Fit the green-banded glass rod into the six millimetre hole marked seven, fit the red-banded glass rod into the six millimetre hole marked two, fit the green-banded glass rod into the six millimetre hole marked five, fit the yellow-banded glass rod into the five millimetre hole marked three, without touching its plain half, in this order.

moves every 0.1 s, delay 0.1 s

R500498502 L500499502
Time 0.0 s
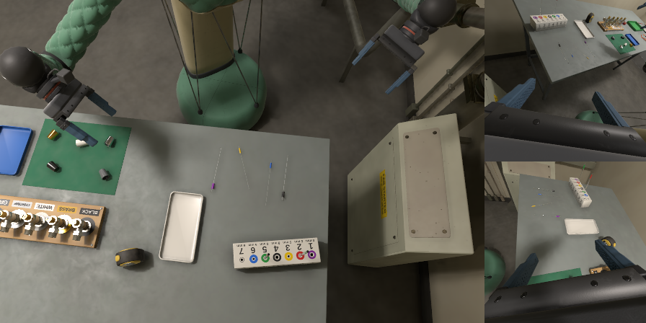C570 R411697343566565463488460409110e332755435 L587699383441563450428486568110e647735510

L500499501
L497498498499501501500
R501499501 L493497494498502503500e498501492
L488496490496503504500e498500490
L483495486495503506500e496500487
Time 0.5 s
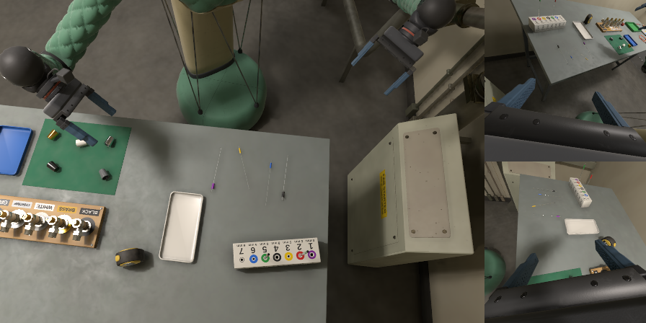C570 R411697343566565463488460409110e332755435 L586698381439561450429485569110e646735509

L478494481494504508500e495501484
L474492477493505509500e494500480
L471490473492505510500e493500477
L468489470491504512500e492500475
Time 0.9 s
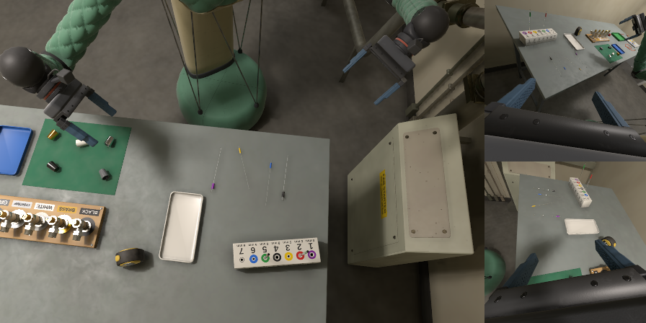C570 R411697343566565463488460409110e332755435 L575696371429548450436484575110e645735500

L466489468490503514500e492500475
L464488465490503514500e490499471
L464487462490501514500e489497468
L463488459490499515500e488496467
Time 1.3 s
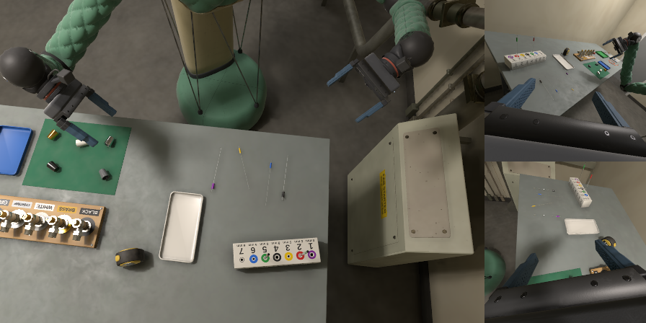C570 R411697343566565463488460409110e332755435 L560691356419527448443483581110e641733489

L465490457491497515500e487495466
L466492454491495515500e485493464
L468494452492493514500e484492463
L470498451493491512500e483490462
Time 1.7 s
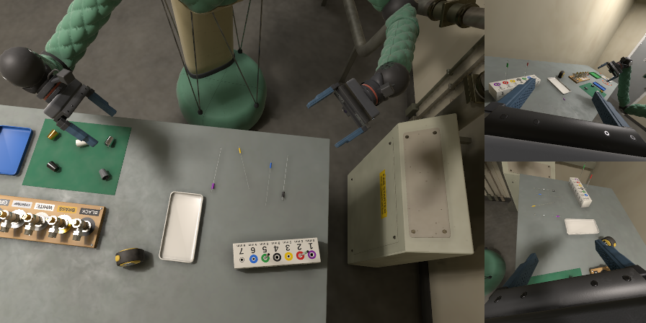C570 R411697343566565463488460409110e332755435 L547688339417505444444482581110e638731478

L473504450495488510500e483489463
L477509451496486509500e482488464
L481513452497484507500e481487464
L484518451499482504500e480485464
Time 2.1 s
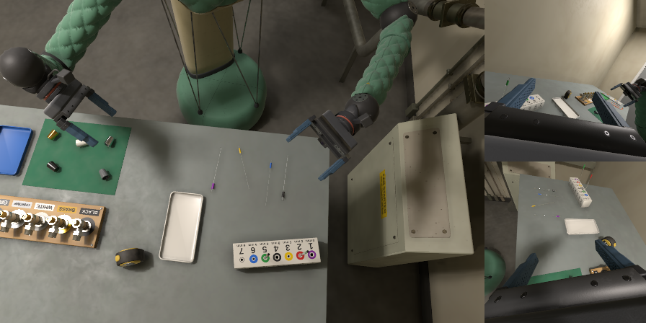C570 R411697343566565463488460409110e332755435 L534691314430486430433478571110e630724460

L489522455500482501500e481485466
L493525459501482499500e481484468
L497528462502481497500e481482469
L500529465502480495500e480482470
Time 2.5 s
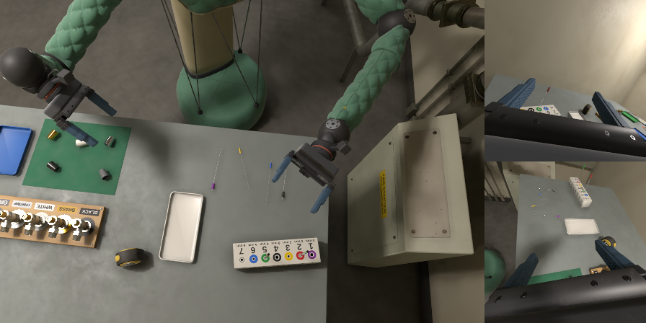C570 R411697343566565463488460409110e332755435 L530700297447485417420477555110e625719450

L504529470502481494500e480483472
L507527475503482493500e481483474
L510524479503483493500e482483476
L511523483503484492500e483485479
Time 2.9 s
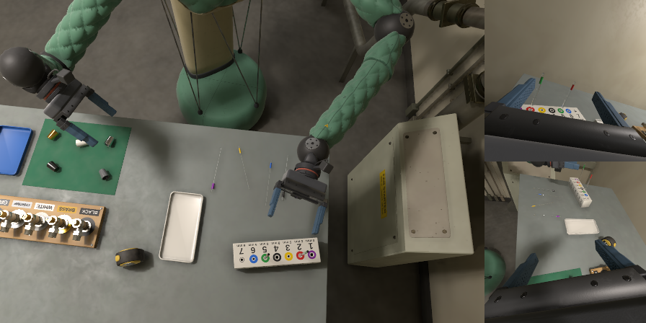C570 R411697343566565463488460409110e332755435 L531713283471491405406483530110e618711440

L512519486503486492500e483488481
L511516490503487493500e484489483
L511512493502489494500e486490485
L509509495502491495500
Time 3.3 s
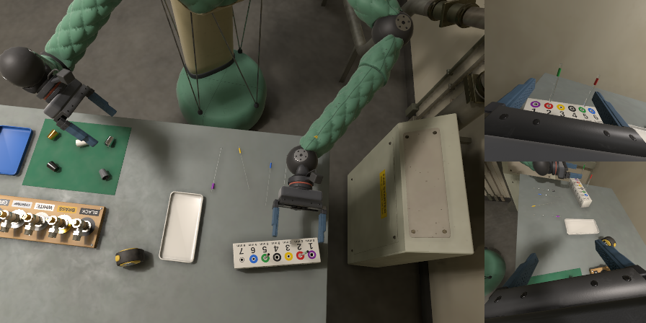C570 R411697343566565463488460409110e332755435 L535722276491497400401493510110e614706433

L508506496502493495500
L505504499501496497500
L502501501500498499500
L501499501
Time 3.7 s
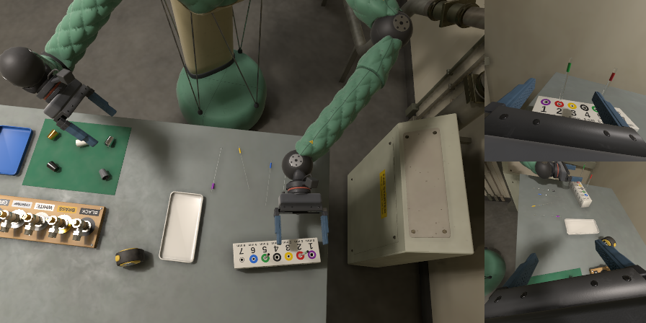C570 R411697343566565463488460409110e332755435 L539726274501500400400500499110e611703430

hold
hold
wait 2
L500497502
L500496503
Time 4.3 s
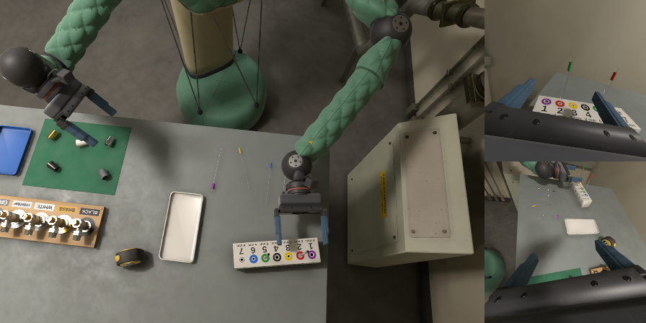C570 R411697343566565463488460409110e332755435 L539726274501500400400500499110e611703430

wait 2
L501498502
hold
L501498500500500500460
L501498491500500500460
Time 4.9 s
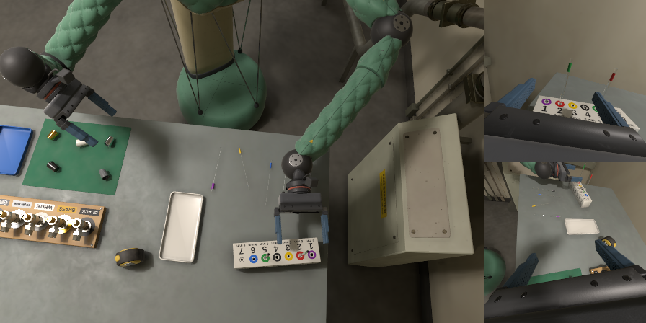C570 R411697343566565463488460409110e332755435 L539725274501500400400500499110e611703430

L501498482500500500460
L500498480501500500460e480496485
L501498486501500500460
L500497493500500500460
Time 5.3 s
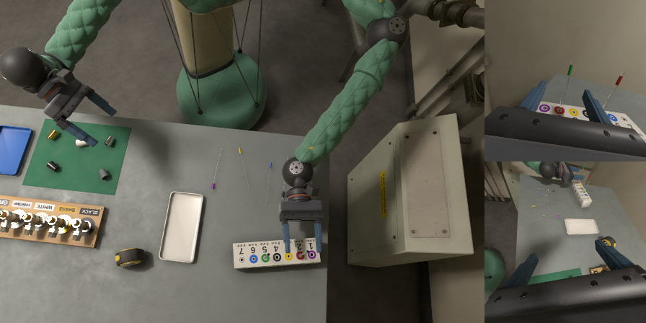C570 R411697343566565463488460409110e332755435 L539726268501500400400500499062e607702427

L501498499499500500475
hold
L501498502500500500484
hold
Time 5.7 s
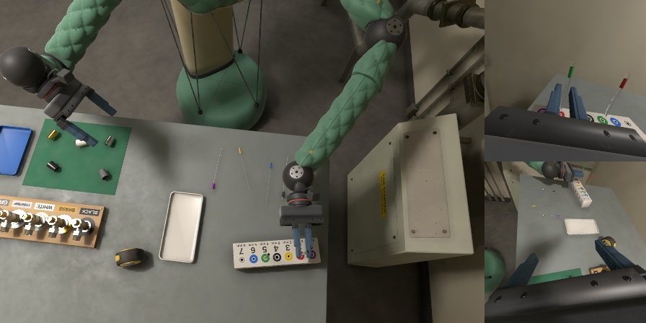C570 R411697343566565463488460409110e332755435 L539725265501500400400500499016e606702426

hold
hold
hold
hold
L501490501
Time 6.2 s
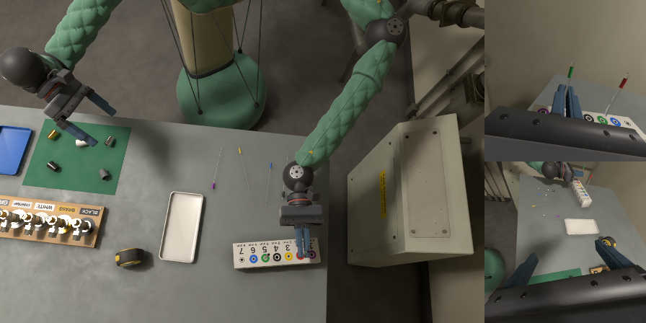C570 R411697343566565463488460409110e332755435 L539725265501500400400500499005e606702426

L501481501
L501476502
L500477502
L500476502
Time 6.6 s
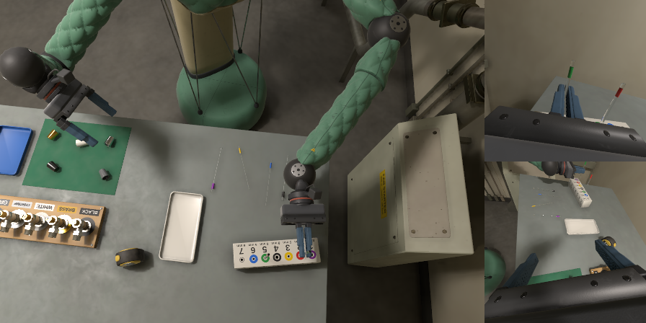C570 R411697343566565463488460409110e332755435 L539720265501500400400500499006e607698426

L499475503
L493476511
L484477519
L470484519e491492492
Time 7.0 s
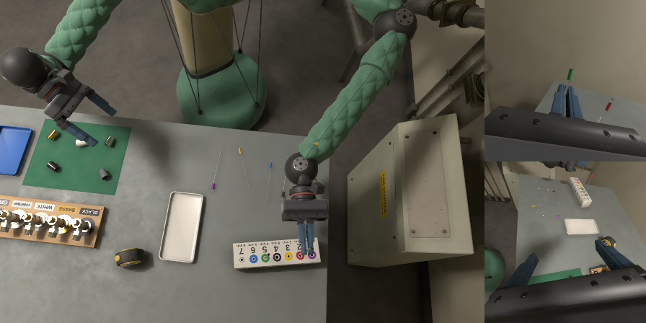C570 R411697343566565463488460409110e332755435 L538710267501500400400500499005e609692426

L458491513
L450496505
R500498501 L449499500
L449500495
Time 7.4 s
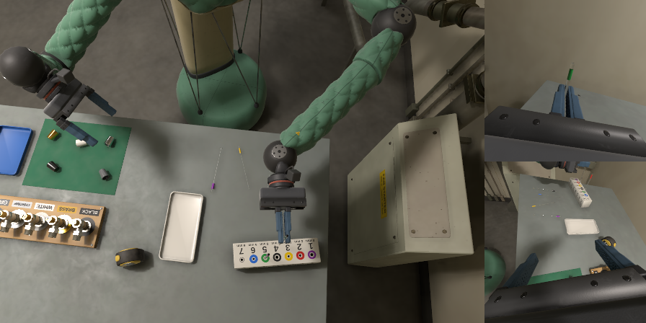C570 R411697343566565463488460409110e332755435 L522706272501500400400500499005e604690422

L453500492
R501498502 L466504486
L477508481e462504484
L489511485e471506489
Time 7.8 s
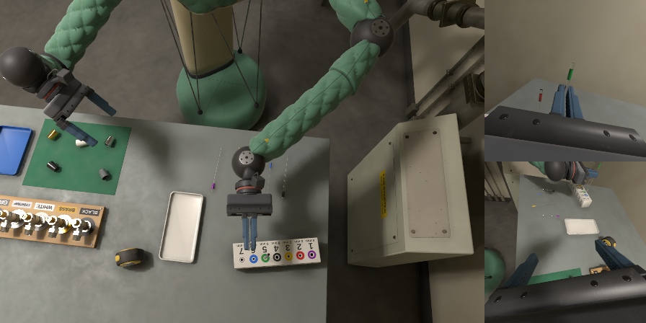C570 R411697343566565463488460409110e332754435 L502708267501500400400500499005e589692414

L495511492
R501498502 L500509499
L501504502
L501501502
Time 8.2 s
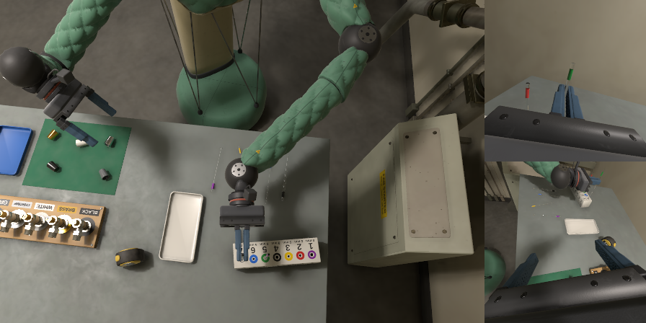C570 R412697343566565463488460409110e332754435 L499713263501500400400500499005e583694412

L500500501
hold
hold
hold
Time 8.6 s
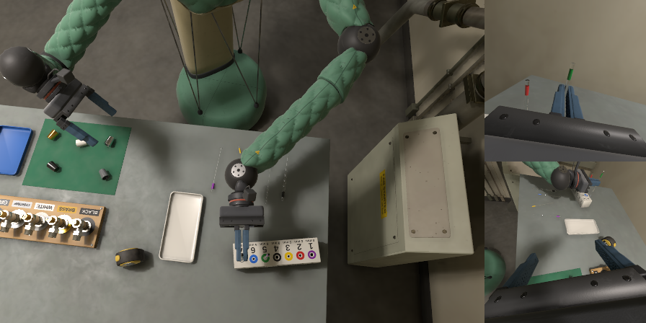C570 R411697343566565463488460409110e332754435 L499714262501500400400500499005e582695411

L501498502
R500498502
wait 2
L500499502
L501500502
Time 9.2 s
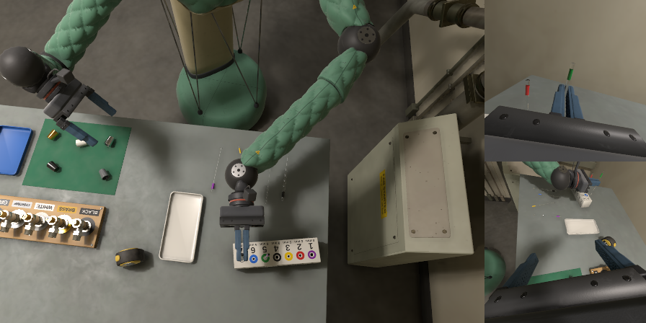C570 R411697343566565463488460409110e332754435 L499714263501500400400500499005e582695412

L501501502
L501501502
R501498501 L500501502
hold
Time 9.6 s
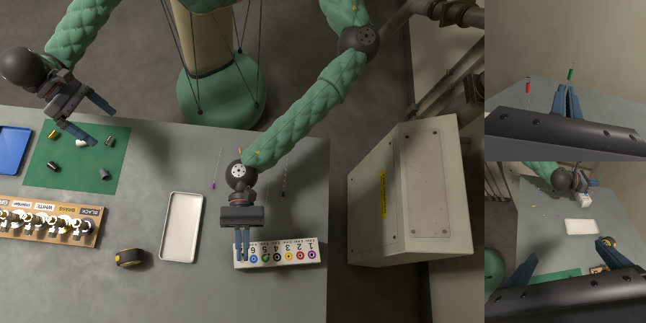C570 R411697343566565463488460409110e332754435 L499715263501500400400500499005e582696412

hold
hold
L500502501
L500508501501500500500
L500514502
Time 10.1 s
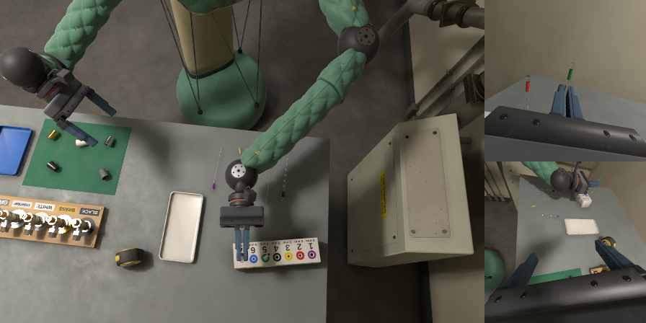C570 R411697343566565463488460409110e332754435 L499717263501501400400500499005e582697412

L501516502
L501514502
L500509501
L500505501
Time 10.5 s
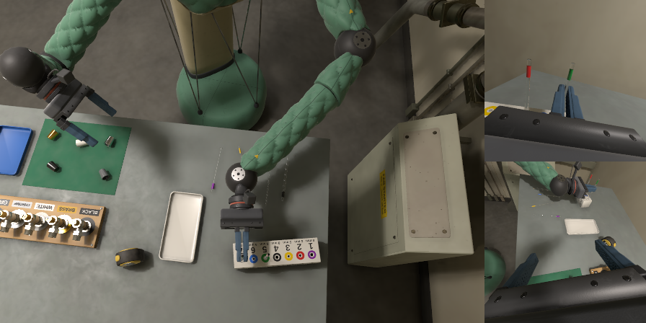C570 R411697343566565463488460409110e332754435 L499724263501501400400500499005e581701412

L501501502
hold
hold
hold
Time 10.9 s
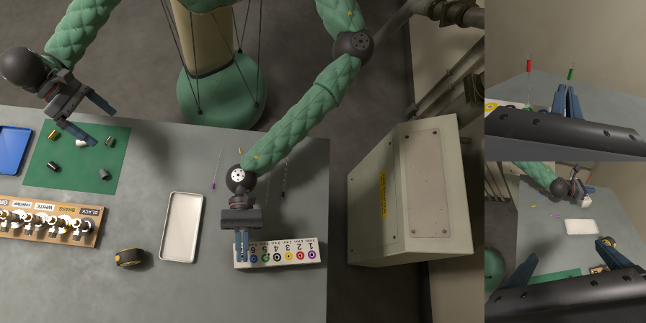C570 R411697343566565463488460409110e332754435 L499725263501501400400500499005e580701412

L501500501500500500513
hold
hold
L500496502
L500496507500500500506
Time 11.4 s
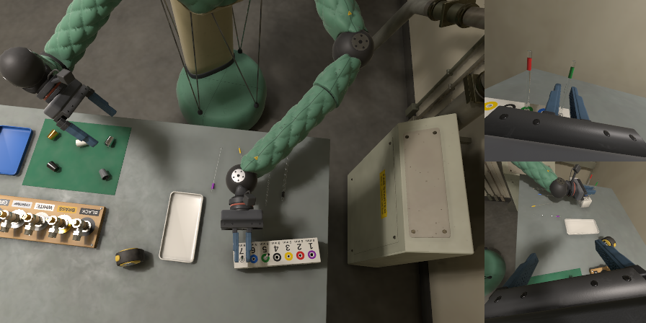C570 R411697343566565463488460409110e332754435 L499725263501501400400500499018e580701412

L500497517
L505498525
L514498530
L524499524499499500500e523502511
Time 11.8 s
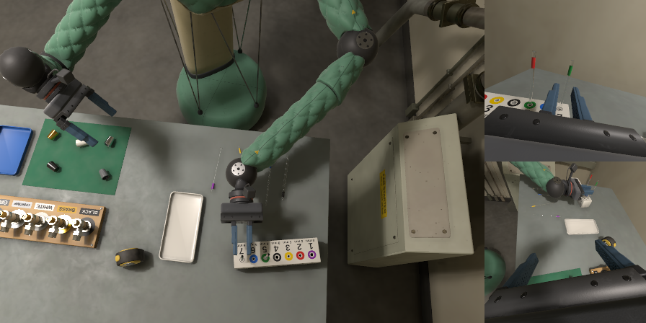C570 R411697343566565463488460409110e332754435 L500725269501501400400500499024e585702415

L532500514
L531500503
L524500497
L514499495
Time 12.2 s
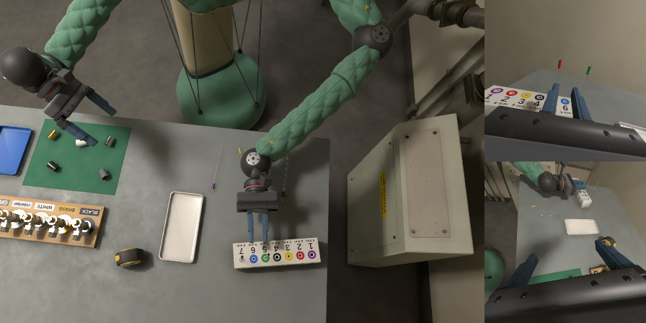C570 R411697343566565463488460409110e331754435 L511725275502500400400500498024e596702420

L506498495
R500498502 L502498497
hold
hold
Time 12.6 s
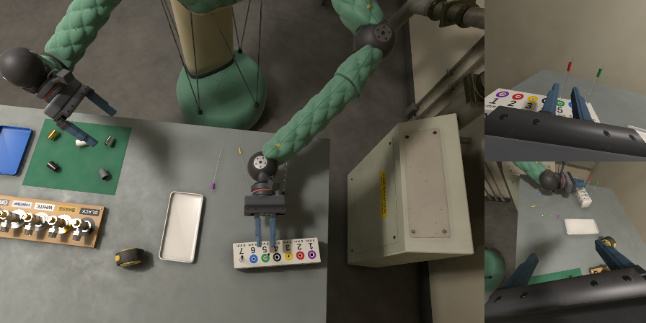C570 R411697343566565463488460409110e332754435 L515726272502500400400500498024e597702420

hold
L501497491
L500497482499501500492
L500497480
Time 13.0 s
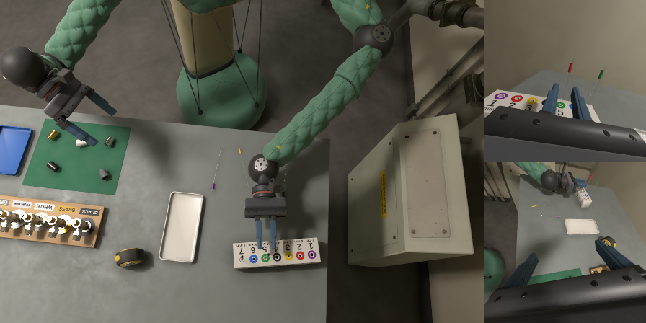C570 R411697343566565463488460409110e332754435 L515725269502500400400500498024e596702420

L501498486
L501497493
hold
hold
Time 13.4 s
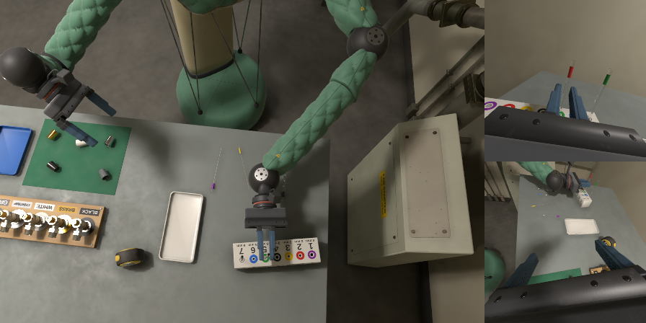C570 R411697343566565463488460409110e332754435 L515725264501500400400500499016e591701417

L501498502500500500484
hold
L500498501
hold
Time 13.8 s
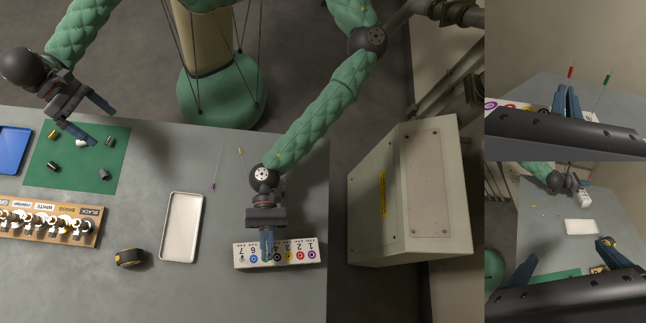C570 R411697343566565463488460409110e332754435 L515725264501500400400500499005e592701417

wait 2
L501492501
L501486501
L500482502
L500482502
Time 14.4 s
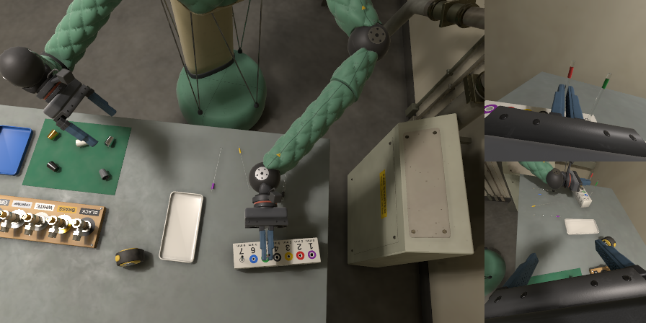C570 R411697343566565463488460409110e332754435 L515722264501500400400500499005e592699417

L500482502
L500481501
L500480501e496488495
L503479502
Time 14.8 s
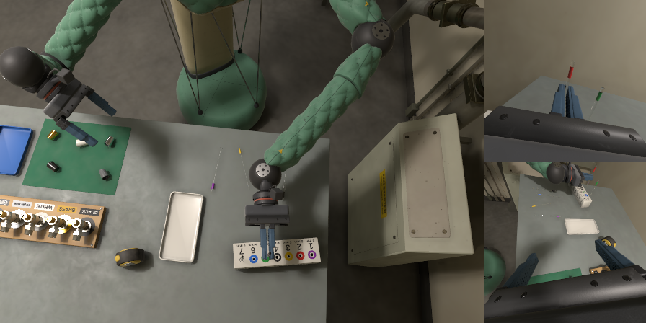C570 R411697343566565463488460409110e332754435 L515716264501500400400500499005e593696417

L515479503
L528481503
L538490504
R501498502 L540497504
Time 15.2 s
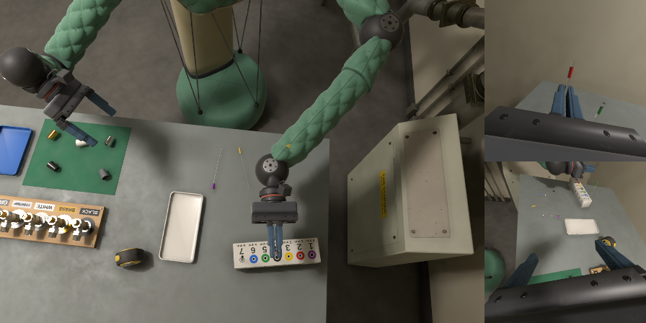C570 R411697343566565463488460409110e331754434 L521708264501500400400500499005e599690418

L537502504
L530504503
L519508502
L511510502
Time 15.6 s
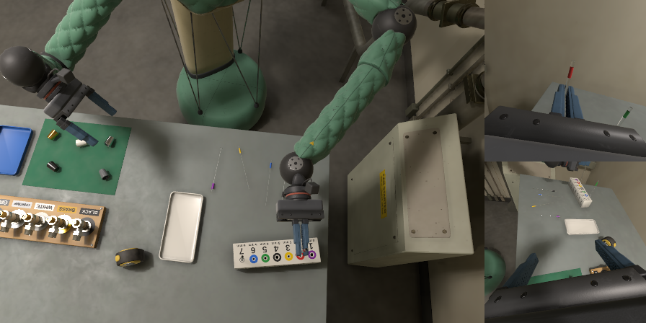C570 R412697343566565463488460409110e331755435 L536709265501500400400500499005e607691424

L504509502
L501504502
L500501502
L501500502
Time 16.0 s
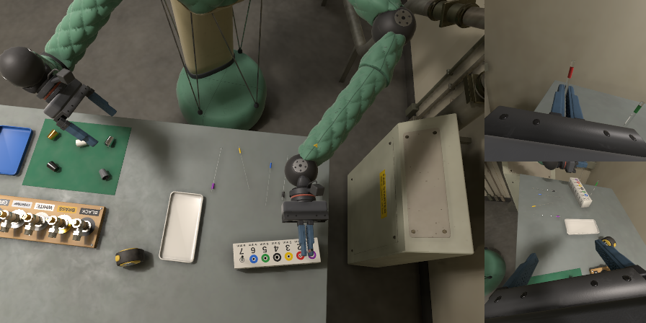C570 R412697343566565463488460409110e332755435 L539713266501500400400500499005e608694425

hold
hold
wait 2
L500499501
L500500501
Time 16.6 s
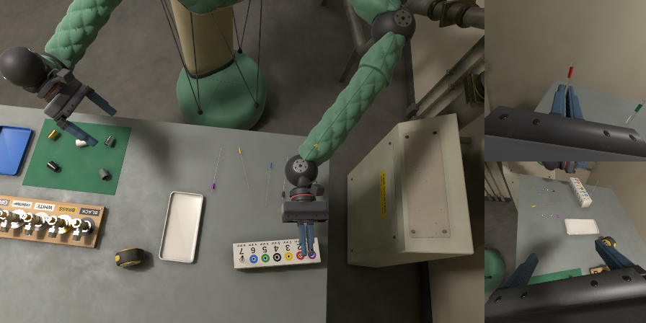C570 R411697343566565463488460409110e332755435 L539714266501500400400500499005e608694425

L500501501
L500501501
L500502501e492501495
L500503502e493502496
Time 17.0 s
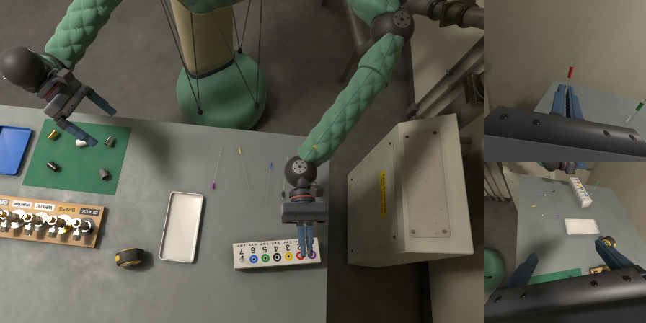C570 R411697343566565463488460409110e331755435 L539715265501500400400500499005e608695425

hold
hold
L501501501
hold
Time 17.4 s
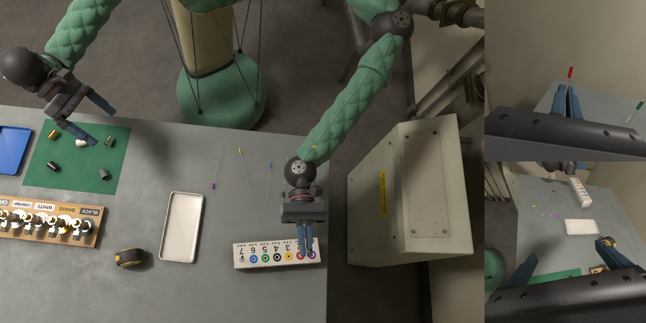C570 R411697343566565463488460409110e332755435 L539715265501499400400500499005e607695425

hold
L501499502
L502496502
hold
hold
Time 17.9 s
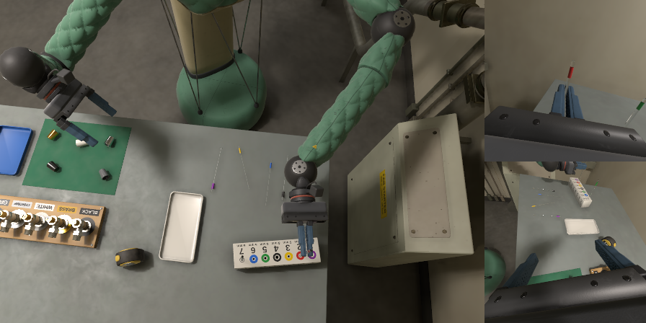C570 R411697343566565463488460409110e332755435 L539715265501500400400500499005e608694425

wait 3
L500498501
L500499501
L500500502
L500501502
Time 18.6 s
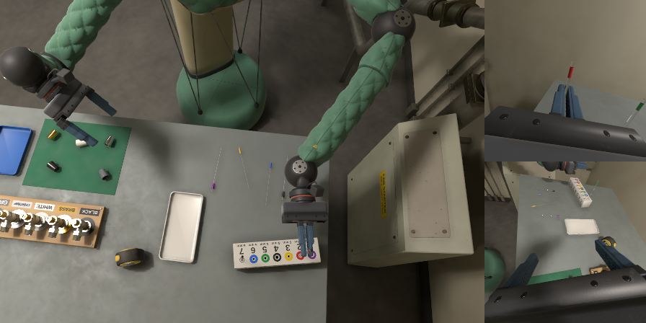C570 R411697343566565463488460409110e332755435 L539715265501500400400500499005e608694425

L500501502
hold
hold
hold
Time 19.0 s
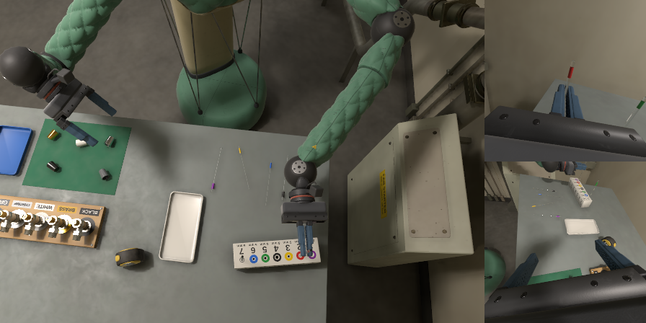C570 R411697343566565463488460409110e332755435 L539716266501500400400500499005e608695425

L501503501501500500500
L501509501
L501515502
L500517502
L500515502
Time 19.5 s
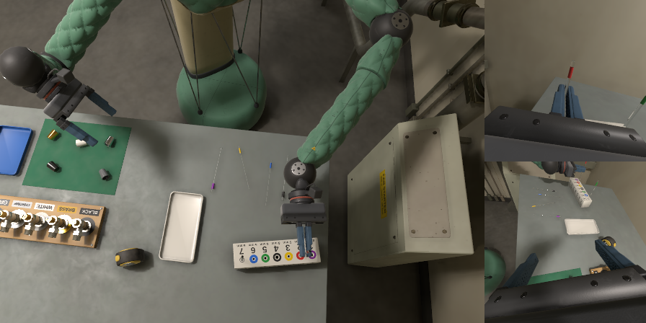C570 R411697343566565463488460409110e332755435 L539720265501501400400500499005e607697425

L500508501
L501504502
L501501502
hold
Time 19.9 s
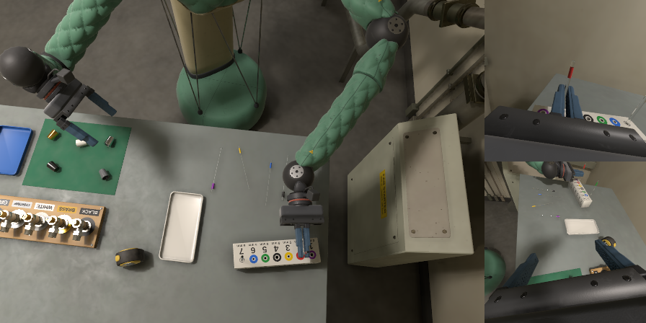C570 R411697343566565463488460409110e332755435 L539725266501501400400500499005e606700426

hold
L500499501500500500513
hold
hold
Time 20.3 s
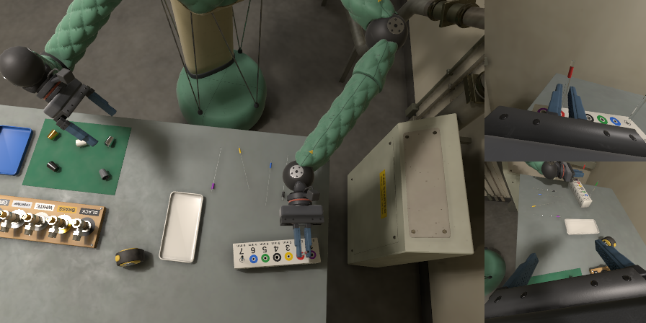C570 R411697343566565463488460409110e332755435 L539726266501501400400500499018e606701426

hold
L501498504500500500506
L501498513
L499498522
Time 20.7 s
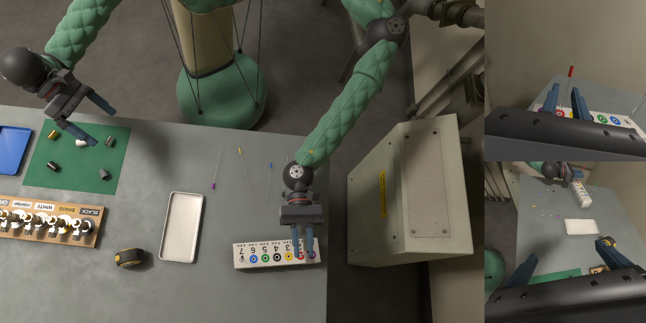C570 R411697343566565463488460409110e332755435 L539726266501501400400500499024e606701426

L489498526
L476498525
L463498515e483503489
L454498504
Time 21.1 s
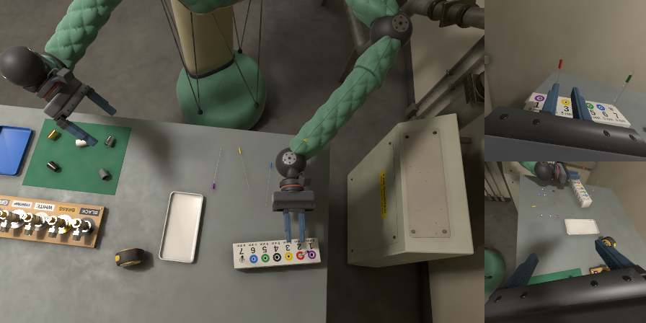C570 R411697343566565463488460409110e331755435 L532726276501501400400500499024e610702429

L451497498499499500500
L451498497
L456497498
L461497499
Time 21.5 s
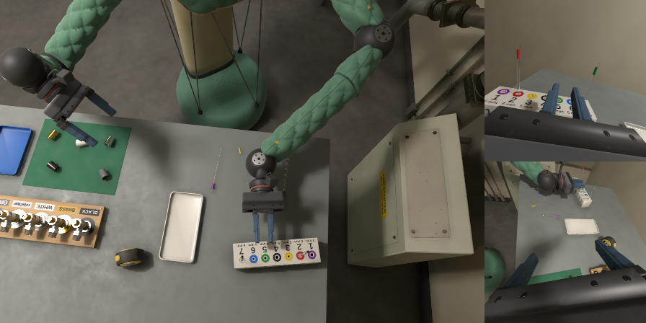C570 R411697343566565463488460409110e332754435 L511726275502500400400500498024e598703421

L469498497e470502486
L477499494e473501488
L490498493
L496498495
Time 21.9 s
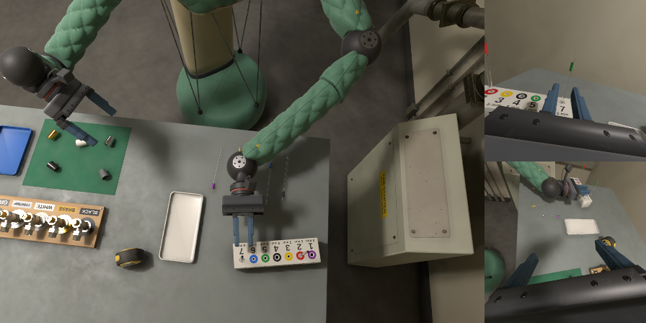C570 R411697343566565463488460409110e332754435 L499726272502500400400500498024e588704416

L501498498
hold
hold
hold
L500498491
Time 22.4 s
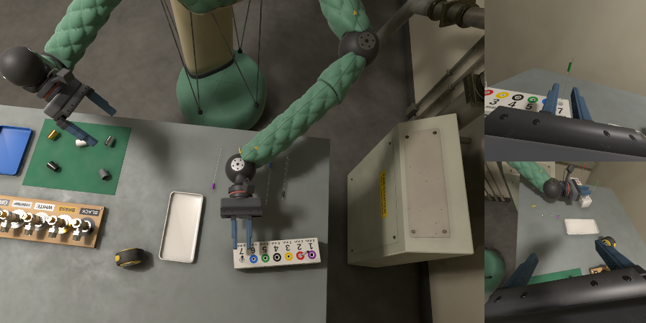C570 R411697343566565463488460409110e331754435 L499726271502500400400500498024e586704415

L500498482500500501492
L500497481
L501498487
L501497494
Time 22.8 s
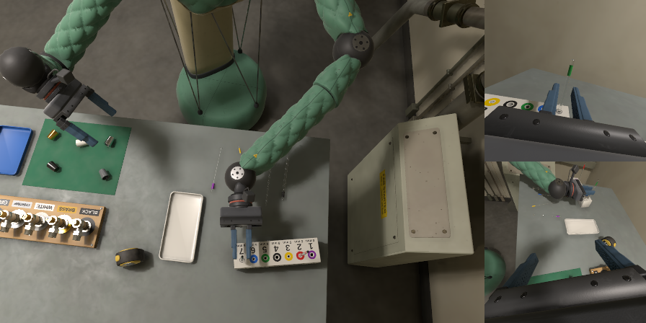C570 R411697343566565463488460409110e331754435 L499725264502500400400499498016e581703413

L501498499
hold
L500498502500501500484
hold
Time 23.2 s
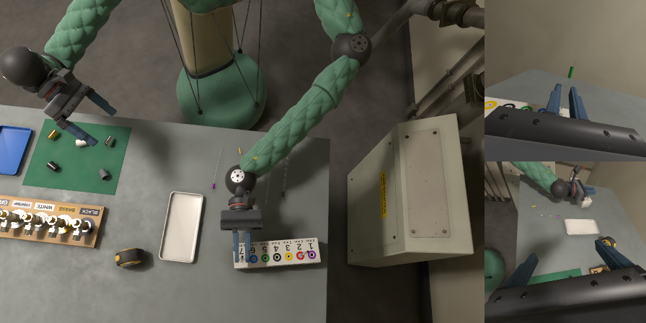C570 R412697343566565463488460409110e331754435 L499725263502500400400499498007e580703413

hold
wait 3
L500492501
L500485501
L501481502
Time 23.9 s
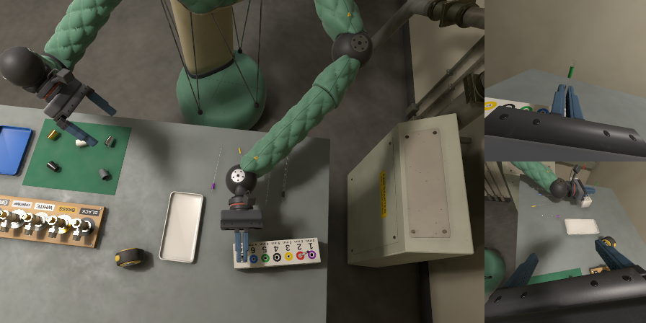C570 R411697343566565463488460409110e331754435 L499725263501500400400500499005e580703413

L501481502
L501481501
L500482501
L500480502
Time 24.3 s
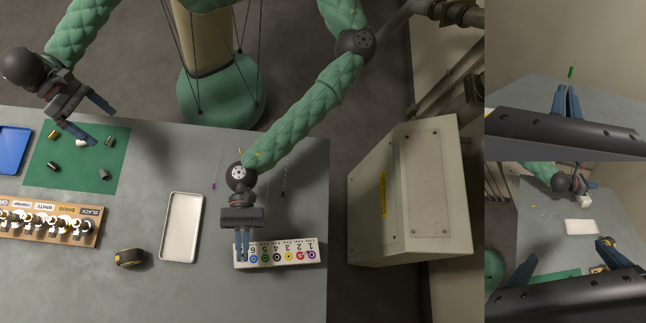C570 R411697343566565463488460409110e331754435 L499718263501500400400499499005e582699412

L503477502e497487495
L515478502
L528484503
L536493504
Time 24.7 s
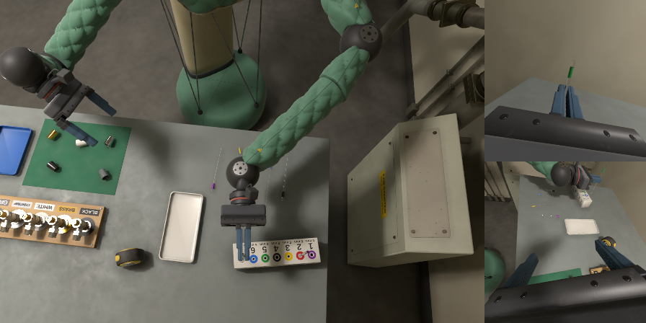C570 R411697343566565463488460409110e332754435 L501710263501500400400500499005e585693412

L533501504
L522509503
L511512502
L503509501
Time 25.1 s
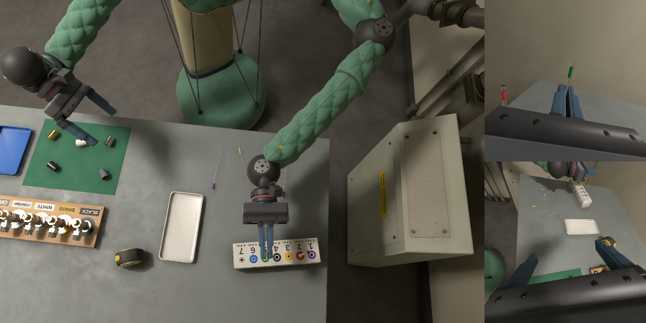C570 R412697343566565463488460409110e331754435 L514711264501500400400499499005e594694417

L501505501
L500502502
hold
L501499502
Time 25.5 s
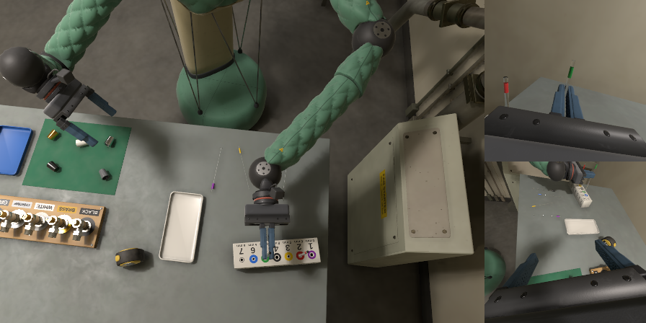C570 R411697343566565463488460409110e332754435 L515714264501500400400499499005e593696417

hold
hold
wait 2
L501499501500500499500
L501500501
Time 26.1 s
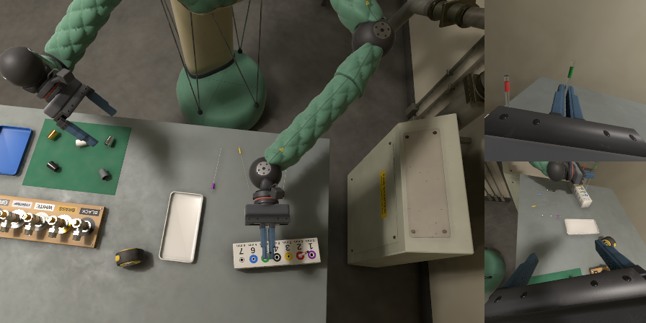C570 R411697343566565463488460409110e332754435 L515714264501500400400500499005e593696417

L500500502
L500501502
L500502501
L500502501
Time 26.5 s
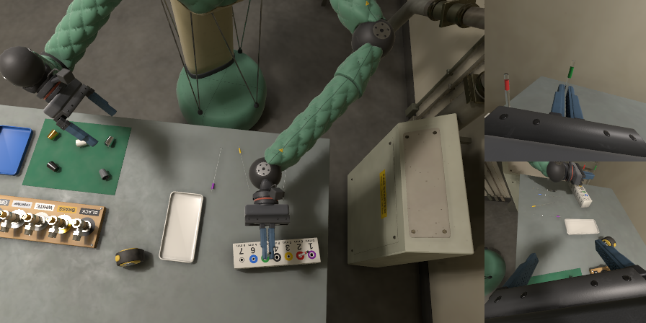C570 R411697343566565463488460409110e332754435 L515715264501501400400500499005e593696417

L501501502
hold
hold
hold
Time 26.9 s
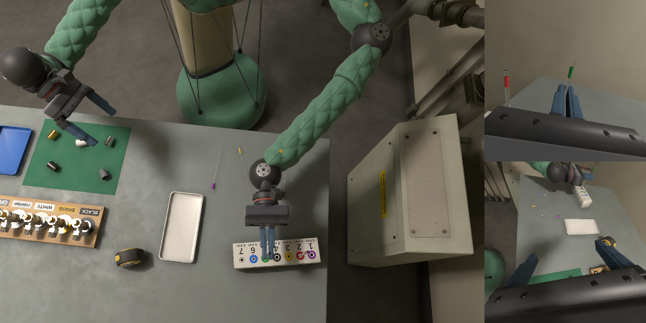C570 R411697343566565463488460409110e332754435 L515716264501500400400500499005e593697417

L500502501
L500508501
L500514502
L501517502
L501514502
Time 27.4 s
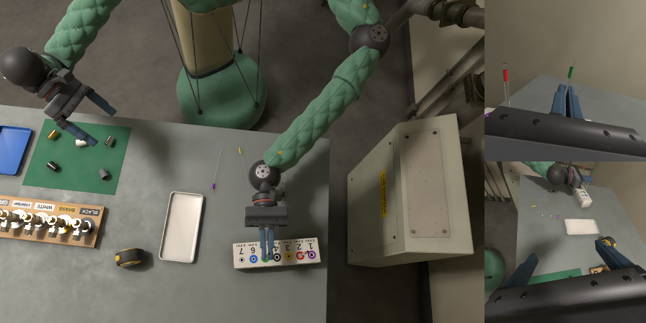C570 R411697343566565463488460409110e332754435 L515720264501501400400500499005e592700417

L500509502
L500504501e491502496
L501501501
L501499502
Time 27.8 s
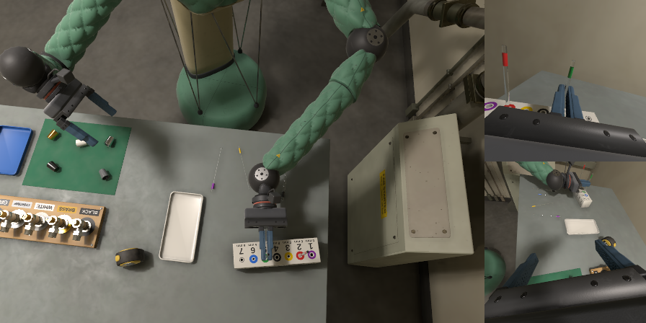C570 R411697343566565463488460409110e332754435 L515725264501500400400500499005e591702418

hold
hold
L501499501500500500513
hold
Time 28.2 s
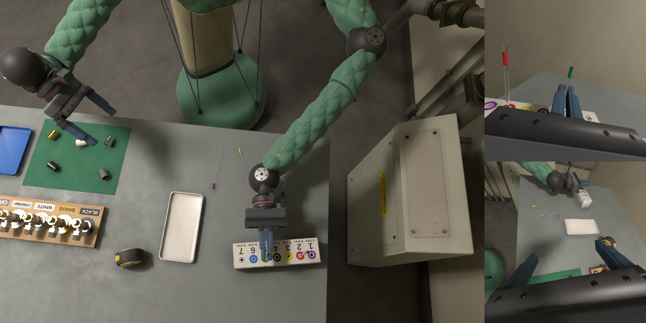C570 R411697343566565463488460409110e331754435 L515725264501500400400500499005e591702418

hold
hold
L500498504500500500506
L500498515
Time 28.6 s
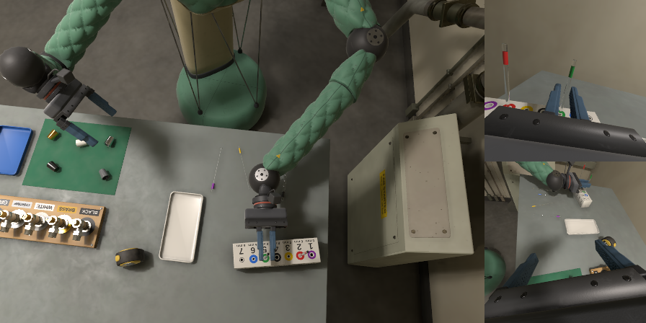C570 R411697343566565463488460409110e331754435 L515726264501500400400500499018e591702418

L500497527500499501500
L500496533502498506500
L499496531504497511500
L498496524505497515500
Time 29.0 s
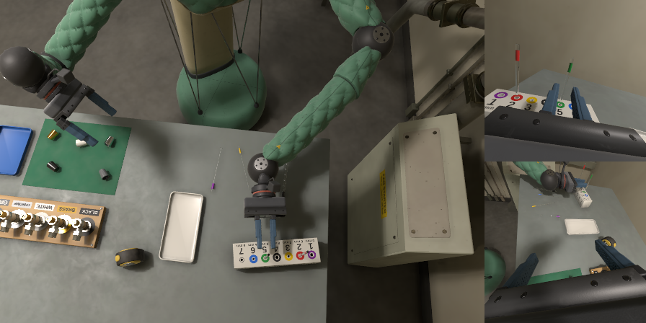C570 R412697343566565463488460409110e331754435 L515725274503503400400495497024e599705422

L497496518506496517500
L497496515507495518500
L497496515506494518500
L498496515506494518500
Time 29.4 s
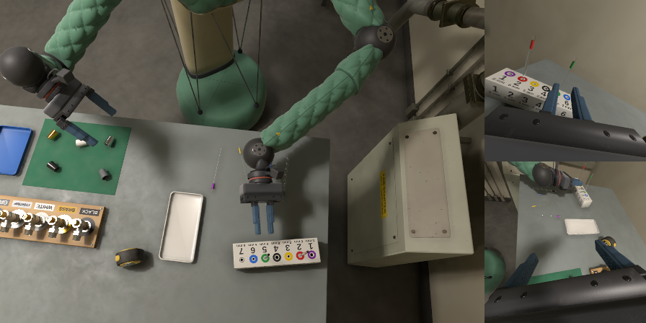C570 R411697343566565463488460409110e331754435 L514724281507511401404474491024e600708424

L498497516506494518500
L498497516506494517500
L497499516507493517500e492512500
L497498516506492517500e491512500
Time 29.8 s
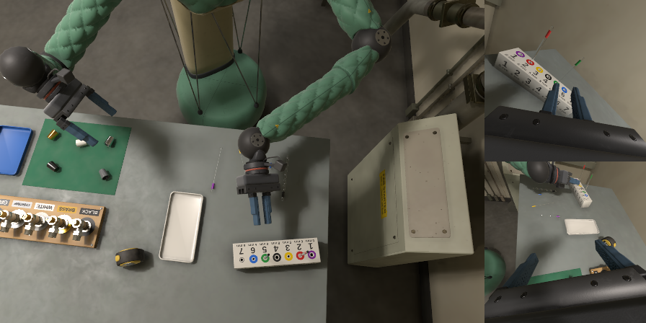C570 R411697343566565463488460409110e332754435 L513724287511523403415451479024e600714427

L497500516506492517500
L497500516506492517500
L498500516506491516500
L497500517506490516500
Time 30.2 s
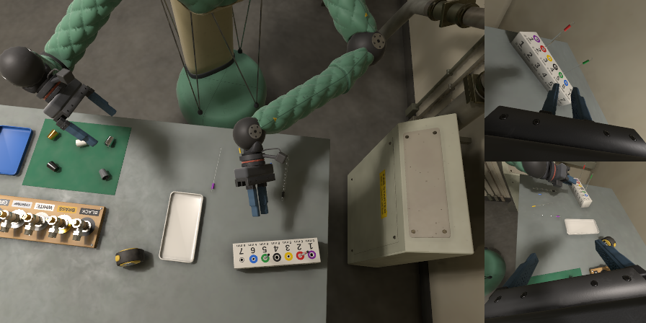C570 R411697343566565463488460409110e331754435 L511725294515536408436433463024e596721428

L497500517506490516500
L497501517506490516500
L497501517506490515500
L497501517506489515500
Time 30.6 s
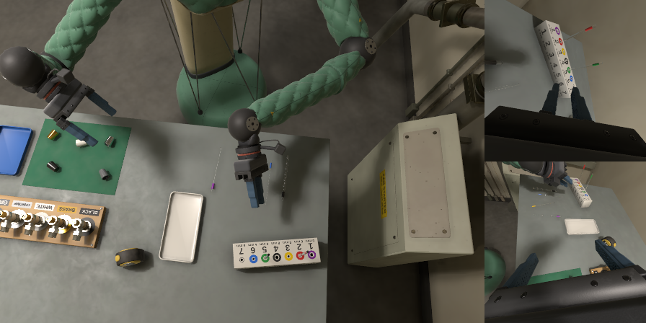C570 R411697343566565463488460409110e331754435 L510725300518547413456425451024e593727429

L497501517506488515500
L497501517506488514500
L497501517506488514500
L497501516506488514500
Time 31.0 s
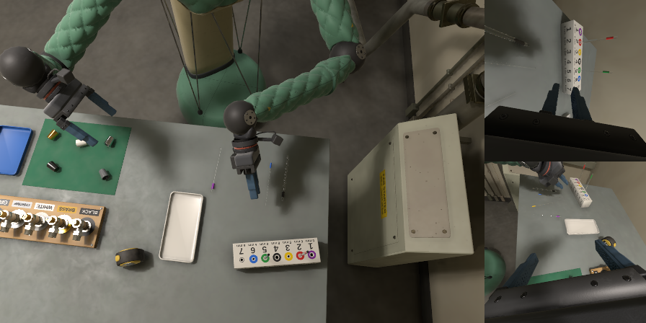C570 R411697343566565463488460409110e331754435 L508727307520559421483423439024e587734430

L497502517506487514500
L497502517506487513500
L497502516506486513500
L497501516506486513500
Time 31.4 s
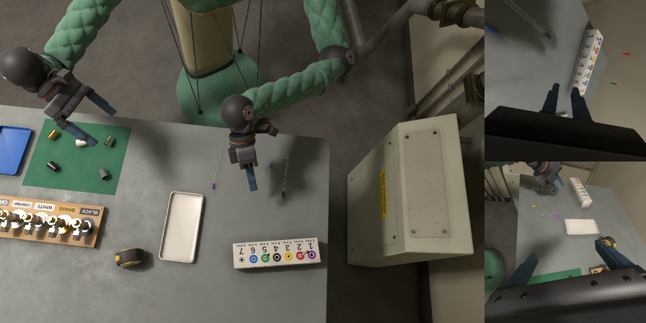C570 R411697343566565463488460409110e331754435 L507728315520570432514429431024e578742431

L496502516506486513500
L497502516506486512500
L497502516506485511500
L498502515506485511500
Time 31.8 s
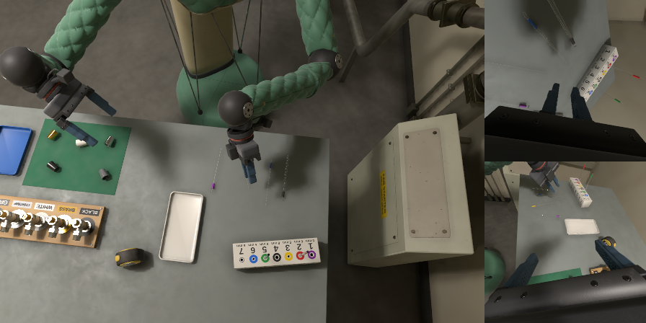C570 R411697343566565463488460409110e331754434 L505729320519579441538439431024e571747432

L497503515507485511500
L497502515507485511500
L497502515506484510500
L497502514506484510500
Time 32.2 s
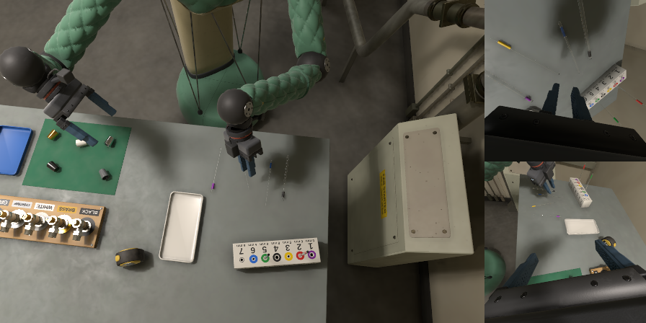C570 R411697343566565463488460409110e331754434 L503731327517588455565456438024e559753433

L497503513506484510500e493497496
L497503512506483509500e525477488
L499503512506483508500e540466484
L500503512507483508500e535468486
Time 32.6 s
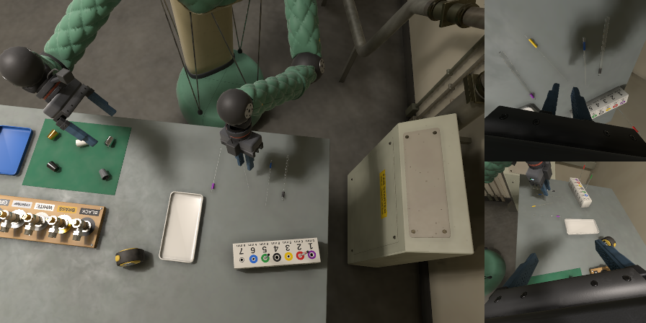C570 R411697343566565463488460409110e331754434 L502733332514593466583470453024e566747431

L498503512507483508500e526473488
L497503511507483508500e518478490
L497504510507483508500e513482493
L499505510507482507500e510485495
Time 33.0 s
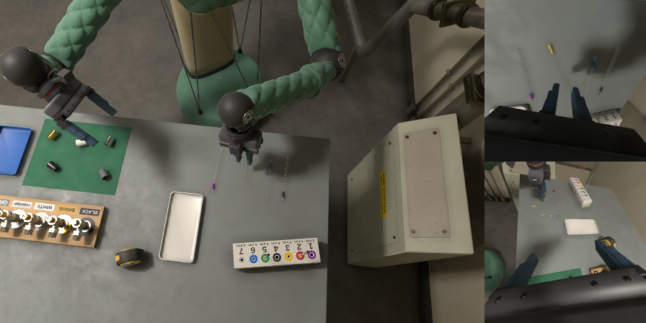C570 R411697343566565463488460409110e331754434 L501735336510597479595484474024e575738427

L499505509506482506500e506489495
L499506508506482506500e504492496
L498506507507483506500e502494497
L498506507507483505500e500495497
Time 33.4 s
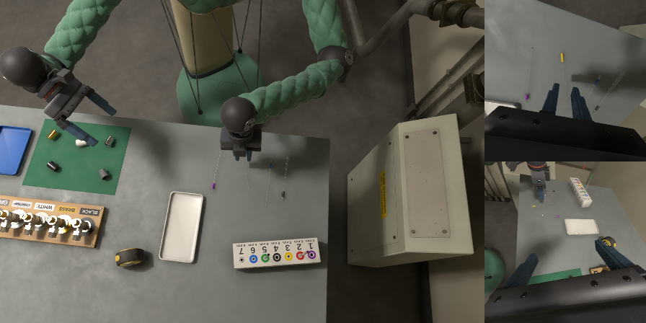C570 R412697343566565463488460409110e331754434 L500738339507599488600493496024e578735427

L499506507506484505500e500497498
L500505505505486504500e503495498
L500505504504490503500e505491497
L499506503502495501500e505491497
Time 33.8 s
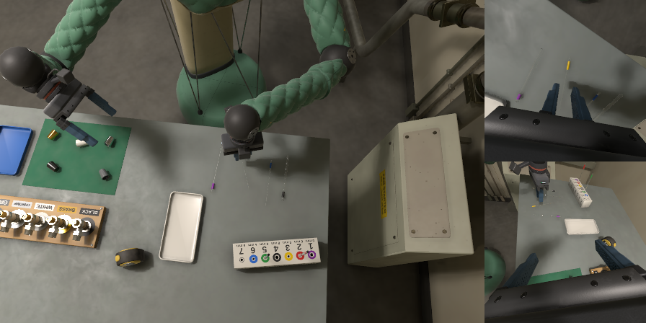C570 R411697343566565463488460409110e331754435 L500741341501600498598499519024e580734426

L500505502e505491497
L500502501e502495498
Le499498498
hold
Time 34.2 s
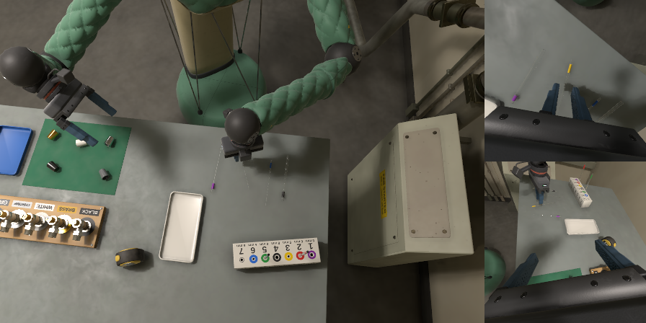C570 R411697343566565463488460409110e331754435 L499744341500600500597500523024e583731426

hold
L501506501500500501490e504494499
L502514501e510489499
L502516501e509489498
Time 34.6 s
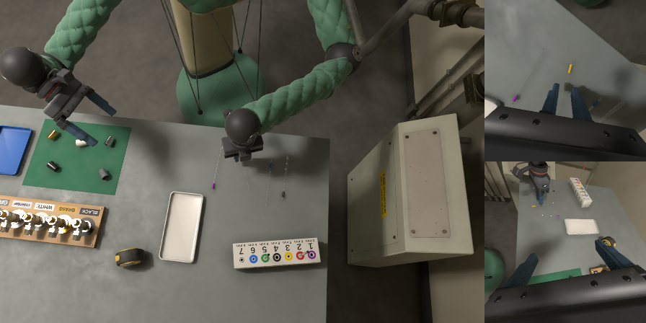C570 R411697343566565463488460409110e332754435 L499746341500600500597500523015e586728426

L500511502e504492497
L500507501e503492497
L501503501e502491496
Le500494497
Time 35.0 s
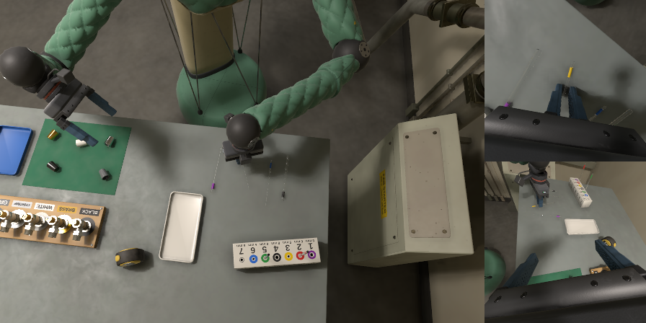C570 R411697343566565463488460409110e331754435 L499751341500600500597500523014e588726426

L500500502
hold
hold
L500499502500500500486
hold
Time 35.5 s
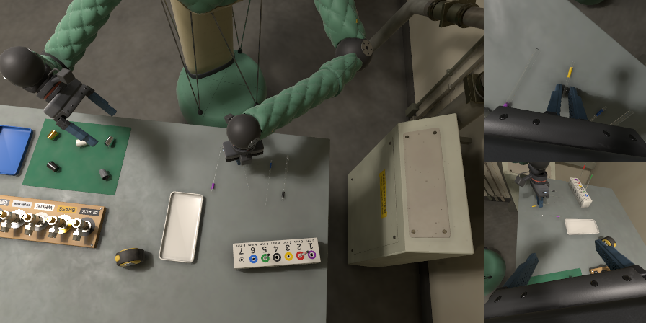C570 R411697343566565463488460409110e332754435 L500751341500600500597500523014e589724426

hold
hold
hold
hold
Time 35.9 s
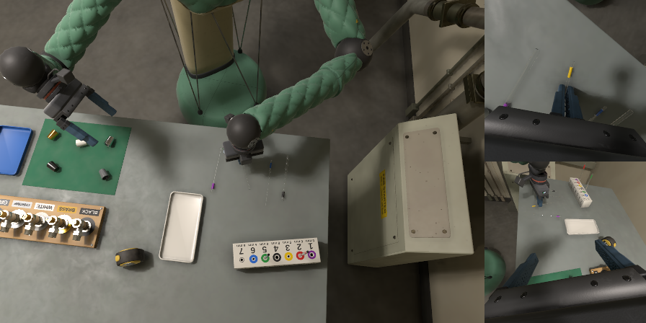C570 R411697343566565463488460409110e332754435 L500751341500600500597500523004e590724426

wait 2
L500491501500502500500e501486493
L501483500499504499500e506470488
L503478497498509496500e508457485
L504481496498513493500e504455484
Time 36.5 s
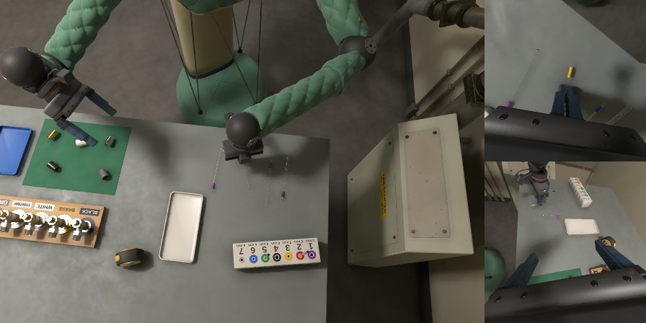C570 R411697343566565463488460409110e331754435 L500747341502600499598499519004e593713422

L506482494497516492500e501461486
L506482492496517491500
L506483492497517491500
L506483491497517490500
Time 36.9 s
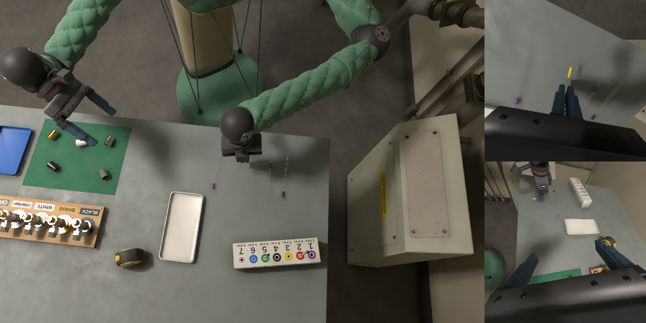C570 R411697343566565463488460409110e331754435 L502740338513599493599486496004e594699418

L507483489497517490500
L507484488496517489500
L508486487497516490500
L508487486497516489500
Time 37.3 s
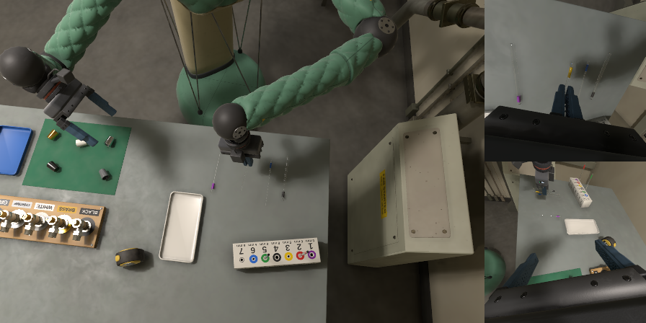C570 R411697343566565463488460409110e331754435 L505734332525595484592471472004e593689415

L509488485497516489500
L509487485497516489500
L510487484497516489500e495476495
L509488483497516488500
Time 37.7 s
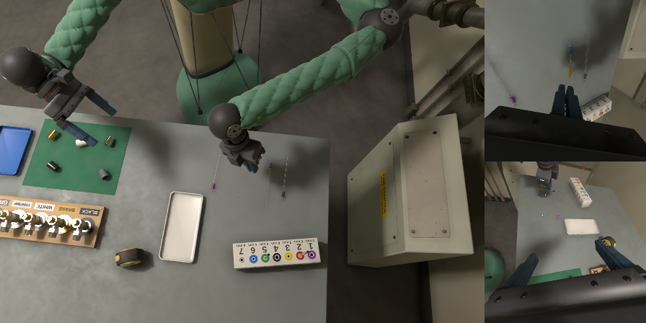C570 R411697343566565463488460409110e332754435 L508730325535590474577456454004e592678413

L509488482497516487500
L509489481497515487500
L510488481497515488500
L510488481498515488500
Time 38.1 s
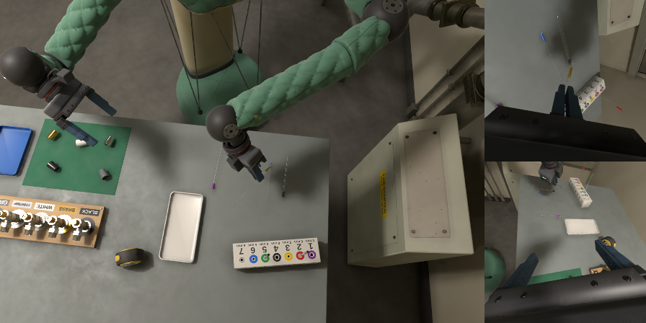C570 R411697343566565463488460409110e332754435 L512725317544581461555442440004e591669412

L510489480498515487500
L509489480497514487500
L510489480497514486500e493493497
L510489481498514486500
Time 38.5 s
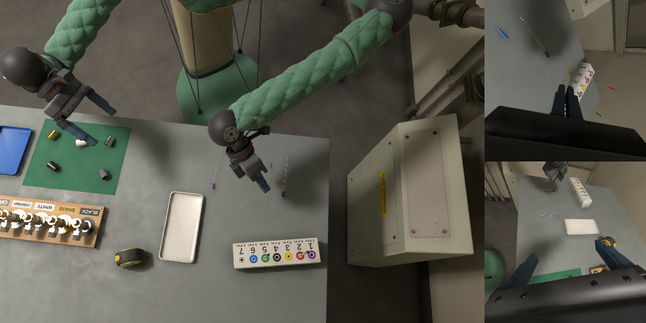C570 R411697343566565463488460409110e332754435 L516722309548572451532433433004e590663412

L509490480498514486500
L509489480497514486500
L509490481497514486500
L509490481498513485500
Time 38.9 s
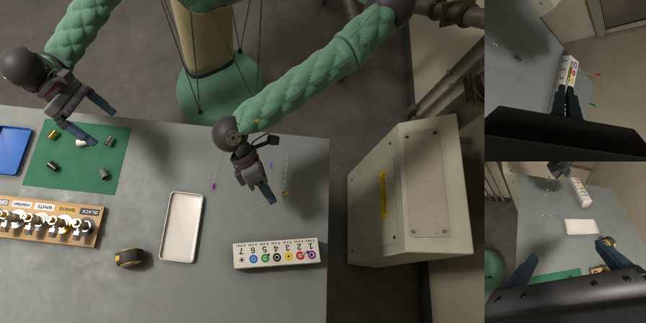C570 R411697343566565463488460409110e332754435 L520718299551558437500427432004e589657412

L509490480498513485500
L508490480498513485500
L508491482498513485500e489489496
L507490482498512484500
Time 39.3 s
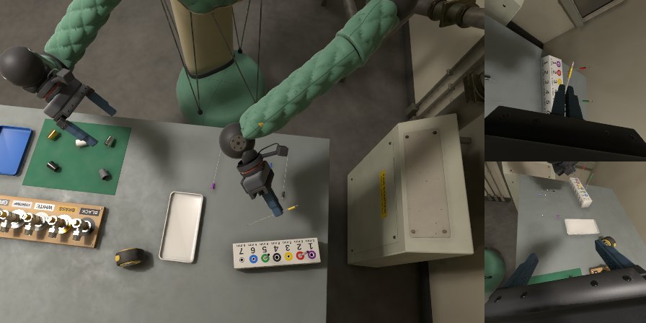C570 R411697343566565463488460409110e332754435 L524715290549546426470429436004e587650411

L507491483498512485500
L507491483498512484500
L507492484498512484500
L506492485498511484500
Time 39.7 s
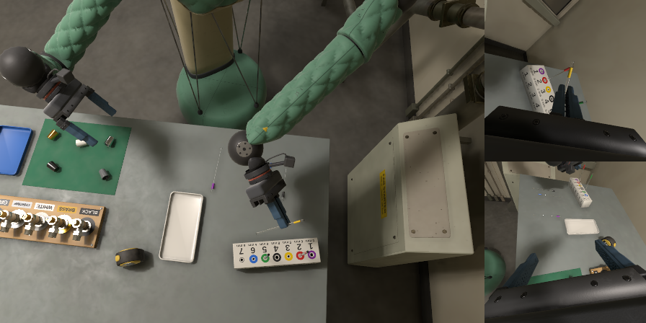C570 R411697343566565463488460409110e331754435 L527712282545534418447436444004e586646411

L506492486498510484500
L505493487498511484500e489495496
L505494488498511483500
L504494489497510483500
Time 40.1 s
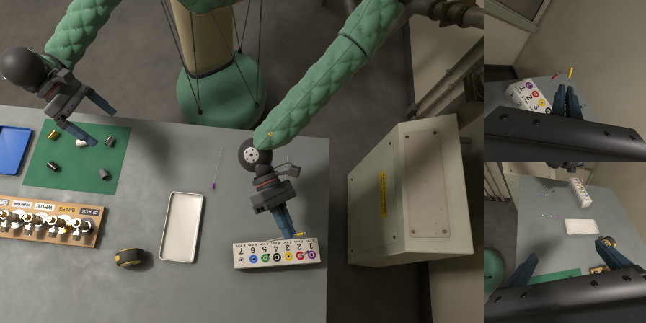C570 R411697343566565463488460409110e332754435 L529709275537520409422453458004e583641411

L503496490498509483500
L503497491498509483500e495508497
L503497492498509483500e502516498
L503498494498509483500e506519499
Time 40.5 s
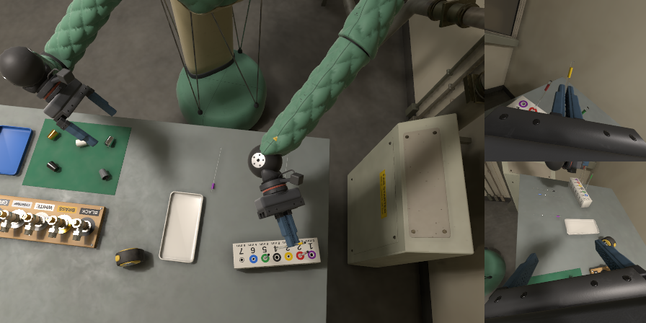C570 R411697343566565463488460409110e332754435 L530708270529510405409471469004e582640411

L502498495498509483500e502514498
L501501496498508485500e500516497
L500504498498506489500e501520497
L500509499499504492500e501523497
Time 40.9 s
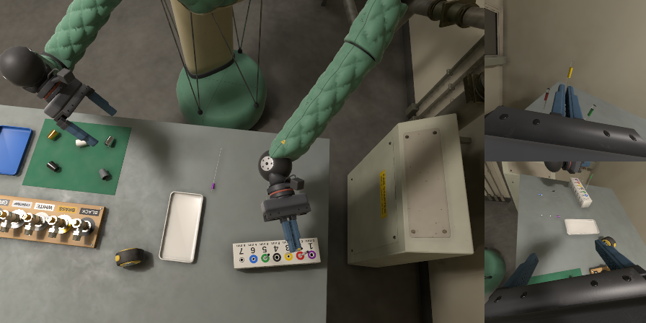C570 R411697343566565463488460409110e331755435 L531709267518502402402495482004e586646412

L501508500
L501505501499500499500
L500502502
L500501502
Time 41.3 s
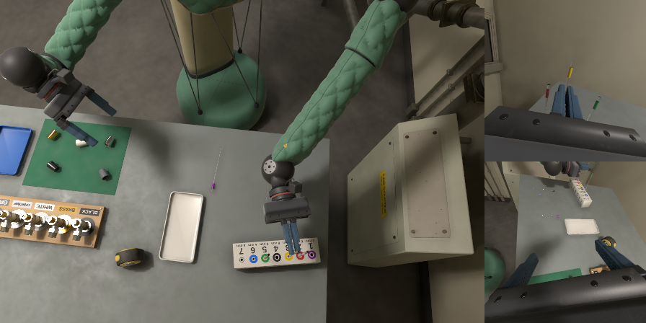C570 R411697343566565463488460409110e331754435 L531713267516500401401500484004e587650411

hold
hold
hold
L501500502
L500501502
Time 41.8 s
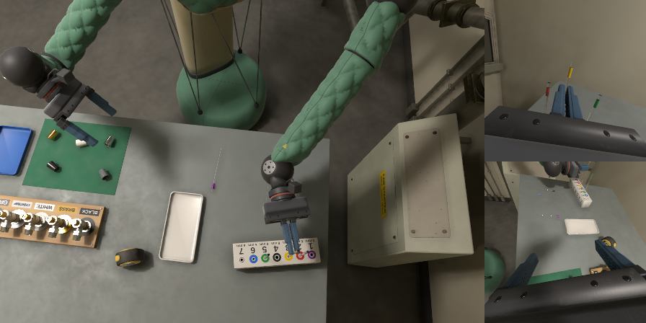C570 R411697343566565463488460409110e331754435 L531713267516500401401500484004e587650411

L500501502
L500501502
L501502501
L501502501
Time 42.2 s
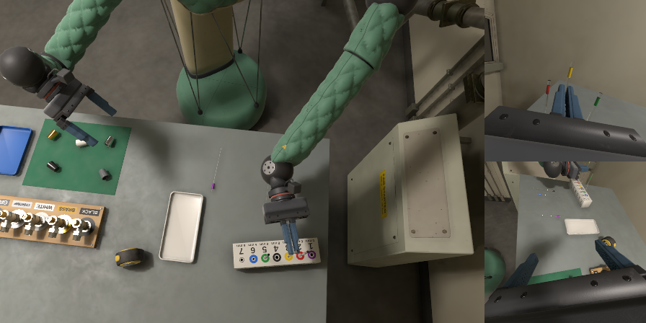C570 R411697343566565463488460409110e331754435 L531715267516500401401500484004e587651411

L500501502
hold
hold
hold
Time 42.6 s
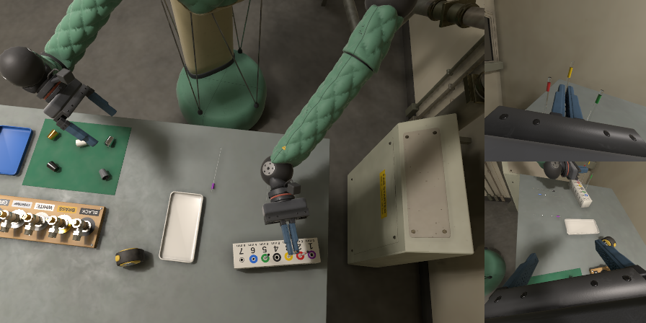C570 R411697343566565463488460409110e331755435 L531716267516500401401500484004e587652411

L501502501501500501500
L501508501
L500514502
L500517502
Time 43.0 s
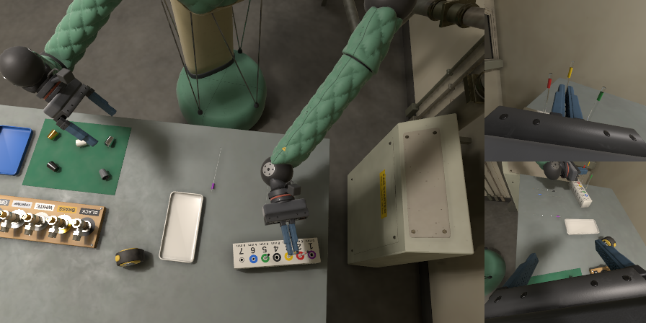C570 R411697343566565463488460409110e331754435 L531718267516501401401500484004e587653411

L500515502
L500510501e496521497
L500504501e500522499
L501502502e501522499
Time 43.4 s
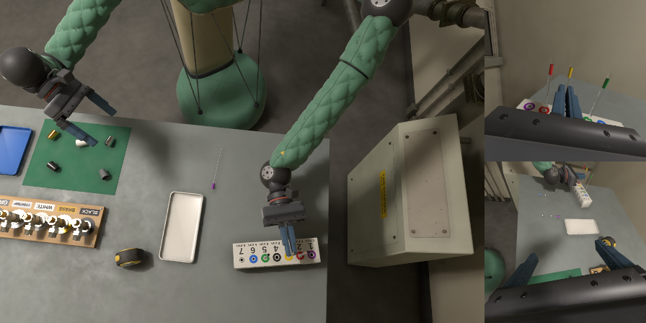C570 R411697343566565463488460409110e331754435 L531724267516501401401500484004e587659410

hold
hold
hold
hold
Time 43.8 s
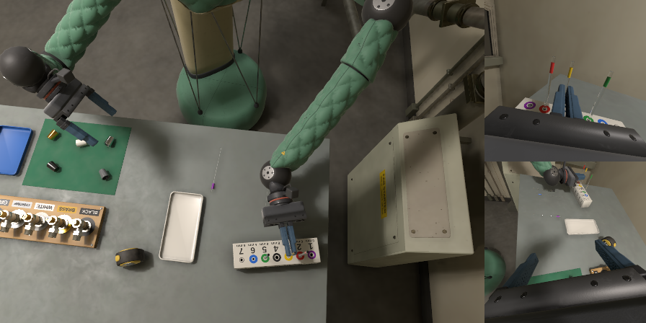C570 R411697343566565463488460409110e332754435 L531725267516501401401500484004e588663411

L500499502500500500514
hold
hold
hold
L500497503500500500506
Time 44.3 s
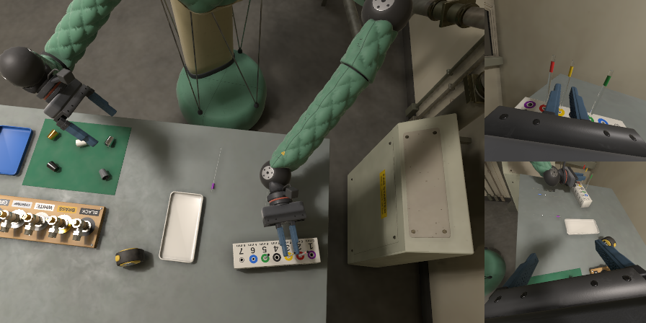C570 R411697343566565463488460409110e332754435 L531725267516501401401500484018e588663411

L499497512
L498497523
L497493534
L498488541500500500540e515487508
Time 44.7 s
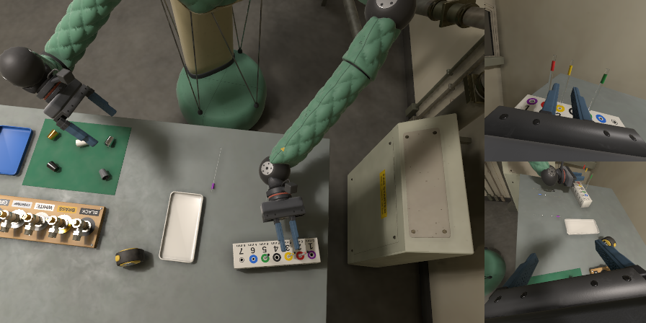C570 R411697343566565463488460409110e332754435 L530725271516501401401500484024e591661412

L499480543500500500540e518481511
L501474540499500500540e518480512
L501473535499500500540e515481511
L501477530500500500540e510484508
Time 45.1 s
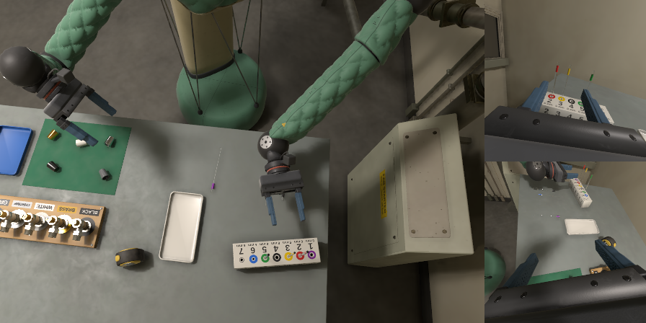C570 R411697343566565463488460409110e331755435 L529717290515500401401500485064e602650419

L501481524500500500540
L501486518500500500519
L501492509
hold
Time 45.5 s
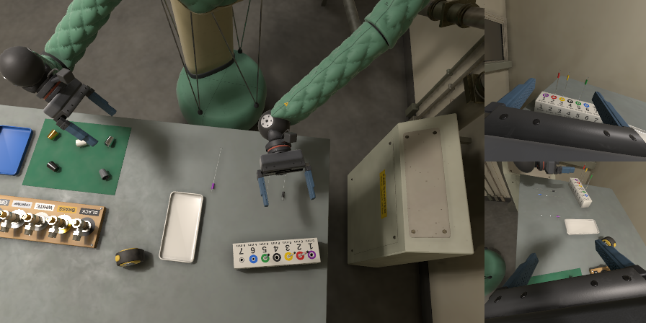C570 R411697343566565463488460409110e332754435 L530710299515501401401500485110e606645423

hold
hold
hold
hold
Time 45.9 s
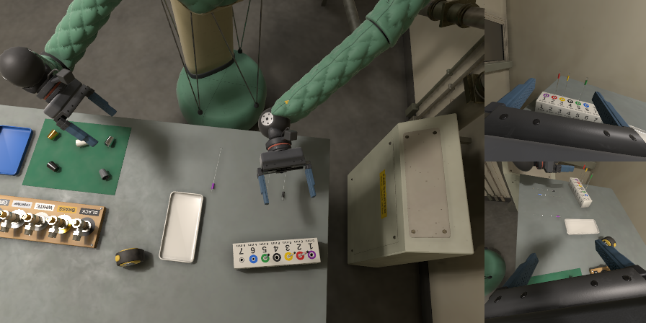C570 R411697343566565463488460409110e332754435 L530710299515501401401500485110e606645423

L501498502
hold
hold
hold
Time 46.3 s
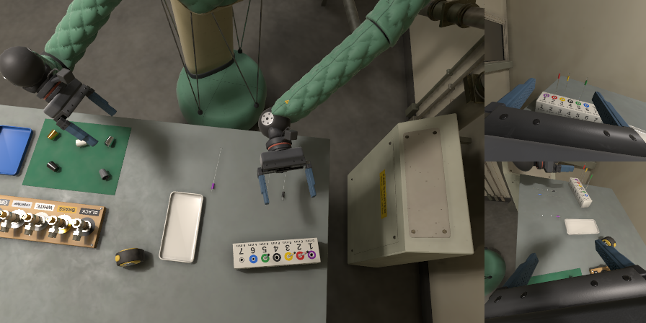C570 R411697343566565463488460409110e332754435 L530710299515501401401500485110e606645423

hold
hold
hold
hold
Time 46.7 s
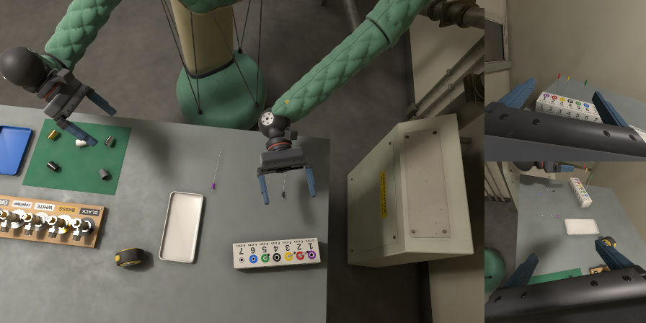C570 R411697343566565463488460409110e332754435 L530710299515501401401500485110e606645423

done
